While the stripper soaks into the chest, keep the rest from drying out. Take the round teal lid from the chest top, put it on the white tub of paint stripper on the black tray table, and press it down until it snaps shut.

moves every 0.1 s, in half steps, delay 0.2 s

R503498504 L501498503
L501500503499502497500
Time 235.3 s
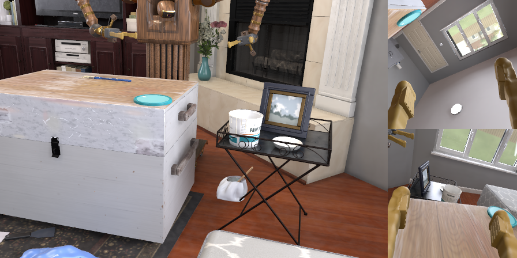C518 R415530702589507456456498410100e339459752 L554533698460507409587473460100e584455739

L505500498498504492500
L511502492495510479500
L521504482493516462500
L529506470487526443500
L539506457482534427500e459470453
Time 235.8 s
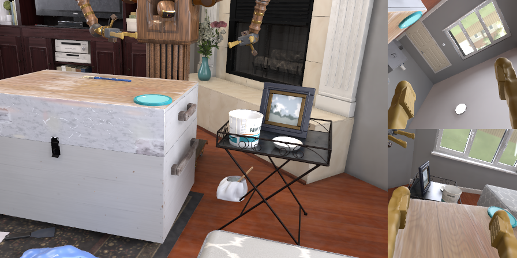C518 R416530703590507456456498410100e339459752 L554533698459508409586469458100e583454739

R499498502 L543504444477544411500
L547500428471554396500
L548496410466566385500
L542488391460576375500e407468419
L533480370453588366500e393476411
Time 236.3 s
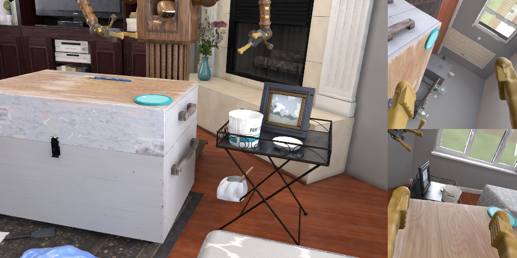C518 R415530702589507456456499410100e339459752 L563534687443524421541425448100e576449732

L514472349448598364500e378486406
L490464332442610363500
L457458316438618365500
L420452306434628368500
L376450303432634376500
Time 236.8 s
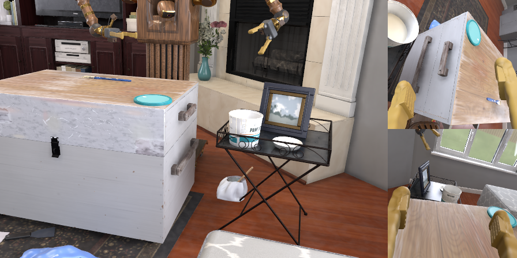C518 R415530702589507456456498410100e339459752 L568530663438555444448418477100e558442717

L333452307430638384500
L293458322432638394500
L258464342431638404500
L234468370433634417500e361578467
L220474401436628428500e375580479
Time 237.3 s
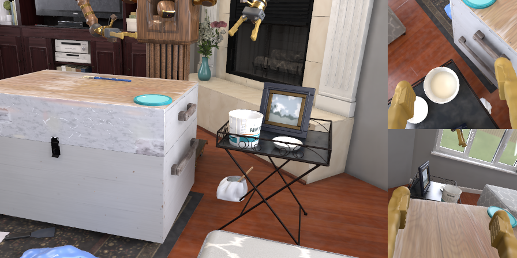C518 R415530702589507456456498410100e339459752 L542521621458583463432498574100e529445704

L219478432439618440500
L230482463445606450500
L250486489451592460500
L282486509457578470500
L321488521464564479500
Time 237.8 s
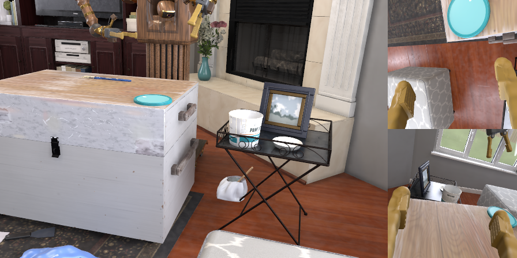C518 R415530702589507456456498410100e339459752 L489516602466585460516547587100e501452701

L367490524474548486500
L415492523482530491500
L457496522490516497500
hold
hold
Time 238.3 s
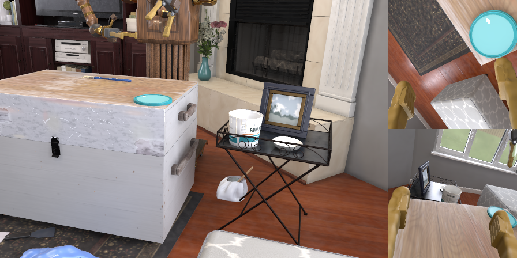C518 R415530702590507456456498410100e339459752 L459515602463582457552557563100e487456704

hold
hold
L505496516
hold
L505498516
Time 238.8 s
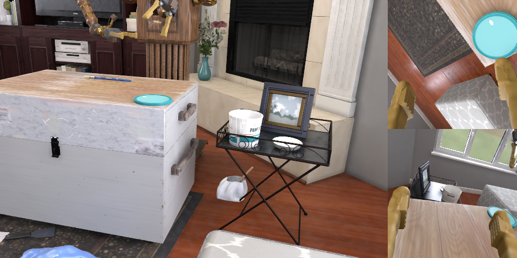C518 R415530702590507456456498410100e339459752 L457515602462581457553558562100e485456705

R500498504 L505500516
Re510508490 L505504516e529554479
L507510517e528560477
R501498503e508512493 L507516517e526566480
Re507512495 L507520517e524574481
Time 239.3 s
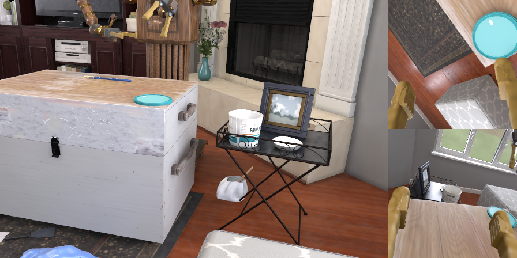C518 R415530702590507456456498410100e338459753 L457516602461581457553558562100e486456705

Re508512498 L504526518e521580482
Re507514499 L504532518e521584482
Re509514500 L504536518e521588482
Re508516502 L505540516e521592482
Re509518505 L505544516e521598482
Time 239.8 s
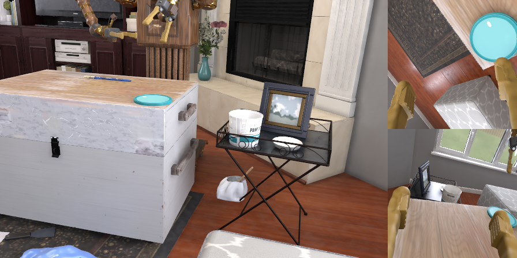C518 R415530702589507456456498410100e338460755 L457521602461581457553558562100e487461704

Re508518506 L505548516e521602482
Re509520509 L504552518e521604482
Re510520510 L505554516e521606482
Re510522512 L505556516e520606483
Re510522510 L505558516e520608483
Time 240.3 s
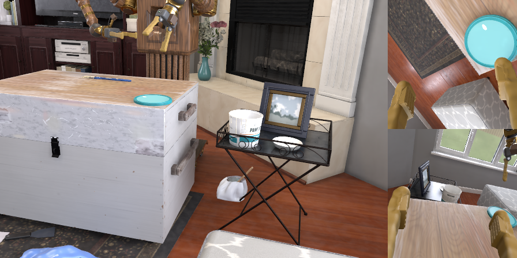C518 R415530702589507456456498410100e338461759 L457531602461581457553558562100e487471704

Re512522511 L505560516e518608483
Re512524511 L505560516e518608483
Re512524511 L505560516e520606483
Re514524512 L504560518e520604483
Re515526510 L505558516e520604483
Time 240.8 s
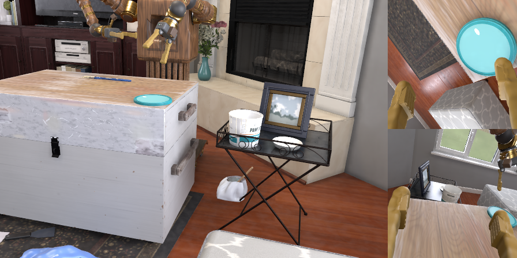C518 R415530702589507456456498410100e338464765 L457542602462581457553558562100e487483704

Re515526510 L505556516e520604483
Re515526510 L505554516e519604485
Re517528511 L505552516e519602485
Re519530510 L505550516e519602485
Re518530509 L503546515e519598485
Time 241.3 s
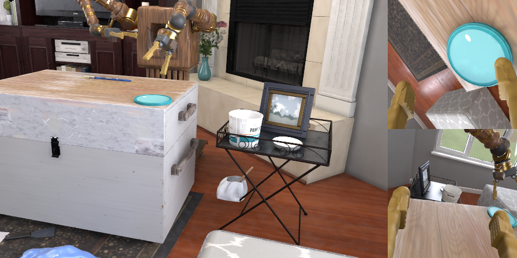C518 R415530702589507456456498410100e339468771 L457555602461581457553558562100e487494704

Re518528505 L503540515e519592485
Re514526499 L504536514e517586484
Re514522494 L506532514e517580484
R501500503e512520490 L505528516e517574484
Re511520488 L503524515e517568484
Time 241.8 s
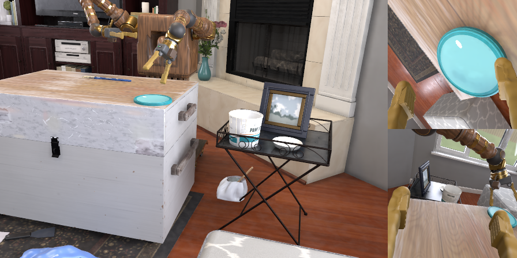C518 R415530702590507456456499410100e342472778 L457563602461581457553558562100e487505704

L503518515e517562484
Le517556484
L505506516
hold
hold
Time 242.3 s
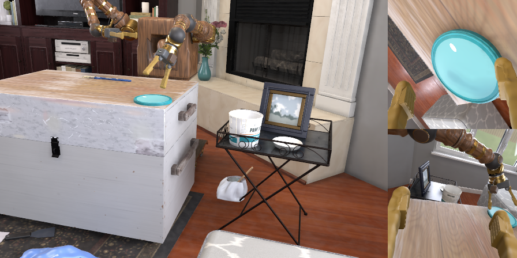C518 R415530702590507456456499410100e343474780 L457568602461581457553558562100e487510704

hold
hold
L502514513500500500460
L502530513500500500460
L502546513500500500460
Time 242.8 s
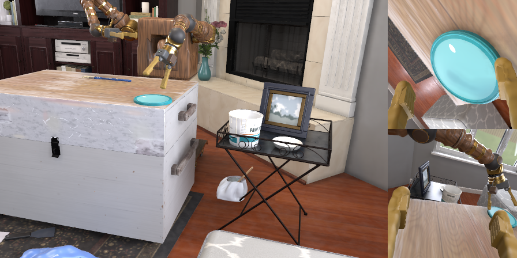C518 R415530702590507456456498410100e343474780 L457569602461581456553558562100e487510704

L501550514500500500460
L502546517500500500470
L505540516
L516526522497500501500
L526512527
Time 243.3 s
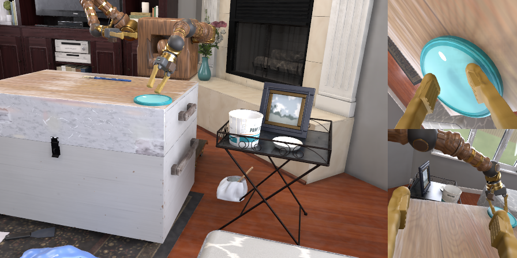C518 R415530702590507456456498410100e343474780 L456577602462582457554557562036e488516703

L544506541
L560506552
L571506563
L575508567
L567508561
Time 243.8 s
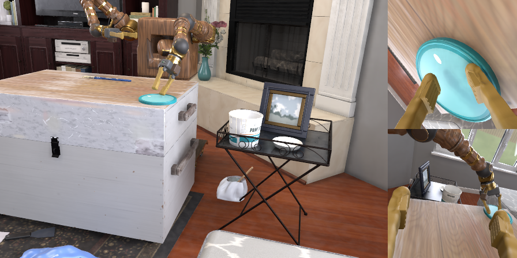C518 R415530702590507456456498410100e343474780 L462579606461581456553559561035e486509705

L555508550e526482498
L538508536
hold
hold
hold
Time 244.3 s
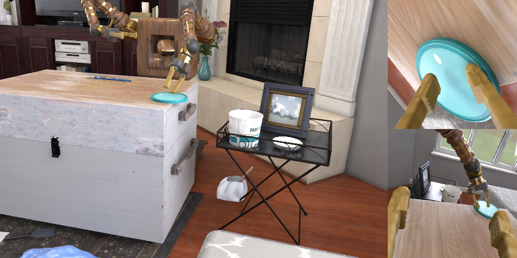C518 R415530703590507456456498410100e343474780 L472579615461581455553559561035e489496708

hold
L504500509
L502492508
L502478508500500500500
L502468505
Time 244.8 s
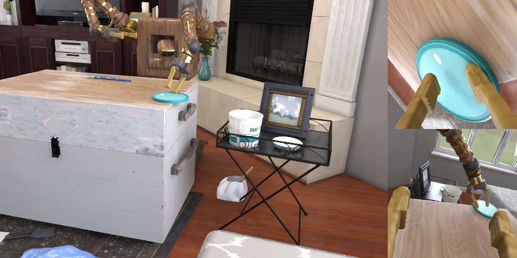C518 R415530702590507456456498410100e343474780 L474579616461581456553559561035e490495708

R500498504 L506468506495502504500
L512480504493504510500
L520490504487508516500
L529494504482512522500
L537494504477514526500
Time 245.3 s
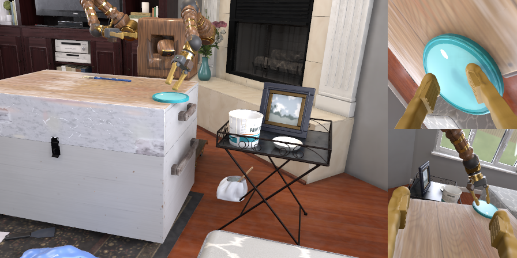C518 R415530703590507456456498410100e343474780 L474575616459579455553561559036e490492709

L543494505474516532500
L545496506472518535500
L545494506471518534500
L545494506470518536500
L546492504468518535500
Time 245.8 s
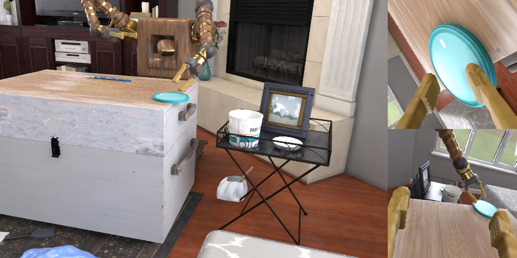C518 R415530703590507456456498410100e343474781 L480575616443565450546576546036e508491706

L547494505470518536500
L547498505471518534500
L545504508470518536500
L541512508470516536500
L536530510471512537500
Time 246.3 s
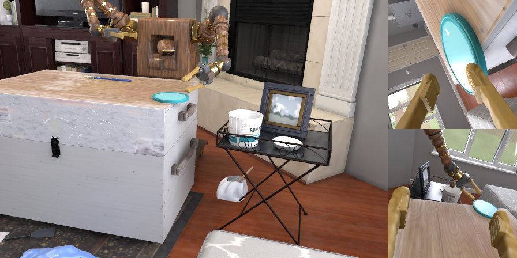C518 R415530703590507456456498410100e343474781 L490574616423536448528593522036e527499703

L528546511474508536500
L514552508478504533500
L497548501483500527500
L477532492488500518500
L461516484
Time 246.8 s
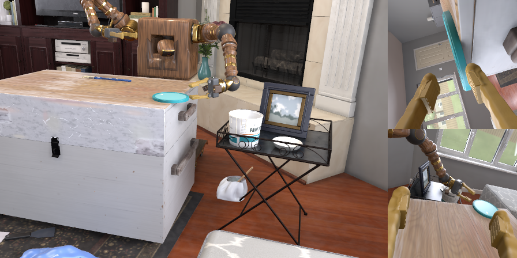C518 R415530703590507456456498410100e343474781 L495580617414509450508600504036e536520700

L456504481
L459498483
L471496491
hold
hold
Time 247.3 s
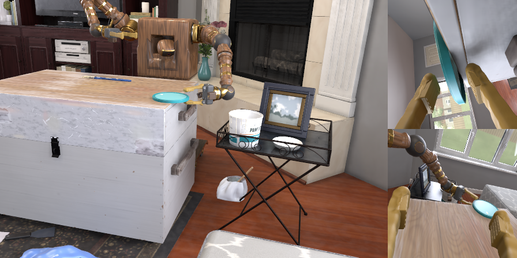C518 R415530703590507456456498410100e343474781 L488585613413500450500600499036e532532699

hold
hold
hold
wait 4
L501496507500500500465
hold
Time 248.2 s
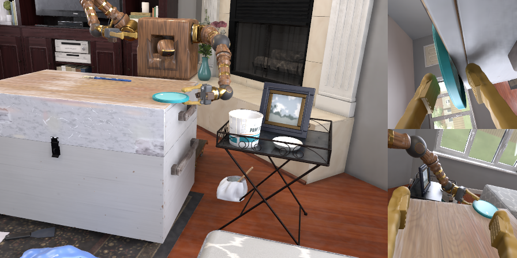C518 R415530703590507456456498410100e343474781 L487585612414500450500600499036e531533699

hold
hold
hold
hold
L502492508501498498500
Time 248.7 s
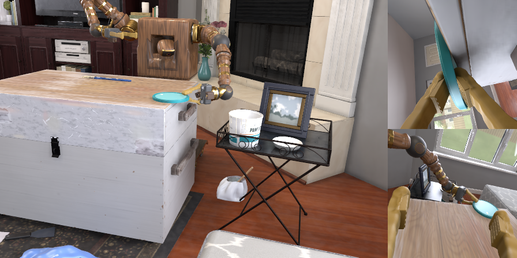C518 R415530703590507456456498410100e343474781 L487584612414499450499600499004e531533699

L506476510
L510448510499494497500e512464502
L515418510501492498500
L526394511500484500500
L537384515498474504500
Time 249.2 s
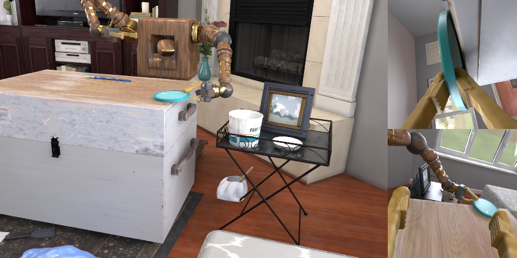C518 R415530703590507456456499410100e343474780 L488580613415498448499600499002e532530699

L552402521498464504500
L562432524499456502500
L567462527500452500500
L568482525500450500500
L570492526503450499500
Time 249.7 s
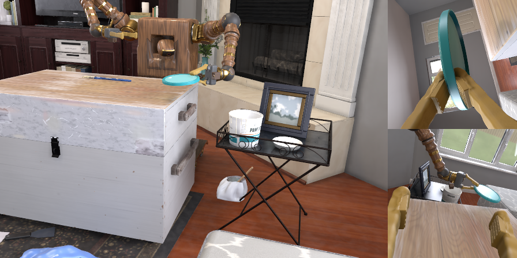C518 R415530703590507456456498410100e343474780 L496562615428497431498600498002e543507704

L572498527503448499500
L574504528503448499500
L574510528501448498500
L574516528500448500500
L574520528500448500500
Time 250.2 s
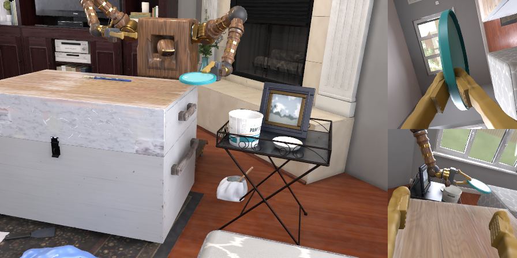C518 R415530703590507456456498410100e343474780 L510561620455498411499600498002e551499711

L574526528500446500500
L575532529498446499500e490534481
L575536529498446499500
L577542530498446499500
L576544531500446500500
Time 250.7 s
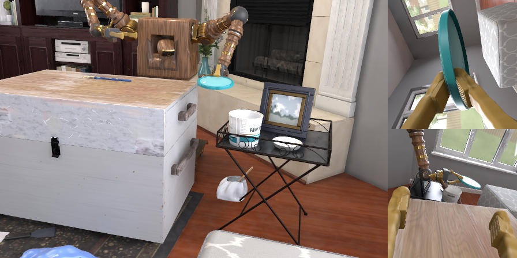C518 R415530703590507456456498410100e343474780 L524566625489498401499600498002e553500712

L576546531500446500500
L573546532498448499500
L570544530498452499500
L560538527498458499500
L547528523500468500500e484544483
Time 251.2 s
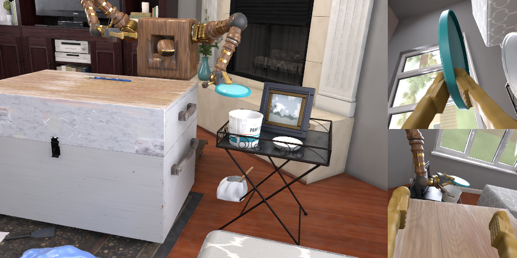C518 R415530703590507456456498410100e343474781 L539575630525497403501600497002e552507709

L530518516500478500500e489536487
L518508509
hold
hold
L503498504
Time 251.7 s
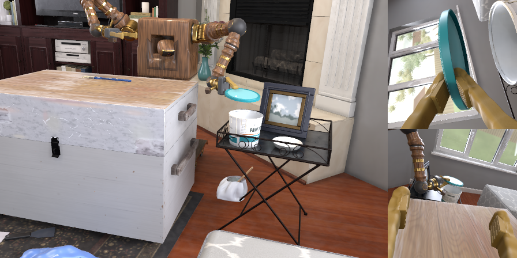C518 R415530703590507456456498410100e343474781 L546580633542497409501600497002e551513707

hold
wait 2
L502512501
L500530500502500501500
L500552500
L500568500504500502500
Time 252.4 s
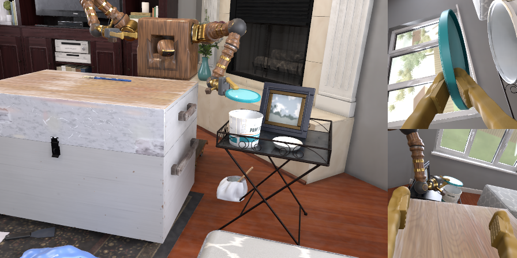C518 R415530703590507456456498410100e343474781 L547581633542497409501600497002e551514707

L500570500504500502500
L502566501505500503500
L502556501e478556486
L501544503e481550490
L501528503
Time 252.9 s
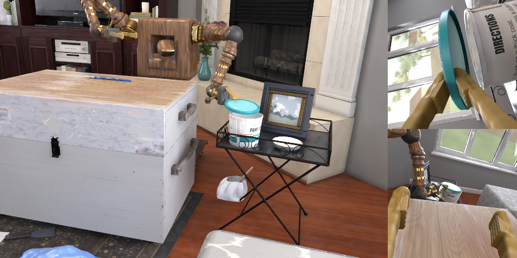C518 R415530703590507456456498410100e343474781 L547594633542499409500600499002e547523704

hold
hold
hold
hold
L501504503504500500540
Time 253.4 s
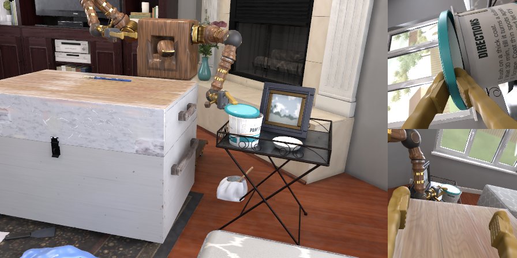C518 R415530703590507456456498410100e343475781 L546598633542498409500600498002e546528703

L501504503504500500540
L501500503503500499540
L501494503502500501538
L501496503
hold
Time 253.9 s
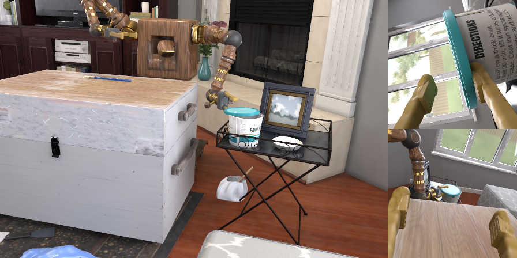C518 R415530703590507456456498410100e343475781 L546599633542500409500600500046e546528703

hold
L499498506506500501500
L496498512512500504500
L492498523520500509500
L489496528529500513500
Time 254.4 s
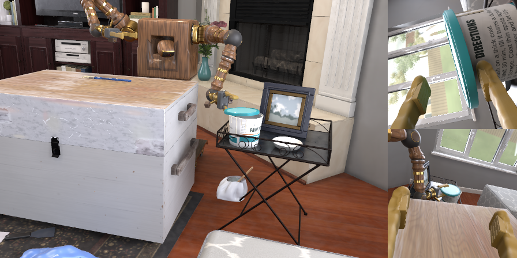C518 R415530703590507456456498410100e343475781 L546599633542501409499600501060e546527703

L489490528536500517500
L493482521542500520500
L497476510540500519500
L501472498536500517500e524444524
L507478488527500512500
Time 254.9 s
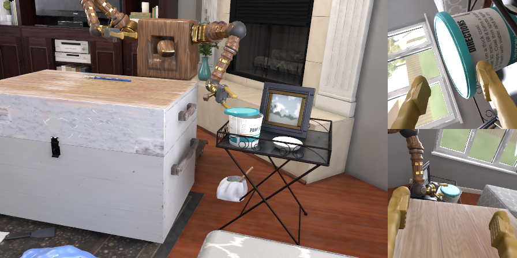C518 R415530703590507456456498410100e343475781 L545598637541522411491598520060e551517706

L512484477
L517490468
L520494463504500502500
L520496463
L518496466
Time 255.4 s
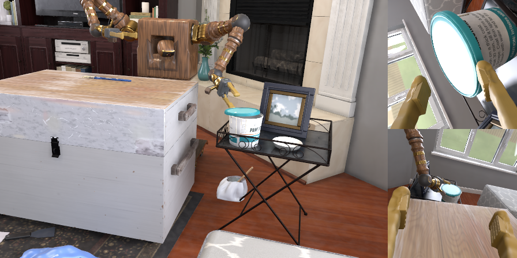C518 R415530703590507456456498410100e343475781 L546594633539540417483592536060e556508711

L512496477
hold
L501496503
L497492514
L496476516
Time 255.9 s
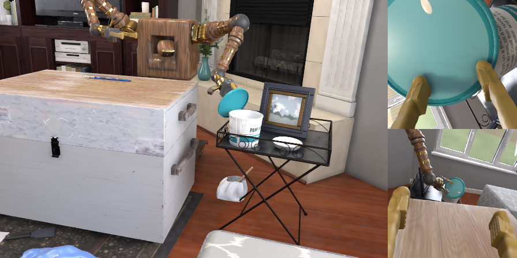C518 R415530703590507456456498410100e343475781 L549594628538541417482591537061e555509710

L498460512e496488503
L501462507e496488503
Le493500496
hold
hold
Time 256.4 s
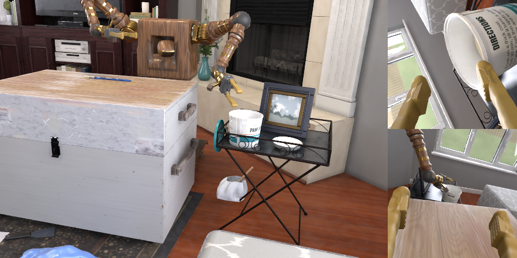C518 R415530703590507456456498410100e343475781 L548589629538541417483591537060e556505712

hold
hold
hold
hold
L502498505
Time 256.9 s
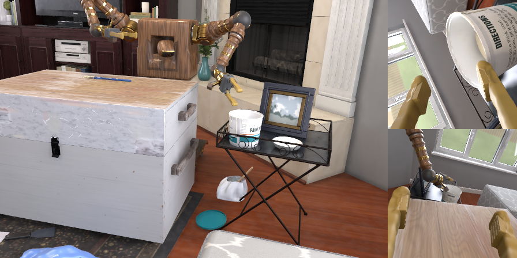C518 R415530703590507456456498410100e343475781 L548589629538541417483591537060e557505713

hold
hold
hold
hold
hold
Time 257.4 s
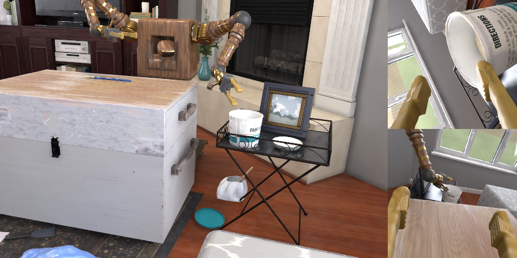C518 R415530703590507456456498410100e343475781 L548589630538541417483591537060e557505713

hold
hold
hold
hold
hold
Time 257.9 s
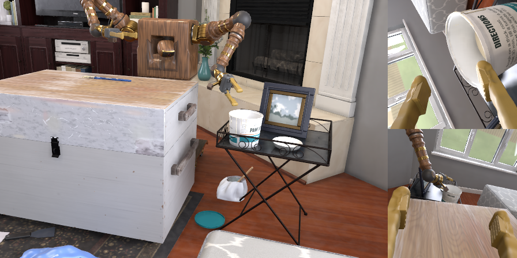C518 R415530703590507456456498410100e343475781 L548589630538541417483591537060e557505713

hold
hold
hold
hold
hold
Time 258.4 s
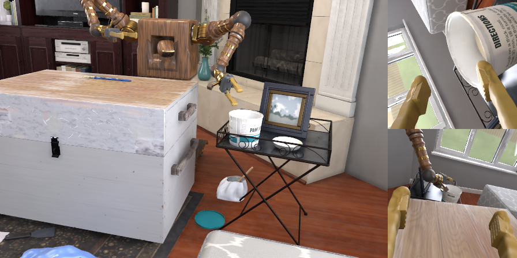C518 R415530703590507456456498410100e343475781 L548589630538541417483591537060e557505713

hold
hold
hold
hold
hold
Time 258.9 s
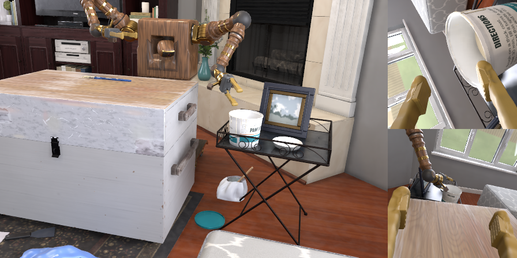C518 R415530703590507456456498410100e343475781 L548589630538541417483591537060e557505713

R488496505 L501488503500502504490
R477492508 L497478505499506511500
R468490510 L490464510499514520500
R464488513 L481454515499520527500
R461488513 L468448522500524534500
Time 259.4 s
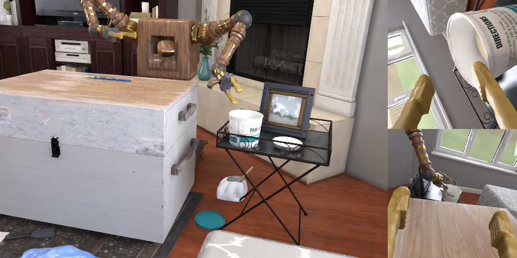C518 R413529703590507456456499410100e343475782 L548587630536542417480591537050e558504714

R459486512 L458444528500528538500
R458486514 L445444532499530540500e557502555
R458486511 L437444534499532540500e551508552
R459486512 L427446536500534538500e543512543
R459488512 L419444538501536537500e533510536
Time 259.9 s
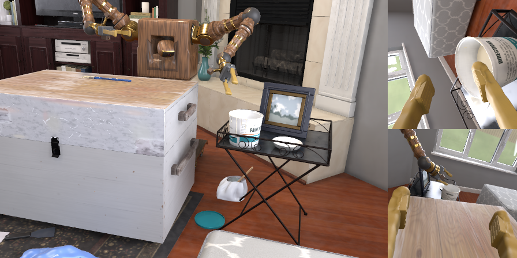C518 R406527705590507456456498410100e341474787 L540578634511547412466585541050e571500726

R461488513 L411442539502538535500e525508529
R467490512 L406440541502538535500
R476492510 L401436542504540531500
L396436542505542530500
L390436541507544524500
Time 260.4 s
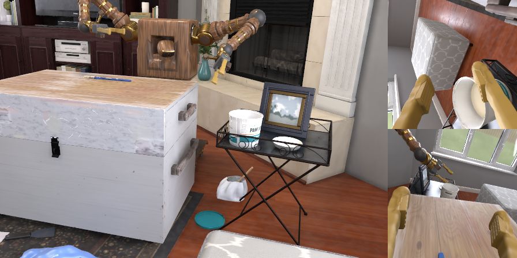C518 R398525706590507456456498410100e341473792 L523567640478547414458575552050e580503738

L384438540509546521500
L379444540513546514500
L373452539519546508500
L369464537524546501500
L363476536527544496500
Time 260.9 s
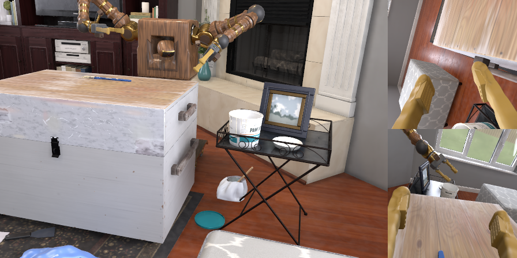C518 R397525707589507456456498410100e341473793 L500556647448546428465565567050e578497739

L359490539530540491500
L358504542532536487500
L357514544533532486500e329440430
L357522547534528484500e324456436
L359528552531524485500e322472444
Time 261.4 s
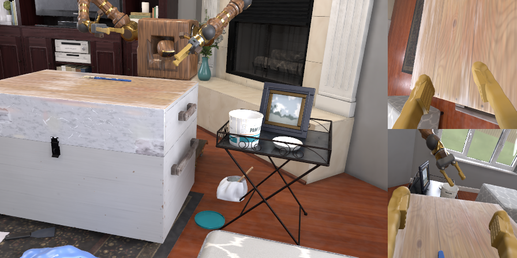C518 R397525707589507456456498410100e341473793 L473553654434560455488551585050e558481729

L362534556531520485500
L365536562528518485500
L370538567527516487500
L371538572526514489500
L375538578528512490500
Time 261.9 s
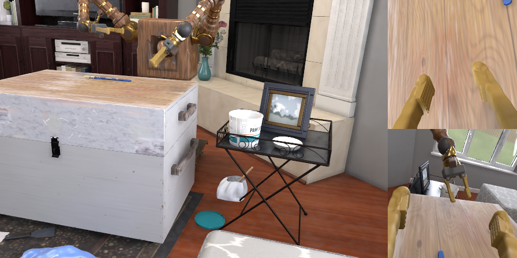C518 R397525707589507456456498410100e341473793 L446559663436574480506532595050e527472722

L377536582528512490500
L382534587527510492500e368536493
L389530590526508493500
L397526588525506495500
L417520576521504495500
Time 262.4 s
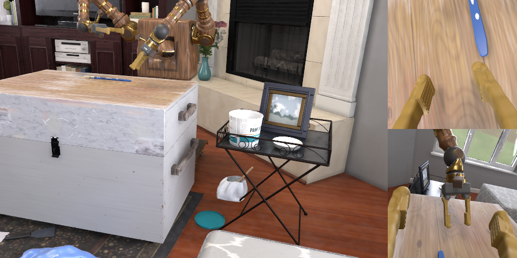C518 R397525707589507456456498410100e341473793 L422567678440580499516513598050e502473721

L437514559515504497500
L463506539510502498500
hold
hold
hold
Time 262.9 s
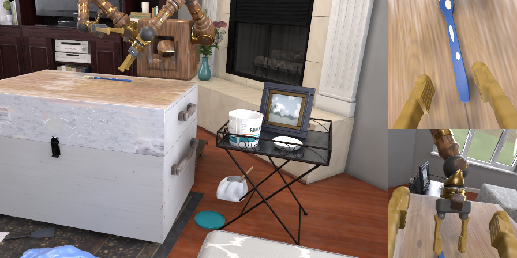C518 R397525707590507456456498410100e341473793 L407570690443581511519501598050e487476723

hold
hold
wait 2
R499496506
hold
hold
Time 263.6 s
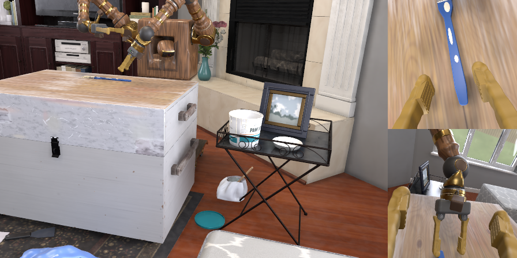C518 R397525707590507456456498410100e341473793 L407570691443581511519500598050e486477723

hold
hold
L495512504500500500492
L489528508500502500500
L482548513500504500500
L479558514
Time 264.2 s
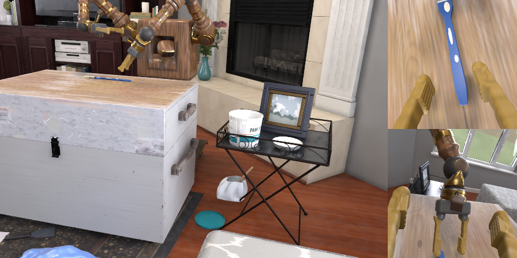C518 R397525707590507456456498410100e341473794 L407571691443581511519500598047e486477723

L483554511499504502500
L488544510
L494534506
L497528505
L500520504500500500500
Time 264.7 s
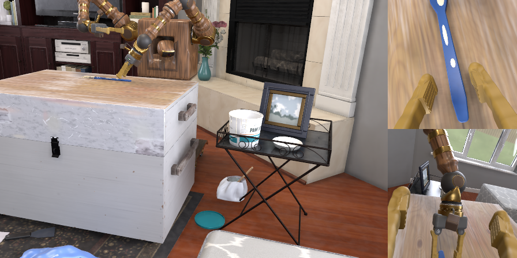C518 R397525707589507456456498410100e341473794 L404580692443581513521500598042e483484719

L501510503
hold
hold
L501504503500500500490
L501504503500500500490
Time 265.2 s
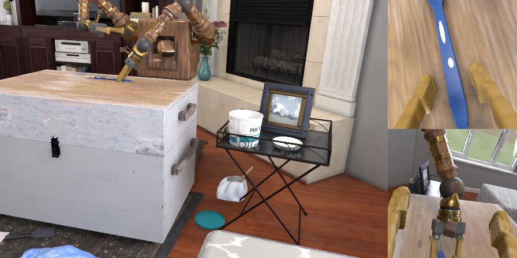C518 R397525707590507456456498410100e341473794 L403584692443581513522500598042e483486717

L501504503500500500490
L501504503500500500468
hold
hold
hold
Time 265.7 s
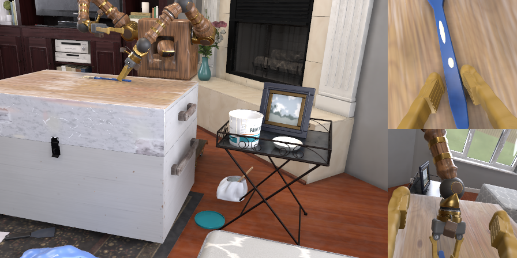C518 R397525707590507456456498410100e341473793 L403584692442581513522500598023e483486717

hold
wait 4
L501500503
L501490503
L501478503
L501466503
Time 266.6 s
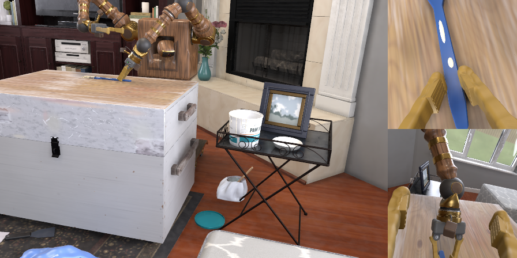C518 R397525707590507456456498410100e341473794 L403584692442581513522500598016e483486717

L501460503e490492510
L501460503
R501498503 L501462503
L503472504
hold
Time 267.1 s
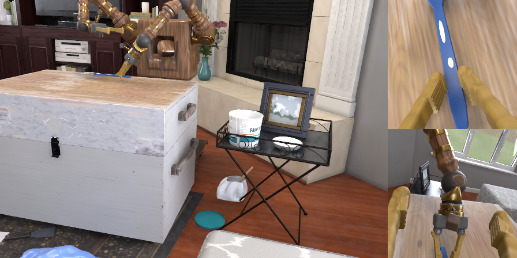C518 R397525707590507456456498410100e341473793 L403578692443581513522500598017e482483720

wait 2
L501498503
hold
L504498502
L514494499500494500500
L535488494500488500500
L564478486500478500500
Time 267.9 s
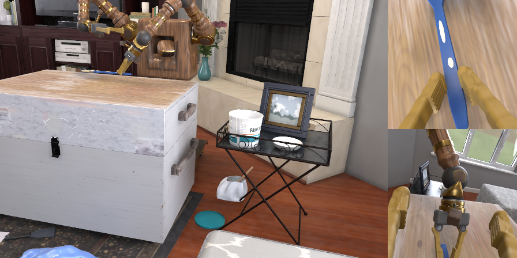C518 R397525707590507456456498410100e341473793 L403576692443581513522500598017e483480721

L590472480501470498500
L612466476501464498500
L626462472500458496500
L636458470500456496500
L639458469500454496500e574458530
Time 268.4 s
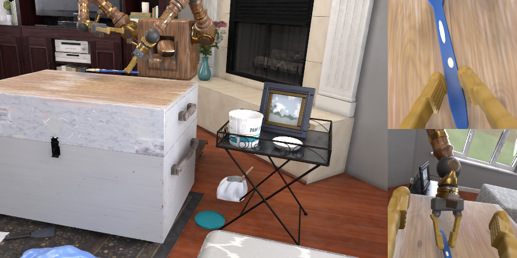C518 R397525707590507456456498410100e341473793 L415572689442581504507500600017e493474722

L642460471502452496500e568462534
L644464472502452496500e559466538
L644468472503450495500e550468538
L646472473504450493500e538472539
L645476475504450493500e528476537
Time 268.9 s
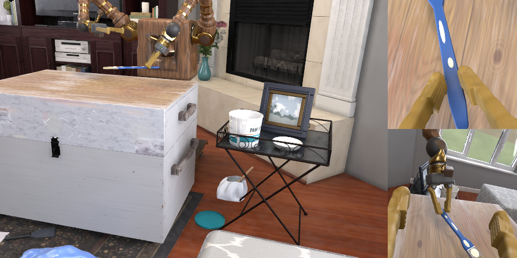C518 R397525707590507456456498410100e341473793 L442564683445582487477499597017e511463730

L645480478506450492500
L645484479506450492500
L642488480506450492500
L642490480507450490500
L642492480509450491500
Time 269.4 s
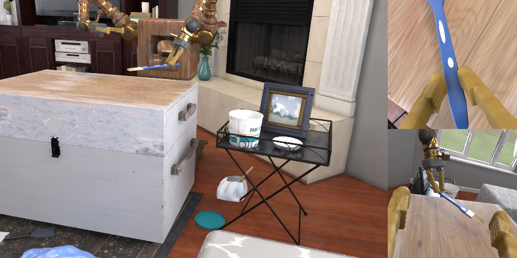C518 R397525707590507456456498410100e341473793 L470560678455585473446498584017e520457741

L643494483509448491500e466498500
L642494485509448491500
L642498485508450489500
L641504486510450490500
L637524494513452489500
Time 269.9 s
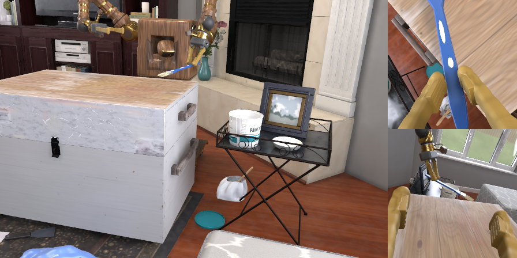C518 R397525707590507456456498410100e341473793 L497559675469589466421496561017e520454748

L630548503516454488500
L610578515518462487500
L585602527520470488500
L559622538522480489500
L537634545521488491500
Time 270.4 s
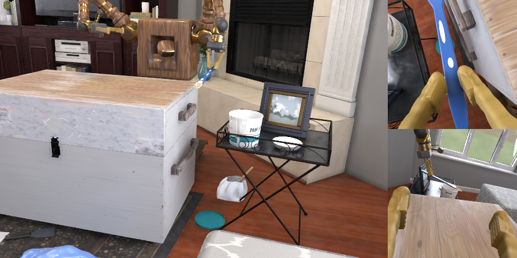C518 R397525707590507456456498410100e341473793 L522565674486593467406498534017e518456743

L522638548520492492500
L515640549520496492500
L512640550522496493500
L511640547521496495500
L510640546519496494500
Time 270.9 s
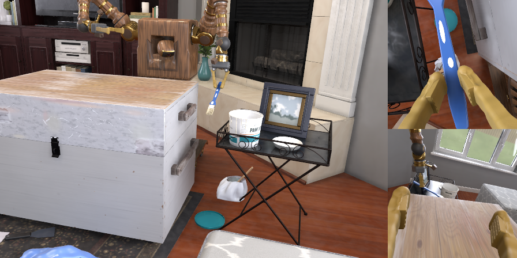C518 R397525707589507456456498410100e341473793 L530591681495598480403500525017e526467726

L509642543518496496500
L509642539515496497500
L510642532514494496500
L508634527511494497500
L507624522508494498500
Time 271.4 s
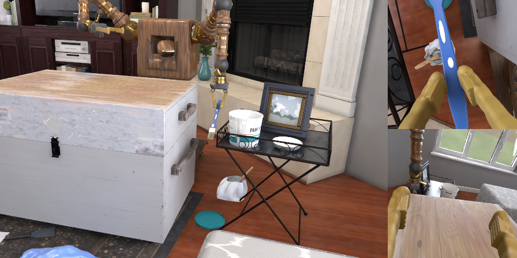C518 R397525707589507456456498410100e341473794 L531619689498600494403500522017e532489709

L505598516
L504572514503498499500
L502542508
hold
L503506504
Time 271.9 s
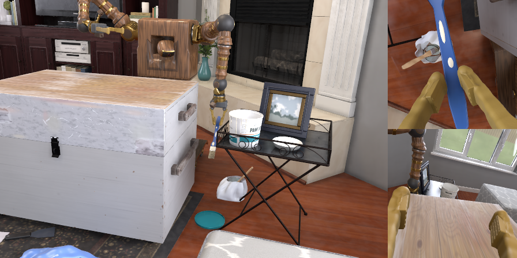C518 R397525707589507456456498410100e341473794 L532642693500600500402500519017e535511702

hold
hold
L503500504
R500508504e503516470 L503508504e472522492
R500524504e503532470 L503526504e472538492
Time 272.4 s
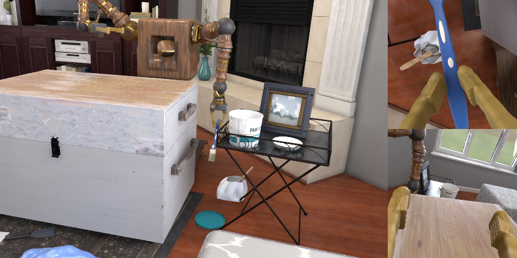C518 R397525707590507456456498410100e341473793 L532645693500600500402500519017e536513701

R500544504e501550469 L501544503e475556491
R500558504e497562467 L501560503e475572491
R501564503e495568466 L501562503e473574490
R501560503e498566470 L500560504e472572489
R499548502e502560474 L502548505e468560492
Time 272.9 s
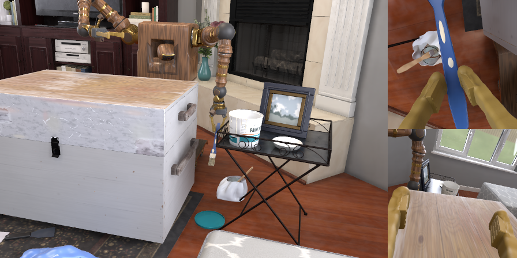C518 R397530707590507456456499410100e341478793 L532650693500600500402500519017e536519701

R498530504e505544478 L502532505
L503514504
hold
hold
R501500503
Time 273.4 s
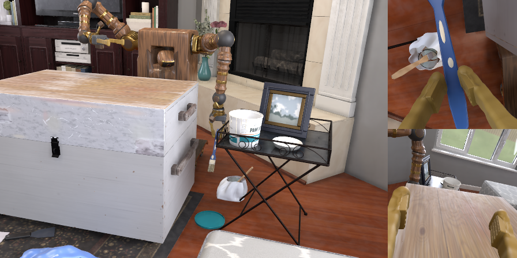C518 R397539707590507456456498410100e341488793 L532659693500600500402500519017e536528701

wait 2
L503514504499498502500
L501530503497498501500
L500558500495496502500
L499580497493496501500
L500600496490494502500
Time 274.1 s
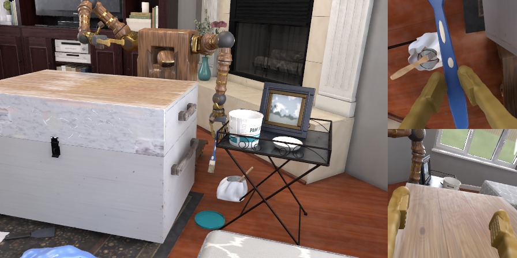C518 R397540707590507456456498410100e341488793 L532661693500600500402500519017e537530701

L498612495490494502500
L499618493487494502500
L501618494
L502610496490496502500
L502600496
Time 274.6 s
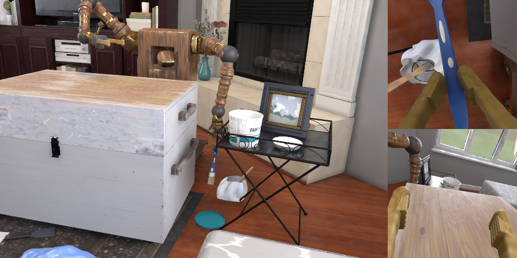C518 R397540707589507456456498410100e341488793 L532680691499600495401500516017e542550702

L501590498495496502500
L501584498
L502582501
L502578501
L501566503
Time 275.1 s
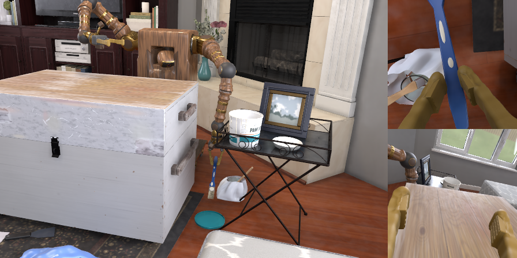C518 R397540707589507456456498410100e341488793 L532700690498600491401500513017e541570706

L501552503
L500530504
hold
hold
hold
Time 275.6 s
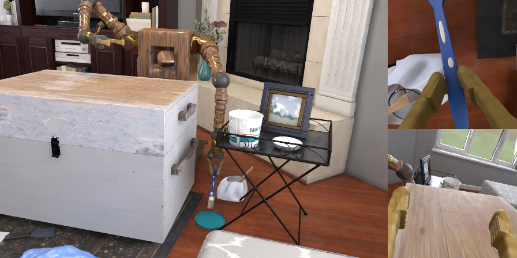C518 R397540707589507456456498410100e341488793 L532713689498600491401499513017e535583710

L503498506
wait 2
L505506507498502499500
L506516510498504499500
L506526510498506499500
L506530510498508499500
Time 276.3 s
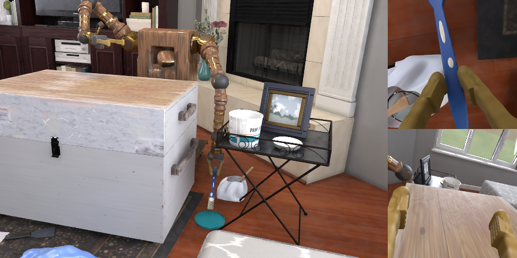C518 R397540707590507456456498410100e341488793 L532714689498600490401500513017e534585711

L505530512500508500500
L506526514500508500500
L503514524503506499500
L500500534504506497500
L499490540506504497500
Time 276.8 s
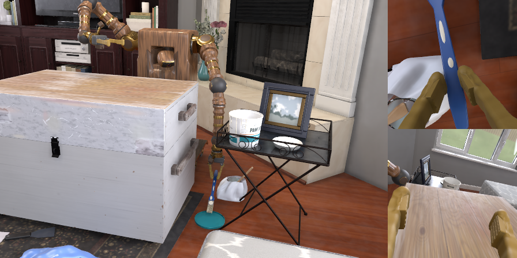C518 R397540707590507456456498410100e341488793 L533720690498599490402500517017e531592715

L500486547508504498500
L499484549510504498500
L499484549510506498500
L498482546510506498500
L498484546510506498500
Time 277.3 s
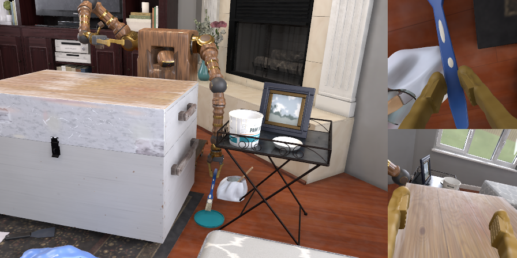C518 R397540707590507456456498410100e341488793 L533720696499600494402501521017e532590714

L498484546511504497500
L498484546511504497500
L498484546511504497500
L496484546510504498500
L496486541508504498500
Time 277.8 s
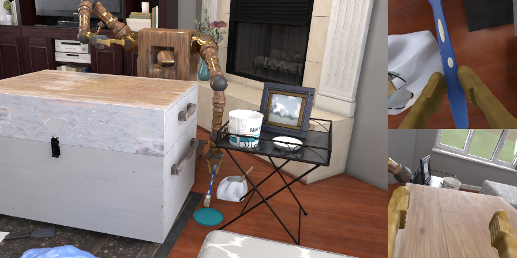C518 R397540707590507456456498410100e341488793 L532718703500600500403501524017e532587711

L498486538507504499500
L499490527
hold
hold
hold
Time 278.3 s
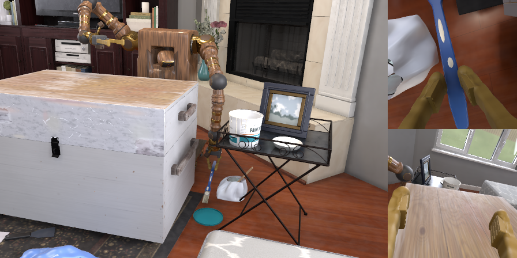C518 R397540707590507456456498410100e341488793 L531715711502600506404500527017e532584710

hold
hold
L500498504
hold
L498498504
hold
L501498503
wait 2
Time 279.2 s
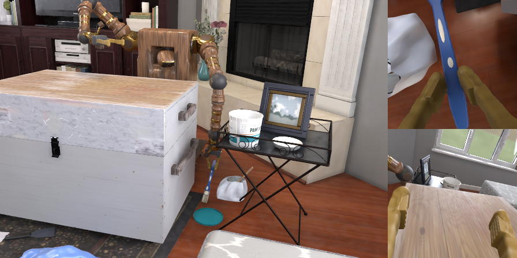C518 R397540707590507456456498410100e341488793 L531715712502600506404500528017e531584710

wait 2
L500496504
L499494502
L495488497501498498500
L492484494504496497500
L487478491505496498500
L485472490508494498500
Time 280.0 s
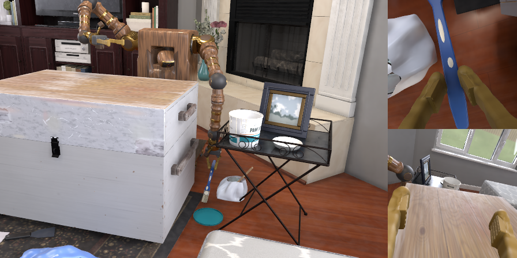C518 R397540707590507456456498410100e341488793 L530715711502600507404500527017e531584709

L484464492510494498500e440478482
L488458493511494497500e447472481
L493450496514492496500e460466481
L498446499514492496500e474464481
L506444501514492496500e493462483
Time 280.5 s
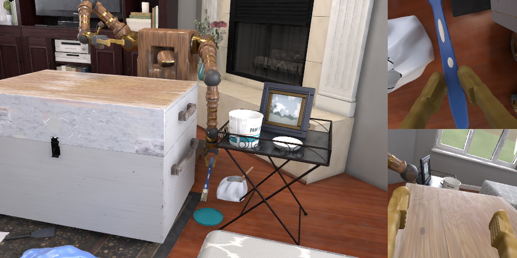C518 R397540707590507456456498410100e341488793 L527709709503599512403500524017e523579705

L512444504515494497500e512462486
L520446504515494497500e526464489
L528448503514494496500e544466494
L533450502513496498500e557470499
L536454496511496497500e566474503
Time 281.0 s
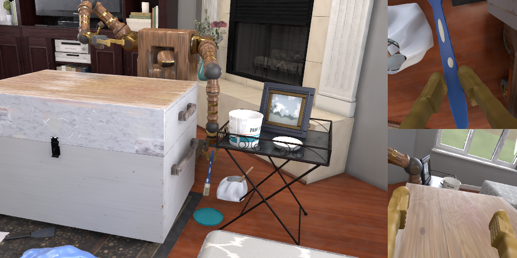C518 R397540707590507456456498410100e341488793 L528699709504597522402500519017e523569701

L539458496510498498500e570480508
L536462492508498498500e570486512
L535466494508500498500e568494516
L529472493e555498516
L523480494
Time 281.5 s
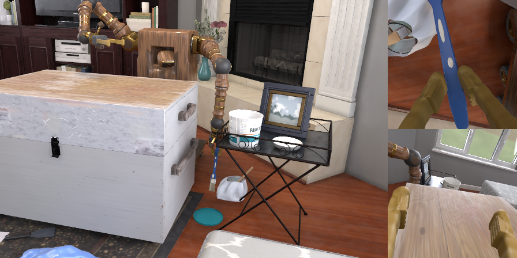C518 R397540707590507456456498410100e341488793 L535690708505595530401500517017e535562701

L514488496503500499500
hold
hold
hold
hold
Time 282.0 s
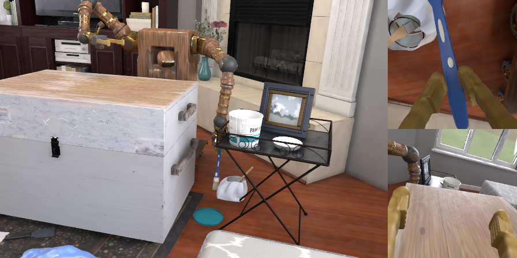C518 R397540707590507456456498410100e341488793 L539688707506594532401500517017e542560703

L497504489
L492512473
L487522452
L484530437497500501500
L480534426
L480536423
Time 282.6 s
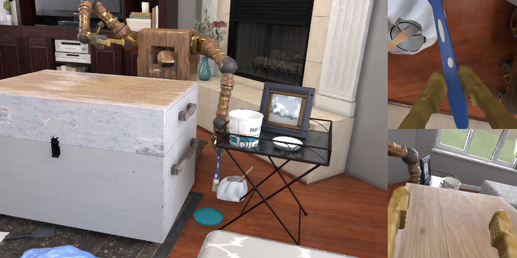C518 R397540707590507456456498410100e341488793 L538689703506594533401500517017e542563704

L479536428
L482534436
L485532451
L491530470
L495528488
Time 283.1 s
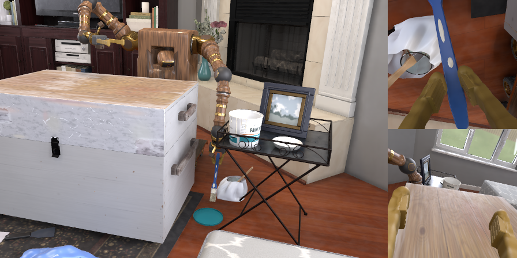C518 R397540707589507456456498410100e341488793 L535696690506594532401500517017e536576707

L496526500500500500500
L499518506
L499510511502500501500
L499500511502500501500
hold
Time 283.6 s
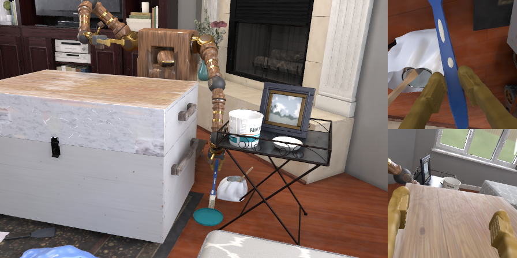C518 R397540707590507456456498410100e341488793 L533704684505594533401500517017e529590713

hold
hold
L499488511
hold
hold
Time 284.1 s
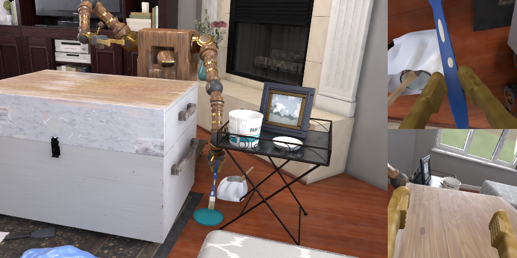C518 R397540707590507456456498410100e341488793 L533705684505594534401499517017e527594716

hold
L503496511494502499500
L504504518489502499500
L507510526487502500500
L505514532486500501500
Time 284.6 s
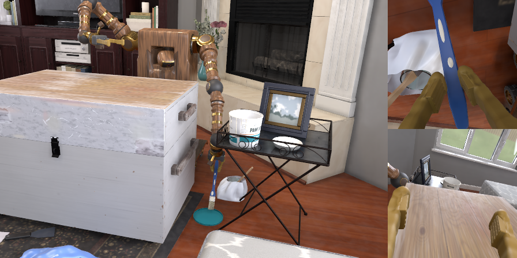C518 R397540707590507456456498410100e341488793 L533705684505594533401499517017e527594715

L507506533
L505498532498498499500
L504488531505498498500
L503484529510498498500
L505482530513498498500
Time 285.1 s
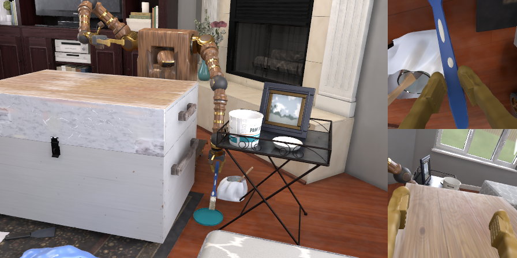C518 R397540707590507456456498410100e341488793 L535708689505596526401500517017e533587712

L505482530513498498500
L505484530513498498500
L505484530510498498500
L505486530510498498500
L505486532510498498500
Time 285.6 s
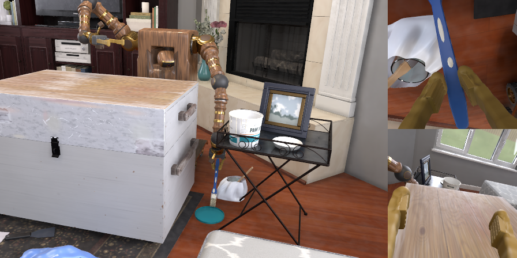C518 R397540707590507456456498410100e341488793 L535706694506594533401501516017e534585711

L506488531510498498500
L505488532508496498500
L505488532508496498500
L505488530508496498500
L506488528509498500500e504514509
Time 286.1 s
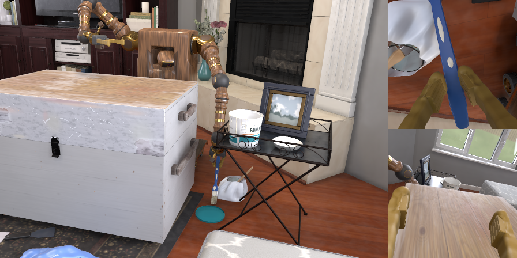C518 R397540707590507456456498410100e341488793 L536704699506592540401500514017e535584710

L505490525507498499500e504514509
L503492520
hold
hold
hold
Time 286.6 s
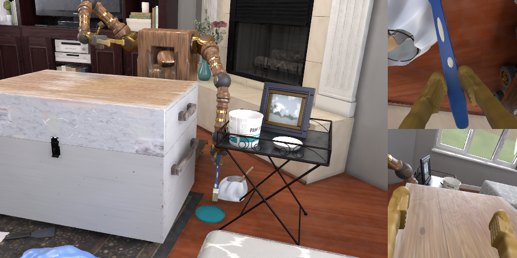C518 R397540707590507456456498410100e341488793 L537703704506590544401501512017e537583711

hold
L504496500500504500500
L517498493497514496500
L540500476494536494500
L564500452488564489500e477520506
L578496426482590488500e475512500
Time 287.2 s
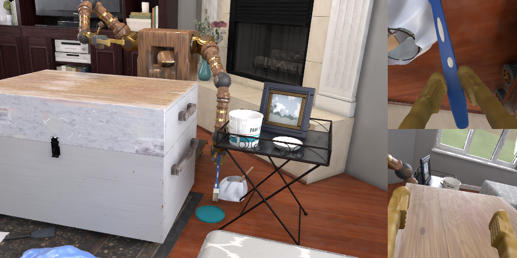C518 R397540707590507456456498410100e341488793 L539703704508589544401501516017e537583710

L579490402477608488500e473502495
L565482387474618489500e471486487
L543476389472618492500e470478480
L521474405475608496500e468474479
L506476429479588500500e469478481
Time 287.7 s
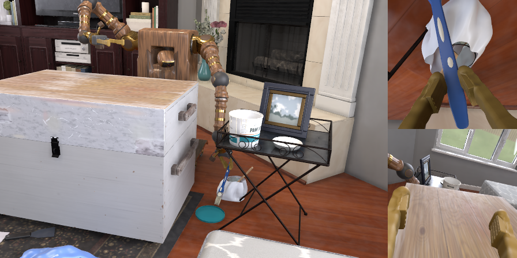C518 R397540707590507456456498410100e341488793 L553703688535592518429513570017e534582709

L497480455486564501500e473486488
L494486477492542502500e480496494
Le491502500
hold
hold
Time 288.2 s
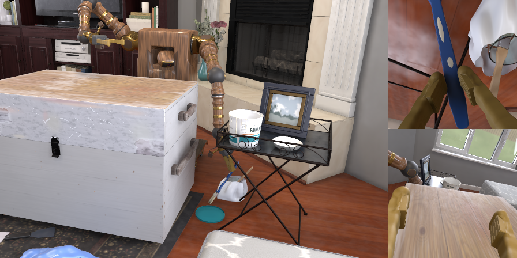C518 R397540707590507456456498410100e341488793 L554700675537592490470522593017e528576705

hold
hold
L499506506
L499516506497502501500
L499528506
L499532506
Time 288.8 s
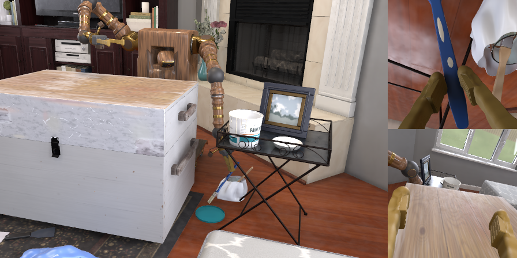C518 R397540707590507456456498410100e341488793 L554700674536592488474523594017e527576704

L498534508
L500532509
L499526515499502502500
L498518521
L497508528501504503500
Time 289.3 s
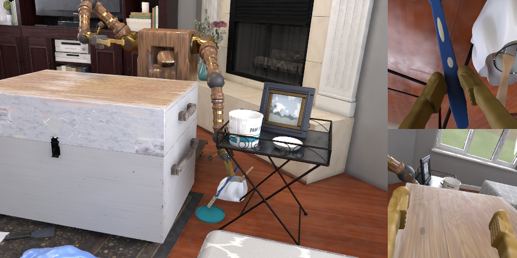C518 R397540707590507456456498410100e341488793 L554707675536592487474523594017e528584709

L497502532503506504500
L496498537505506503500
L498496538505506503500
L498496538505504503500
L498496538504504505500
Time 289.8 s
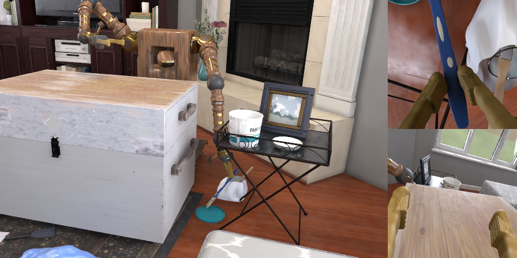C518 R397540707590507456456498410100e341488793 L554710678534593487476521595017e528587710

L496494537504504505500
L495494538504504505500
L496494537505504503500
L497496535505504503500e514500503
L497494528e516500504
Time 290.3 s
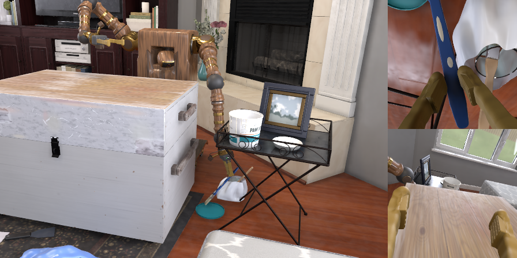C518 R397540707590507456456498410100e341488793 L554711684531595490478517596017e527585709

Le514502503
hold
hold
hold
hold
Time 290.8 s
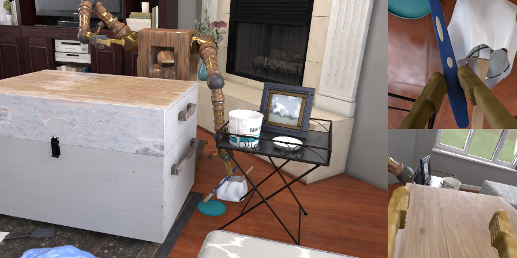C518 R397540707590507456456498410100e341488793 L554711687530595492480514597017e528585709

L502480505
L502468501
L504458497
L504458500
L504466502
hold
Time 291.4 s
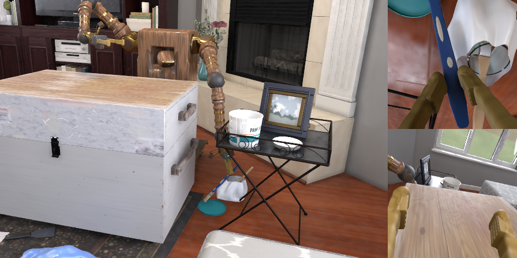C518 R397540707590507456456498410100e341488793 L554708686530595492480514597017e528582708

hold
hold
hold
hold
hold
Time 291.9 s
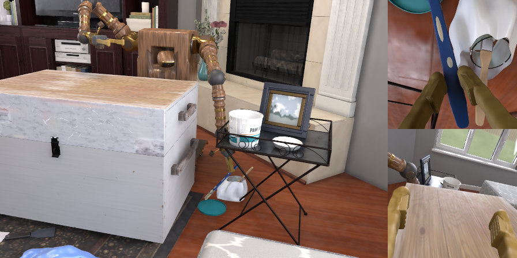C518 R397540707590507456456498410100e341488793 L555705685530595492480514597017e528578706

L501492512497498501500
L503494511497492501500
L509494509497482501500e514508508
L517492511496470498500e518510509
L520492513496458498500e519512510
L522492518495448497500e521514511
L518494521495440497500e517516511
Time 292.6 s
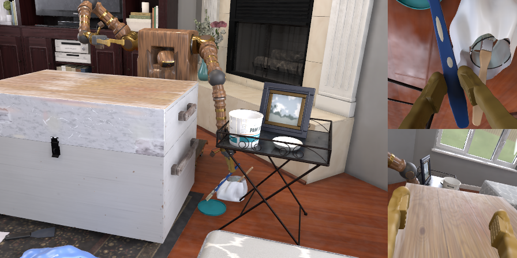C518 R397540707590507456456498410100e341488793 L556705685530595493472515595017e529579706

L515496524495436497500e508520511
L507498526497434496500e499526511
L498502526497436496500e489526512
L487502525497440496500e483528511
L481502519497448496500e478528511
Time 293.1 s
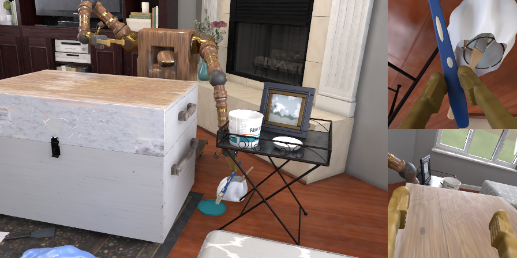C518 R397540707590507456456499410100e341488793 L560705688533594503439519577017e530580707

L478502516499456497500e478528511
L482502513498466499500e480526512
L485502510500476500500
L492498507
hold
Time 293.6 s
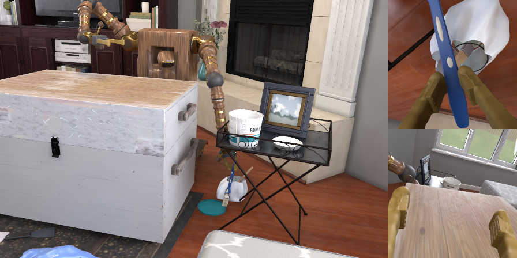C518 R397540707590507456456498410100e341488793 L558706691532594514417521551017e526583708

hold
L499496502498500499500
hold
hold
L509498500
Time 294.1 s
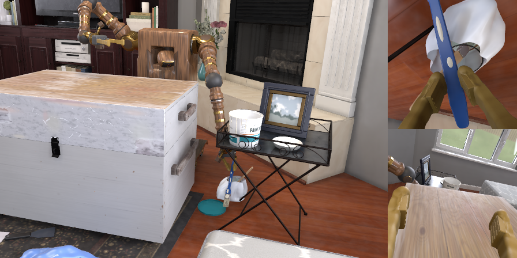C518 R397540707590507456456498410100e341488793 L557706692532594516414521547017e525583708

L519500499
L529504497
L532506495497500501500
L526512498
L516516500
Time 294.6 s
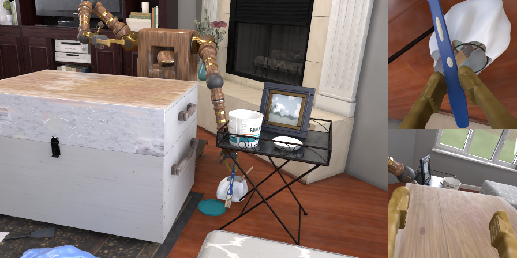C518 R397540707590507456456498410100e341488793 L559707691532594515414522547017e527584709

L507522504
L503520504
L497514505
L492504507
L489498508
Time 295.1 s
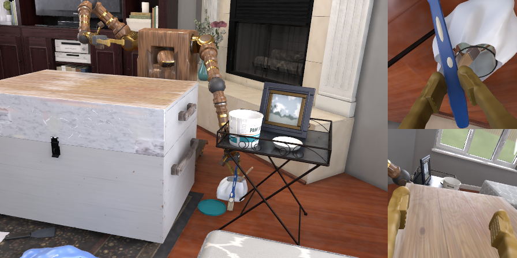C518 R397540707590507456456498410100e341488793 L562711690532594515414522546017e530591714

L489496508
L490494506
L490494506
hold
L493494505
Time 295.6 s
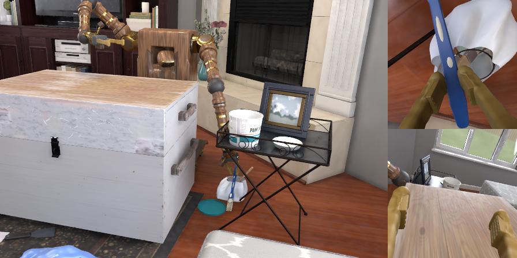C518 R397540707590507456456498410100e341488793 L561712691532594514414522546017e529592714

L494490506
L494484506502500501500
L493476505
L492470502502498501500
L492468502502498501500
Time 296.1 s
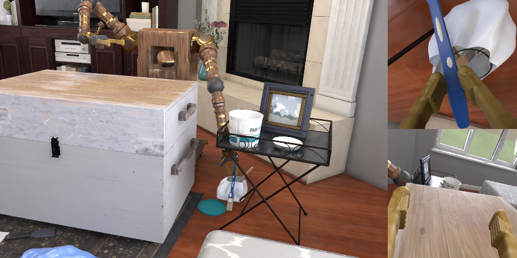C518 R397540707590507456456498410100e341488793 L560711691532594515414522546017e528591713

L490466502502496501500
L489466503
L488466505502496501500
L488468505
L486468504502496501500
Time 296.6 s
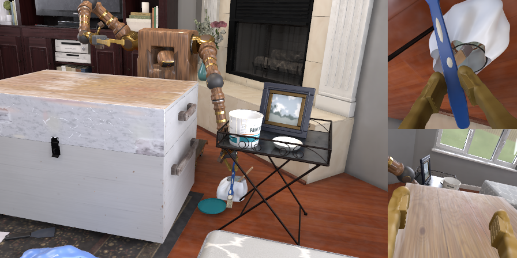C518 R397540707590507456456498410100e341488793 L559706691532593516413522544017e527584709

L488468505
L486468504502496501500
L486468506
L484468505503496499500
L484468505
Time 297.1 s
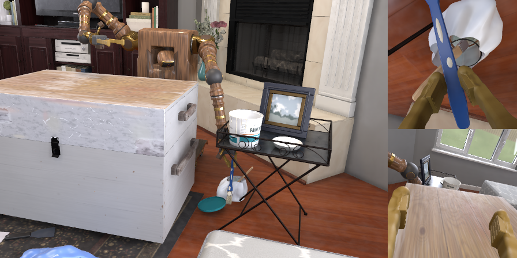C518 R397540707590507456456498410100e341488793 L556701691531593518412521542017e525577705

L484470505
L488478505502498501500
hold
hold
hold
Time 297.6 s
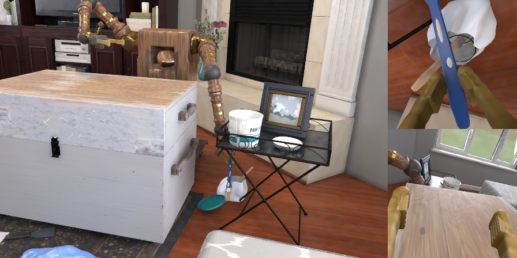C518 R397540707590507456456498410100e341488793 L554695691531593519411522540017e522572702

hold
hold
hold
L496498503
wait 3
L498496504501502503500
hold
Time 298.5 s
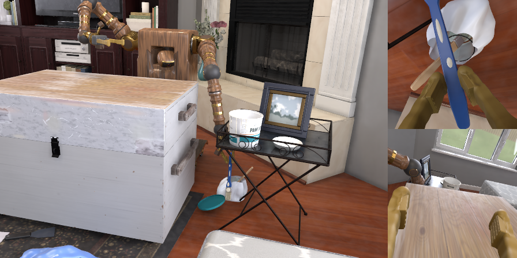C518 R397540707590507456456498410100e341488793 L553695692531593520411522539017e522571702

hold
L496490503
L495484502
L492476502501500503500
L489472503503500504500
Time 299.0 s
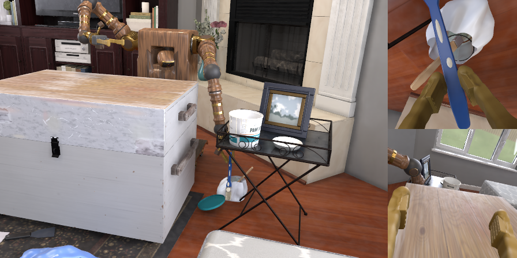C518 R397540707590507456456498410100e341488793 L553694692531593520411521540017e522571702

L486468506
L484464505504500502500
L481464506504500502500
L479462505504500505500
L476462507
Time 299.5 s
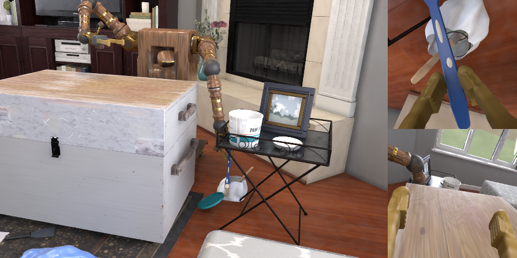C518 R397540707590507456456498410100e341488793 L551689692530593521410520539017e521565700

L474460507504500505500
L471462507
L471462507503498504500
L470464509504498502500
L471466507503498504500
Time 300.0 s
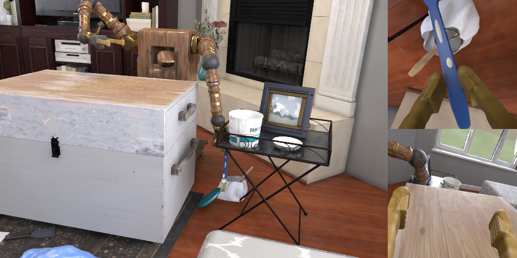C518 R397540707590507456456498410100e341488793 L547682693528593523410517540017e519557698

L471470507504498502500
L473472508
L473474508504498502500
L475478509
L477482508
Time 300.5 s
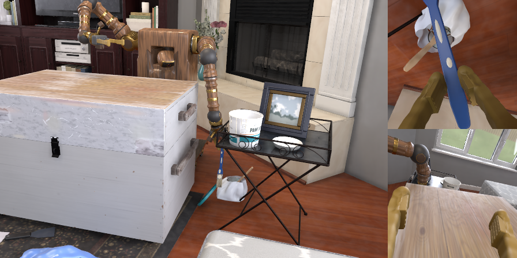C518 R397540707590507456456498410100e341488793 L540676694526593525409515539017e516551697

L478484507501498503500
hold
hold
L496496503500500500500
hold
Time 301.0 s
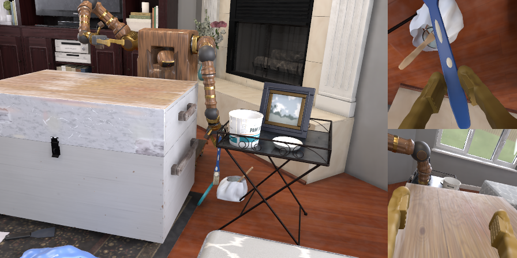C518 R397540707590507456456498410100e341488793 L536673695525593526408514538017e514547697

hold
hold
L499498502499500502500
L496498503
L494498503500500504500
L493498505501500507500
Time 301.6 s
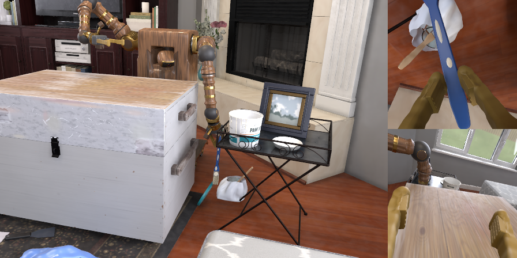C518 R397540707590507456456498410100e341488793 L536673695525593527408513538017e514547697

L490496506502500510500
L489496508503500511500
L487496507503500511500
L489496508503500511500
L493496505502500510500
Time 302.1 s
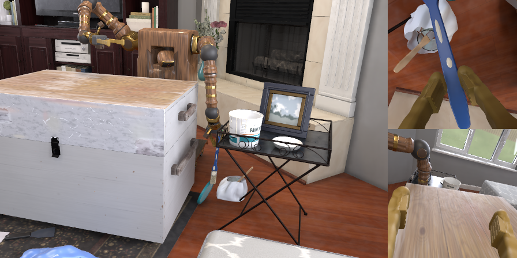C518 R397540707590507456456498410100e341488793 L534673696520594528408508538017e517546697

L493496505501500507500
L494496503501500507500
L495496504
hold
hold
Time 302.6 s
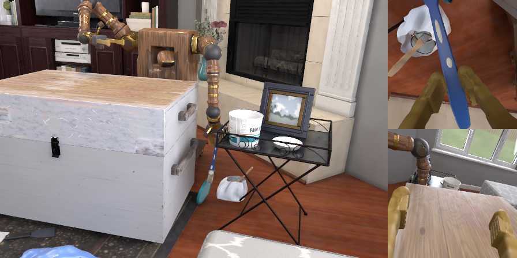C518 R397540707590507456456498410100e341488793 L533672696514595529408503538017e521545697

hold
L502500505
L502500508500502500500
L507502513501502503500
L509502516
L514502521500502504500
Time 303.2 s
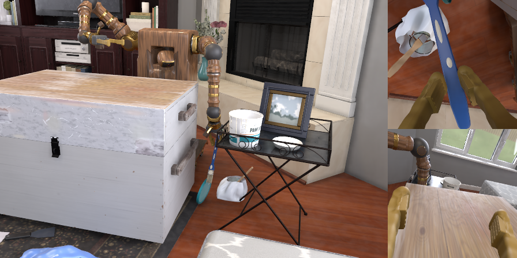C518 R397540707590507456456498410100e341488793 L533672697514595529408502538017e522545697

L515504524500504504500
L515504524
L515504524501504503500
L511502522501504503500
L510502519
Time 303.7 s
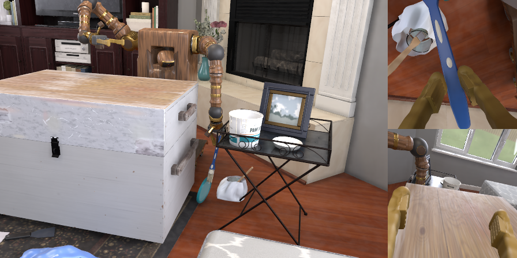C518 R397540707590507456456498410100e341488793 L535673700512595529408499540017e525545697

hold
L504500509
hold
L503498504
hold
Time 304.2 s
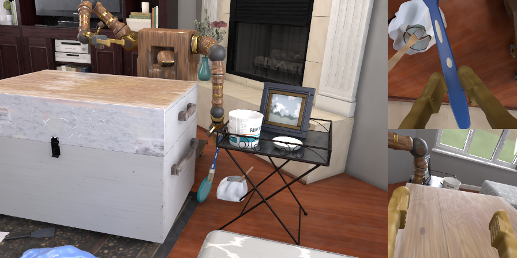C518 R397540707590507456456498410100e341488793 L536674703511595529409498541017e527546698

hold
hold
hold
hold
hold
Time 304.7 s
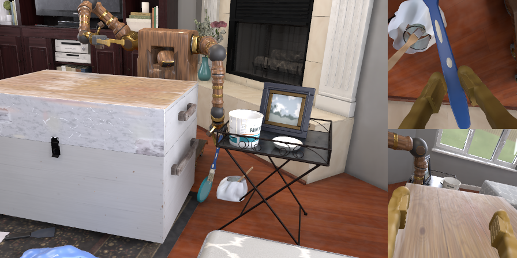C518 R397540707590507456456498410100e341488793 L537674703511595529409498541017e527546698

hold
hold
hold
hold
hold
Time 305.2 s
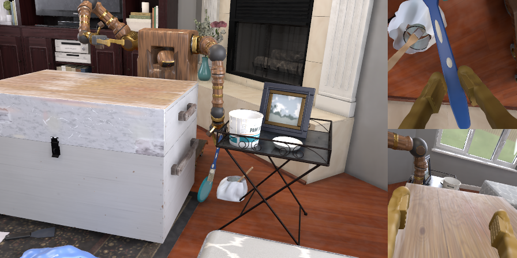C518 R397540707590507456456498410100e341488793 L537674703511595529409498541017e527546698

L500498504
L499498506499500502500
L496500507501502503500
L495500509
L493500510501502503500
L492498511
L492498511501502503500
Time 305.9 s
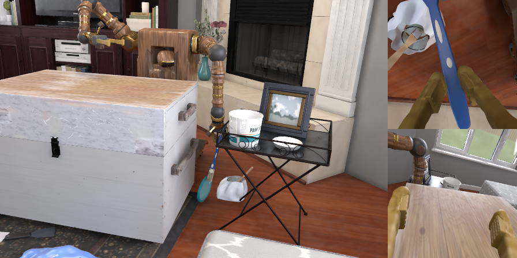C518 R397540707590507456456498410100e341488793 L536674704510595530409497542017e527546698

L492498511
L493498510
L494498508
L494498506499500502500
hold
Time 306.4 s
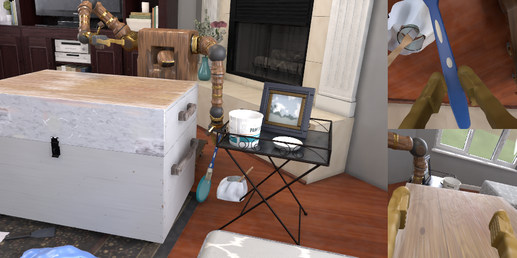C518 R397540707590507456456498410100e341488793 L535674706509595530410495543017e527546698

hold
hold
L502500501
L504500500
hold
L505498498
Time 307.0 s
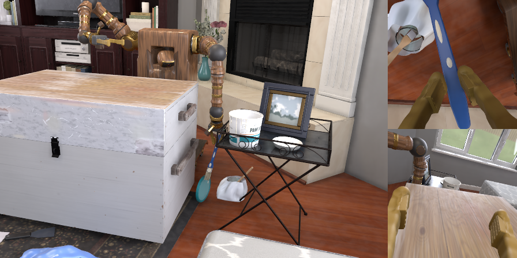C518 R397540707590507456456498410100e341488793 L534674706509595530410495543017e527546698

L505498498
L508498498
L508498498
L507498499
L504498500
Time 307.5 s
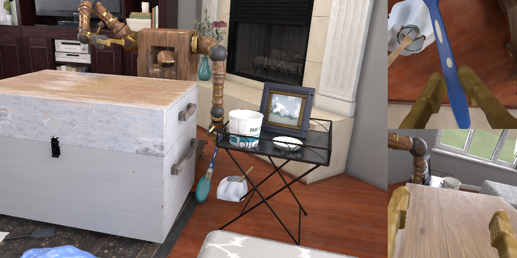C518 R397540707590507456456498410100e341488793 L535674706509595530410495543017e528546698

hold
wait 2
R500494504 L502494501
R500480504e501490473 L501480503e502494501
R500462504e501472473 L501462503e502476501
R501444503e502454474 L499444502e502458501
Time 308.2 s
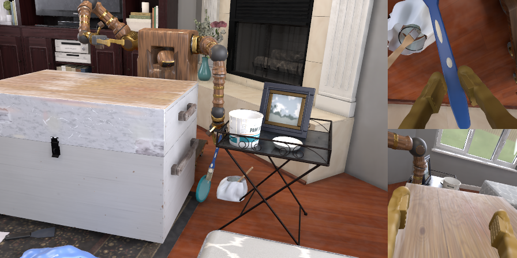C518 R397540707590507456456498410100e341488793 L536674705509595530410495543017e529546698

R501434503e503448477 L499434502e500448500
R501436503e501448476 L499436502e500450500
R500440504e499450472 L500442500e498456499
R500456504e495458466 L500456500e497470501
Le496488500
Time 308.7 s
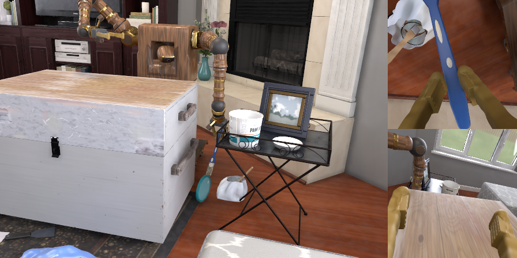C518 R397531707590507456456499410100e342479794 L536666705509595530410495542017e529536698

hold
hold
L501496503
hold
hold
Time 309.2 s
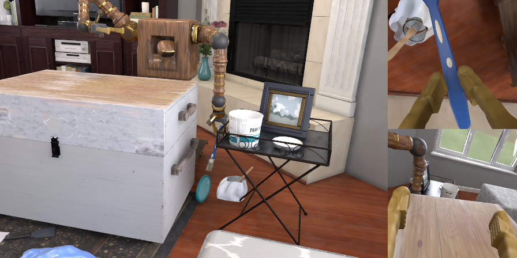C518 R397525707590507456456499410100e341473793 L536659705509595530410495543017e529531698

hold
L499482497495498502500
L496462491489496503500
L494432481482492504500
L491408475475490505500
L489390469471488507500
L488382467468486508500
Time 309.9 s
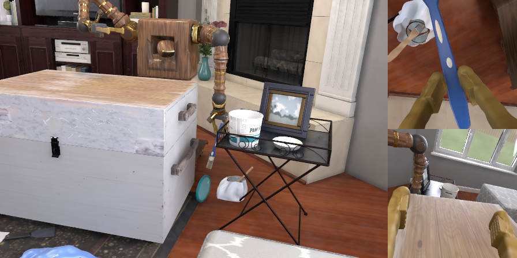C518 R397525707590507456456498410100e341473793 L536656704507596527409495542017e530526698

L489378465466486509500
L487378464466486509500
L487376461468488508500
L487376457471490507500
L485372451473492508500
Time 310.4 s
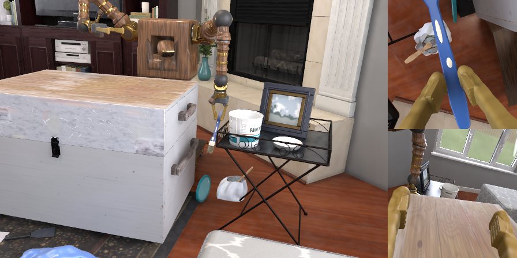C518 R397525707590507456456498410100e341473793 L534633697501600505406499533017e532502704

L483368443476496507500
L481364438476498507500
L480362435478500507500
L479362432478502507500
L479362432478502507500
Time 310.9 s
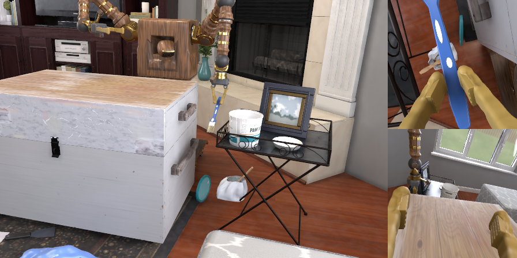C518 R397525707590507456456498410100e341473793 L530608687496599486404500529017e535480717

L475362432478504507500
L467364435480508508500
L444372443480516508500
L420386455481524510500
L394412473481534510500
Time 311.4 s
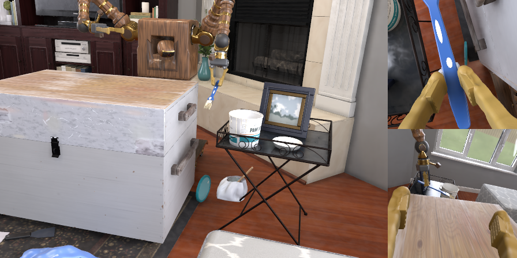C518 R397525707590507456456498410100e341473793 L526581673491596473405500531017e538465733

L375440492485542510500
L363466506488548510500
L359484518490550510500
L356494523491552509500
L356500528491552509500
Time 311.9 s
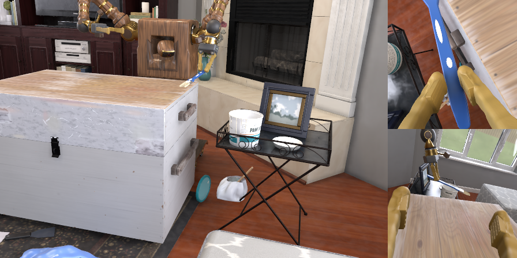C518 R397525707590507456456498410100e341473793 L506565667479592466414499551017e538461740

L355500530491552509500
L357502530493552510500
L357504530493554510500
L358504533495554509500
L359506536495554509500
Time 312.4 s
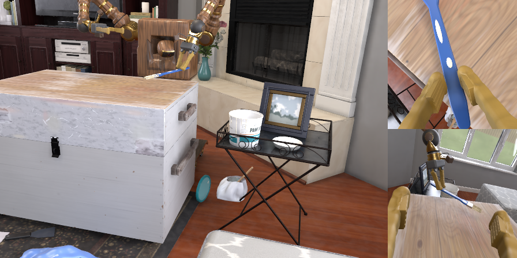C518 R397525707589507456456498410100e341473793 L481565671465589470434499575017e534463734

L359508539496552507500
L360510541496552507500
L361512544496552507500
L362512547499552506500
L365514550500554504500
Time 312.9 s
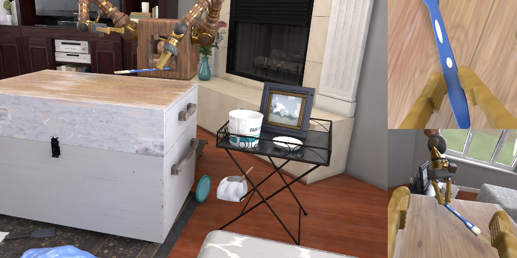C518 R397525707589507456456498410100e341473793 L451566677452586484467500595017e526470724

L365516550500554504500
L366518551500552504500e421598431
L371520551500550504500
L379522549500548504500
L399534541501538503500
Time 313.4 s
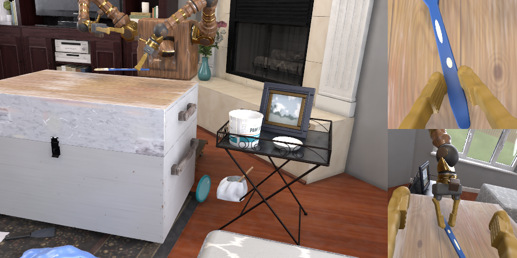C518 R397525707589507456456498410100e341473793 L424569686447585502503500600017e513481713

L422548531501528503500
L449556520
L468556513
L485548508
L494538506
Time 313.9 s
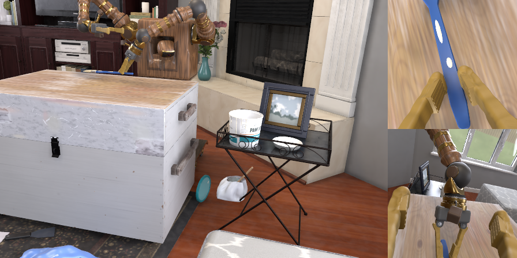C518 R397525707589507456456498410100e341473793 L405576693448584515527499596017e499494707

L498524504
hold
hold
hold
hold
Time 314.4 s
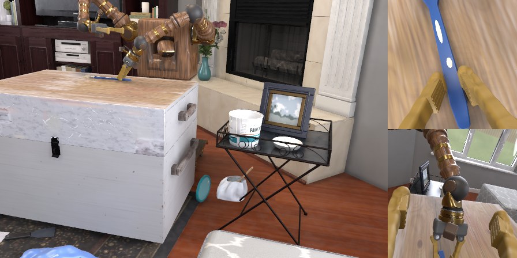C518 R397525707590507456456498410100e341473793 L403583693448584516528499596017e496499705

hold
L503498504500500500534
hold
hold
hold
L501496503
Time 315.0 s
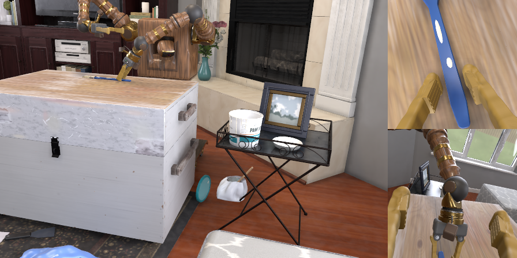C518 R397525707590507456456498410100e341473793 L403584693448584516528499596037e496499705

L506482501
L513464500
L532442495498494499500
L552430487498488499500
L581436475499474497500
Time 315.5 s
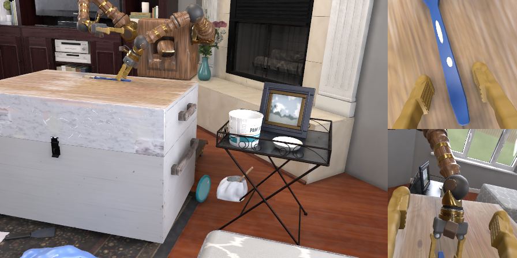C518 R397525707590507456456499410100e341473793 L404582693448584516528499596051e497498705

L604454467499464497500
L617470463500456496500
L624480459500452496500
L625484457500450496500
L626486458500448496500
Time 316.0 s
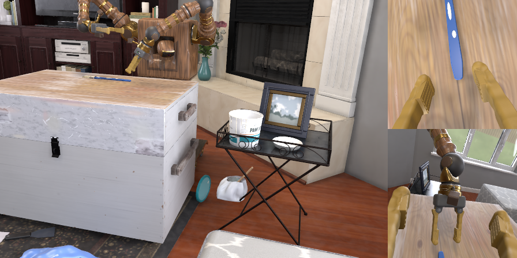C518 R397525707590507456456498410100e341473793 L419572688447584506511500599051e510485710

L629486462500448496500
L631488463503448495500
L634490465503450495500
L635492468503450495500
L639494472501450494500
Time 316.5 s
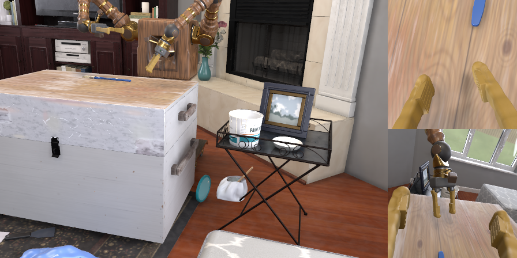C518 R397525707590507456456498410100e341473793 L441569680449586490481500598051e523473719

L641494473501450494500
L644496477504448493500
L647498479504448493500
L649498480506448494500
L650498482504450493500
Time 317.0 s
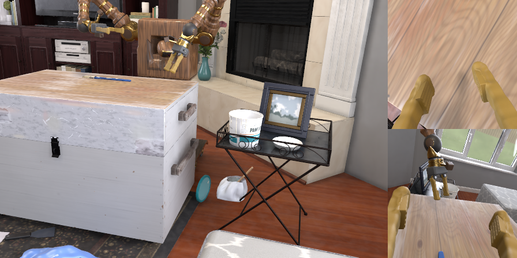C518 R397525707590507456456498410100e341473793 L470568674459587475446499584051e532466730

L650500482506450494500
L651504485506450494500
L648518490506450492500
L644536497507454490500
L630562510509460491500
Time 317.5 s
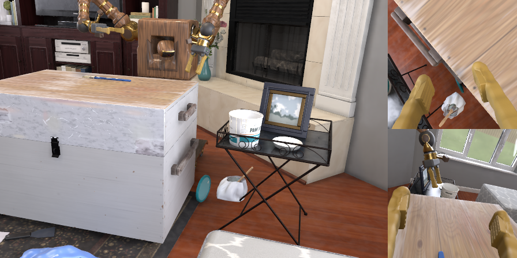C518 R397525707590507456456498410100e341473793 L499568670471590466421498561051e540463738

L610588522510468490500
L583610535512478490500
R499498502 L560624545512486490500
L541632551513494493500
L530636554513498493500
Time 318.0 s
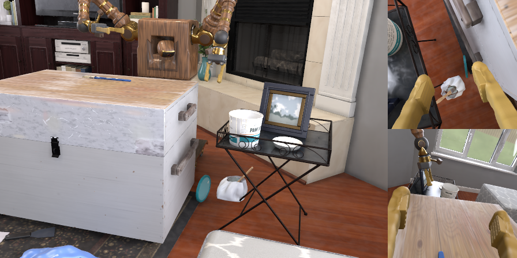C518 R397525707590507456456498410100e341473793 L522581672485593466408499539051e542466735

L524636553510500494500
L520638551509500496500
L516640547506502497500
L512642541503502499500
L508642536500504500500
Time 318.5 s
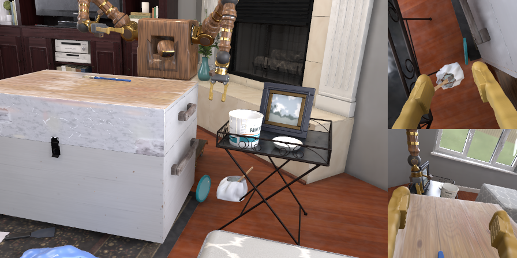C518 R397525707589507456456498410100e341473793 L529607681489596473407500536051e540481718

L506642531495506502500
L502644526492506502500e497658446
L499644522489508503500e501660460
L496644520488508505500e501664473
Re501508469 L493644517487508507500e500666487
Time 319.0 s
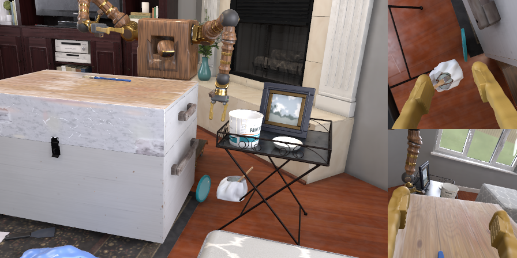C518 R397525707589507456456498410100e341473793 L530635687489596473408500539051e540506704

L489644512487508507500e494668499
L485644508488508505500e488662510
L477644501488508505500
L472640497490508506500
L470632493490508506500
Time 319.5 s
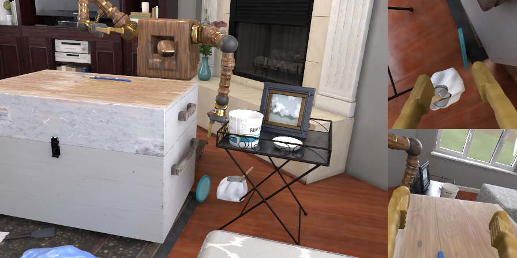C518 R397525707589507456456498410100e341473793 L529664689484593467410500544051e541537701

L470620493491506504500
L476596494494506503500
L480570496494504503500
L488540498
hold
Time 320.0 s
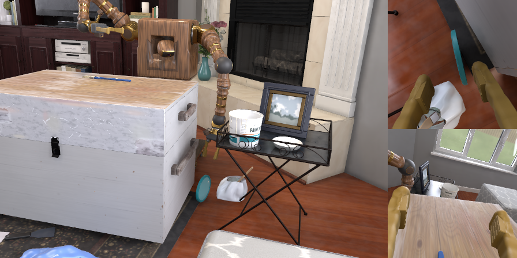C518 R397525707589507456456498410100e341473793 L523690688479590462413500549051e536564708

R500498504
hold
hold
hold
R501502503 L499502502
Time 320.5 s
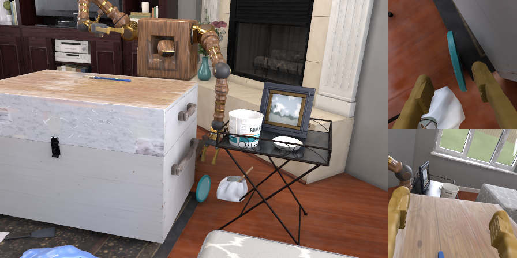C518 R397525707590507456456498410100e341473793 L522695687478589460413500549051e535570711

R501516503e499526472 L499514502e496524503
R501534503e499544472 L499532502e496542503
R500550504e499560472 L499548502e496558503
R500554504e499564472 L501554503e496564503
R500548504e501560473 L501548503e497558501
R500534504e501544473 L499532502e497542501
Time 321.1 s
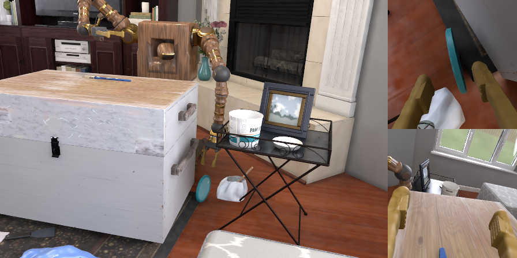C518 R397530707590507456456499410100e341477793 L522701687478589460413500549051e535574711

hold
hold
hold
L499500502
hold
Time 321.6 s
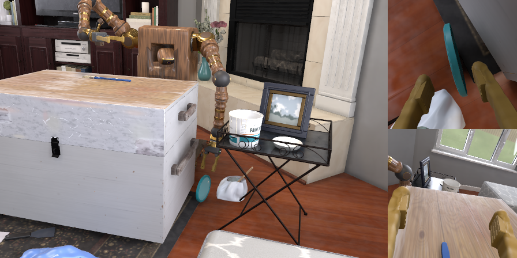C518 R397536707590507456456498410100e341484793 L522706687478589460413500549051e535581711

hold
L498514504
L496528503
L496544503500498500500
L495550502
L496550503
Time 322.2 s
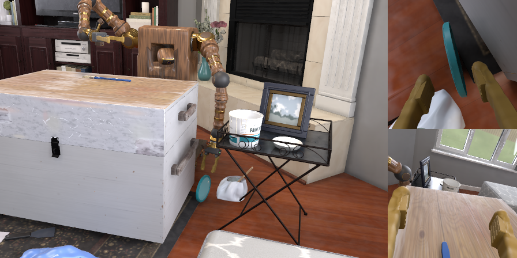C518 R397536707590507456456498410100e341484793 L522708687478589460413500549051e535583712

L495544504
L498530504
hold
hold
hold
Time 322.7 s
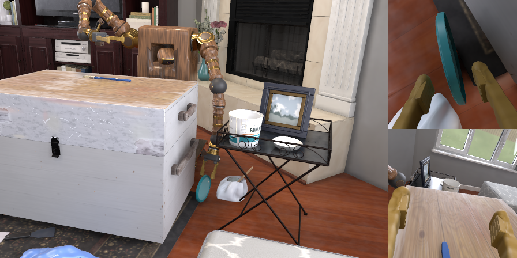C518 R397536707590507456456498410100e341484793 L521718687478589460413500549051e532593719

hold
hold
L496496503500500500460
L496496500500500500460
L496496500500500500460
L497496501500500500467
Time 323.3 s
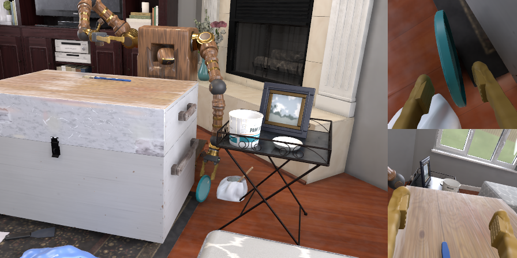C518 R397536707590507456456498410100e341484793 L521719687478589460413500549049e532594720

hold
hold
hold
hold
hold
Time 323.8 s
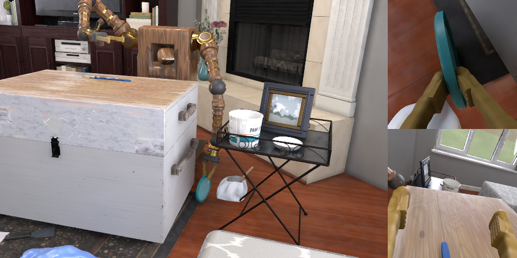C518 R397536707590507456456498410100e341484793 L521719687478589460413500548005e532595720

hold
L492494507
hold
hold
hold
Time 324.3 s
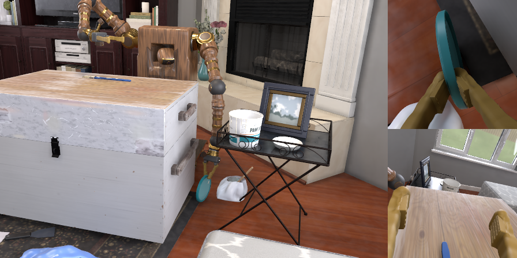C518 R397536707590507456456498410100e341484793 L522719686480589459412502548003e531595720

L494478508
L496458507
L503428506
L512402507503498504500
L523382508503492499500
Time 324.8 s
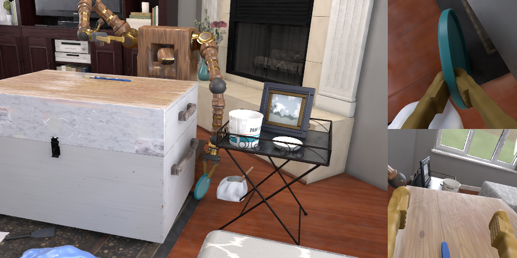C518 R397536707590507456456498410100e341484793 L521716687479589460412501548002e532593719

L530368511505486498500
R499498502 L538360513505480498500
L544354515508476498500
L545352513505476498500
L543350509503476499500
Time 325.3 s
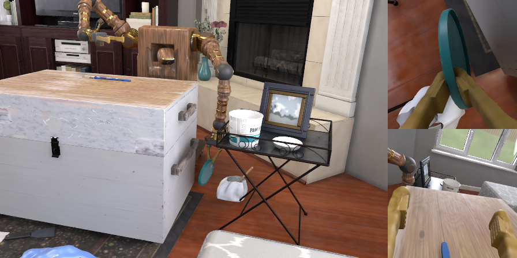C518 R397536707590507456456498410100e341484793 L526696688481590461410500543002e538570706

L537348504496480500500
L530346498489484503500
R500498504 L524346490481492506500
L516344483474498507500e552382534
L508344477466502509500
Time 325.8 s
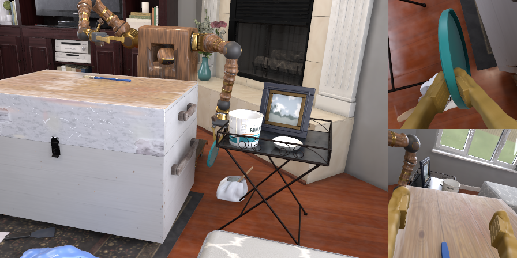C518 R397536707590507456456498410100e341484793 L533667689487590459404500530002e547542703

L502344471460506511500
L499344468456508511500
L496342464454510510500
L496342461452510504500
L493342458452508501500
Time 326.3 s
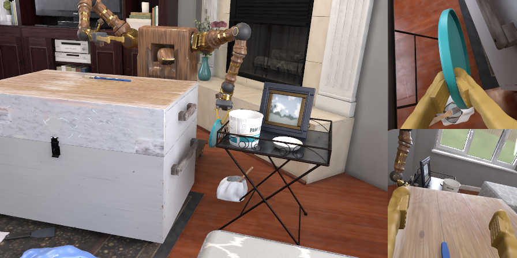C518 R397536707590507456456498410100e341484793 L535634684481577439405501531002e558519713

L490346454451506494500
L488350450449506489500
L486356445449504484500
L484362444449500480500
L484368441450498475500
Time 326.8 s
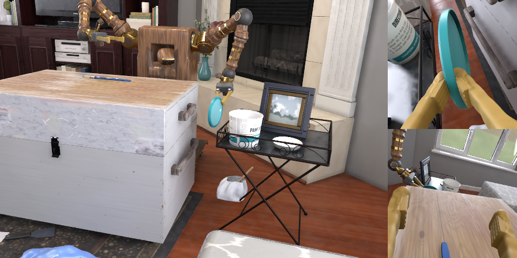C518 R397536707590507456456498410100e341484793 L533605675478555419407513534002e560502723

L483374443451498472500e449460498
L484384444455496469500
L489396444459494467500
L497416446465492463500
L505438448472490458500
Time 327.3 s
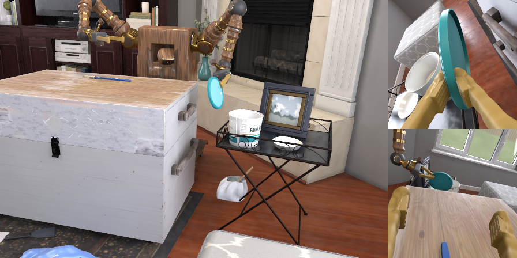C518 R397536707590507456456498410100e341484793 L529581663486530406411539525002e552490726

L513462450479488455500
L518478453484486453500
L522492455490484451500
L524500459494482452500
L528508460497480451500
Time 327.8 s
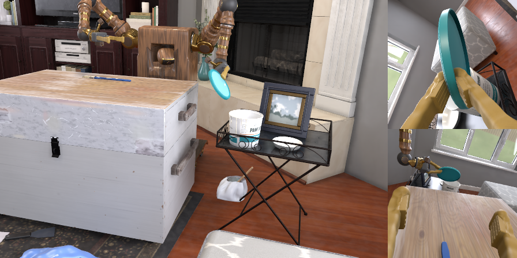C518 R397536707589507456456498410100e341484793 L531571654498517402423563512002e539487722

L530514461499480452500
L531518462499480452500e429546451
L530520464499480450500e435554452
L530520464501478451500
L530520464501478451500
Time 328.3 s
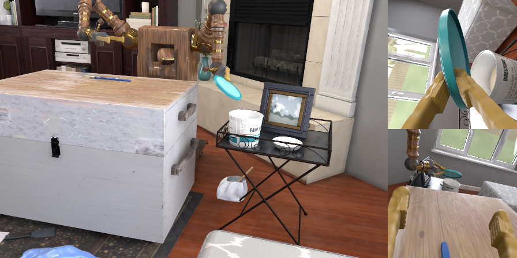C518 R397536707589507456456498410100e341484793 L537573645517512402450587502002e525491714

L530520464500478453500
L529520466500480453500
L529520468499480454500
L527518471500482457500
L521514477500486466500
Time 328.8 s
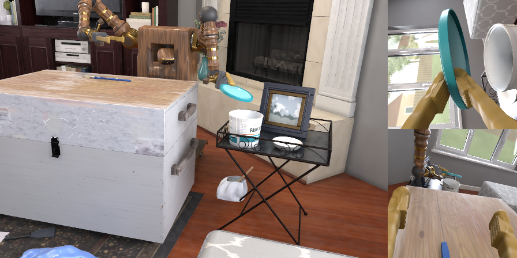C518 R397536707589507456456498410100e341484793 L543578637533504406481598497002e514500707

L516508483500490475500
L509504491501492485500
hold
hold
hold
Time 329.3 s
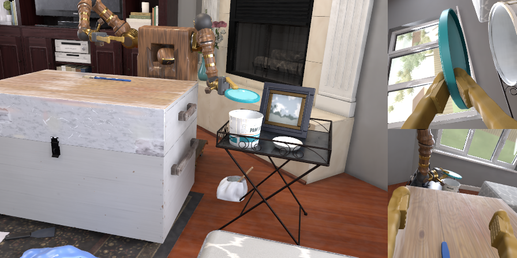C518 R397536707589507456456498410100e341484793 L546580633541497409500600497002e508509703

hold
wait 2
L503498504
hold
hold
L504510502496500498500
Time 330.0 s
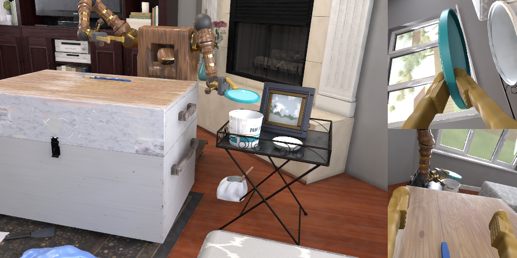C518 R397536707590507456456498410100e341484793 L546580633542497409502600498002e507509703

L504524502495500497500
L505544503492500498500
L504556505490500497500
L504564505488500496500
L504562505489502494500
L503554504
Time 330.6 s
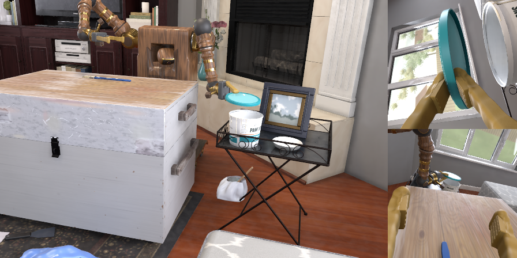C518 R397536707589507456456498410100e341484793 L547586633542494409503600494002e508516701

L503542504
L501534503498500499500
L501528503e510544494
Le509532496
hold
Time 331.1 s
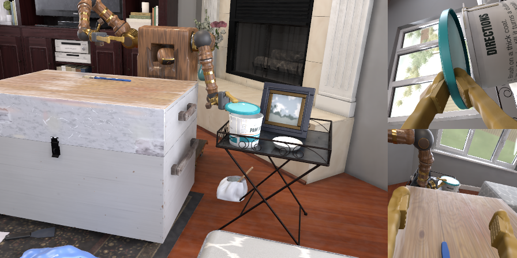C518 R397536707589507456456498410100e341484793 L547596633541488410505599490002e508529698

L501502503
hold
hold
hold
L501498503500500500524
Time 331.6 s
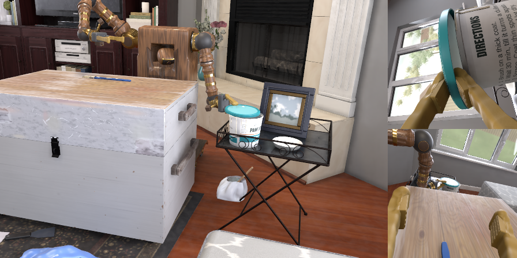C518 R397536707590507456456498410100e341484793 L547599633541488410505599489002e509532697

hold
hold
hold
hold
hold
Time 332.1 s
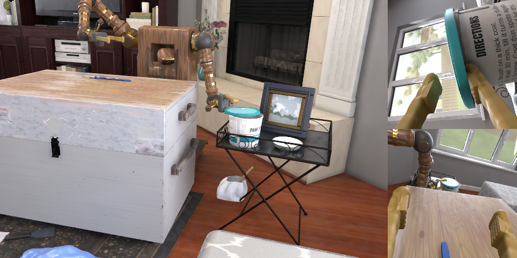C518 R397536707590507456456498410100e341484793 L547599633541488410505599489030e509532697

L499498502500500500515
hold
hold
L501498503
hold
hold
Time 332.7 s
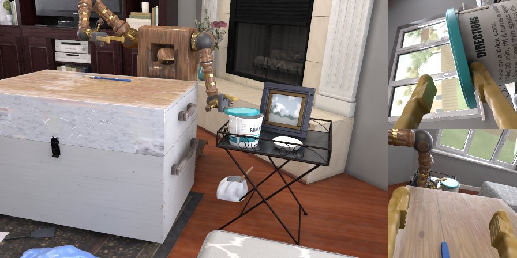C518 R397536707590507456456498410100e341484793 L547599633541488410505599489045e509532697

L501498503500500500515
hold
hold
hold
L501500503
L501504503
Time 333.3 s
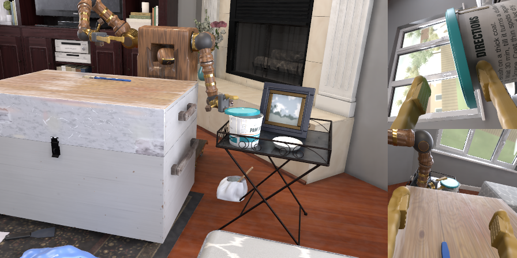C518 R397536707590507456456498410100e341484793 L547599633541488410505599489060e509532697

L498506508
L491504520504498502500
L486500535505498503500
L479496548509498505500
L482490547512498507500
L488478532516498508500
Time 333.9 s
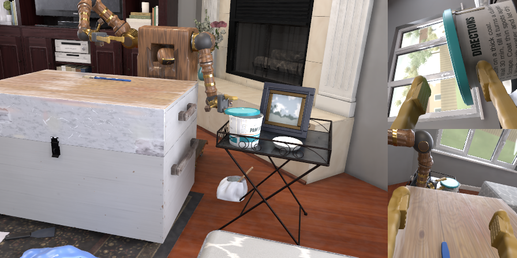C518 R397536707590507456456498410100e341484793 L546600634542489410505599490060e508531698

L493470517518498509500
L499468506516500508500
L502474501512500507500
hold
L502492501
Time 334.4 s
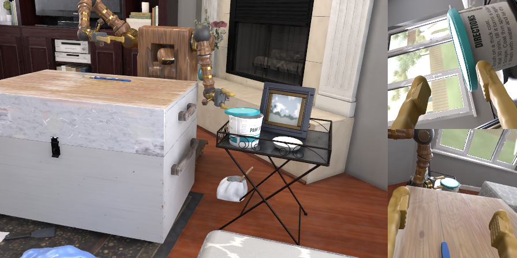C518 R397536707590507456456498410100e341484793 L544597641543501410499600501060e507521700

L501496503502500501500
L501498503
hold
hold
L505498491
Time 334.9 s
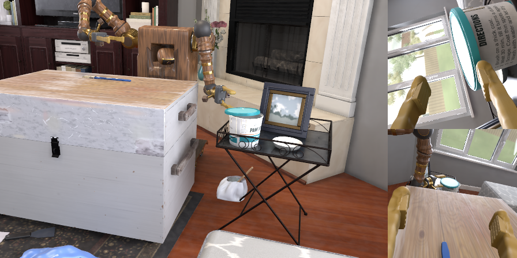C518 R397536707590507456456498410100e341484793 L544595640543505410498600504060e507517700

L510498481
L515496472
L517494468
L516494470
L516494470
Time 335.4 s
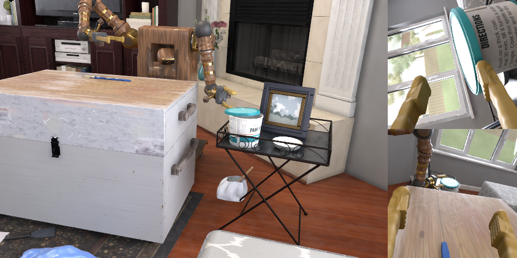C518 R397536707590507456456498410100e341484793 L545595638543505410498600504060e508518700

L516494474
L515494476
L508496484
hold
L499498506
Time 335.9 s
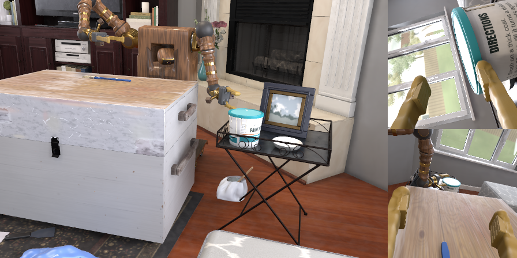C518 R397536707590507456456498410100e341484793 L548594631543505410498600504060e510518700

L495498513
L494498515
hold
hold
hold
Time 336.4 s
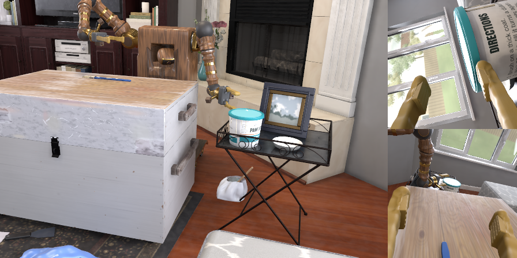C518 R397536707590507456456498410100e341484793 L548594632543505410498600504060e510518700

hold
L500490504500500500460
L499480506500500500460
L499468506500500500460
L499464506500500500460
L501472503504502500471
L502484501511504501500
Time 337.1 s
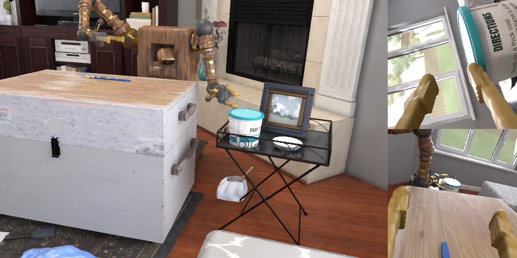C518 R397536707590507456456498410100e341484793 L547592633543505410497600504030e509516701

L505494496521510502500
L505500491529514504500
L508502486536518505500e531464514
L510506481542520506500
L513506475544520507500
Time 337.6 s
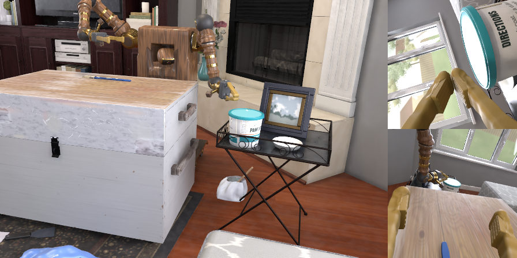C518 R397536707590507456456498410100e341484793 L547589632539514409497599513000e510509703

L514506469545522508500
L516504466545522508500
L518504466546522507500
L520504467546522507500
L520504467546522507500
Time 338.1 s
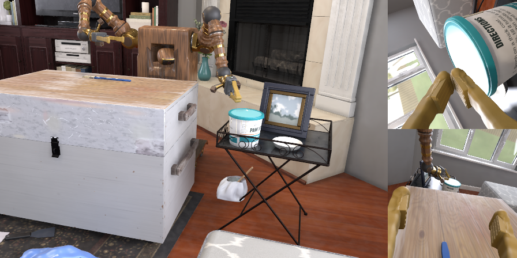C518 R397536707590507456456498410100e341484793 L549590626525541412495591541000e520500708

L521506466546522507500
L521504466546522507500
L521506468546520507500
L522508471545520506500
L524516476545520506500
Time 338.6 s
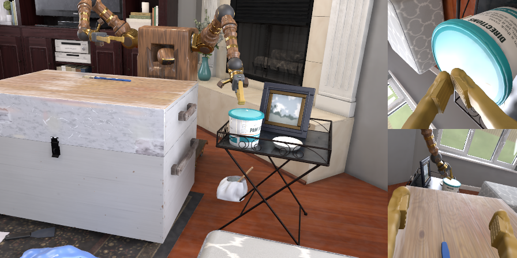C518 R397536707590507456456498410100e341484793 L552592619510567427500574568000e537498712

L520524483542518506500
L517528493536516505500
L511530501527512505500
L503532506516508504500
L500534509
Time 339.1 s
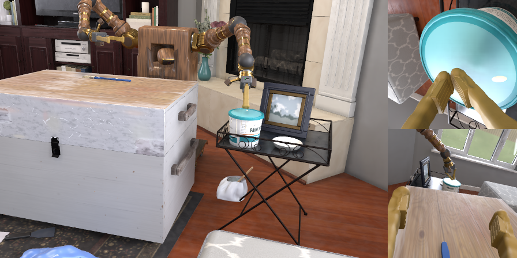C518 R397536707589507456456498410100e341484793 L556596613499586449507551586000e552513711

L499534511
L499532511
hold
hold
L500512509
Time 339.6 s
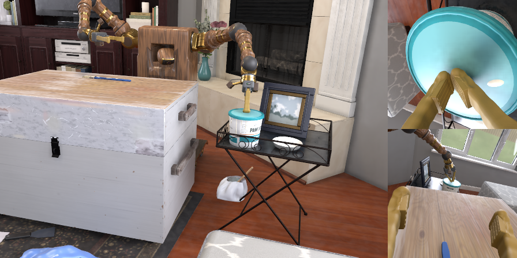C518 R397536707590507456456498410100e341484793 L557601613495589454509546588000e553520709

L499496506
L498476504
L499454502
L500434500
L498428504
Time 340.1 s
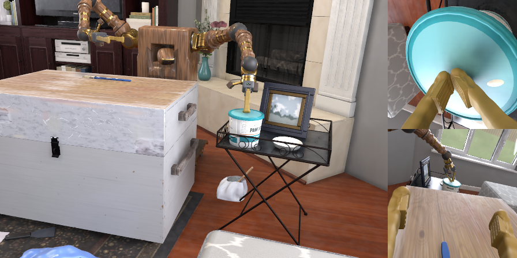C518 R397536707590507456456499410100e341484793 L557601613495589455509545589000e553519709

L500446504
hold
hold
hold
hold
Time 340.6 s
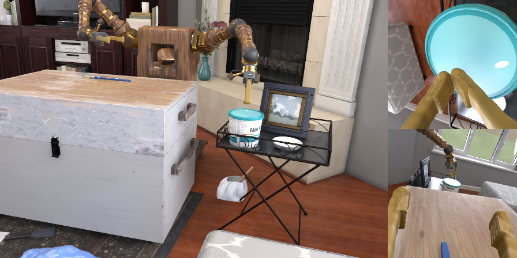C518 R397536707590507456456498410100e341484793 L557590612495589455509545589000e553514711

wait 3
L499498506
hold
hold
L498486512500500500540
L496474520500500500540
L493454535498500499540
L489436546498500499540
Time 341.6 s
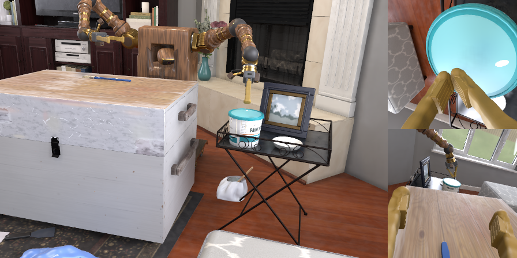C518 R397536707590507456456498410100e341484793 L556590612495589455510545589002e553514711

L486418556500500500540
L484408564500500500540
L486408565500500500529
L488416561
L490432549
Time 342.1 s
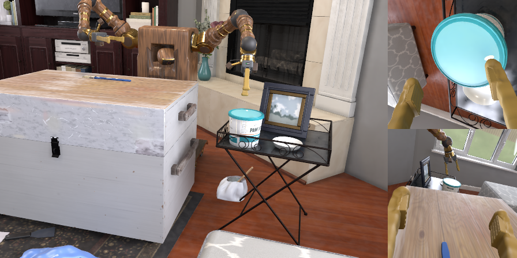C518 R397536707590507456456498410100e341484793 L555580619495589454510546588080e555501719

L494450537
L496470525
hold
hold
hold
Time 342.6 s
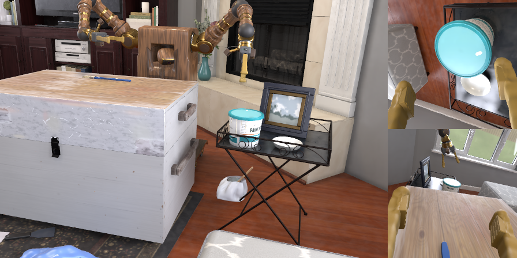C518 R397536707590507456456498410100e341484793 L552566628495589454509546588100e556491729

hold
hold
hold
hold
hold
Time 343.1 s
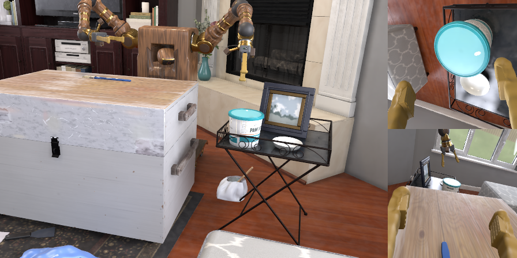C518 R397536707590507456456498410100e341484793 L552565629495589454510546588100e556490729

hold
hold
hold
hold
hold
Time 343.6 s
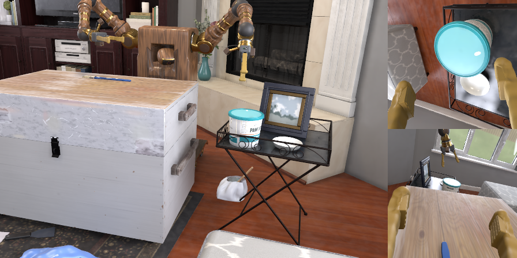C518 R397536707590507456456498410100e341484793 L552565629495589454510546588100e556490729

done
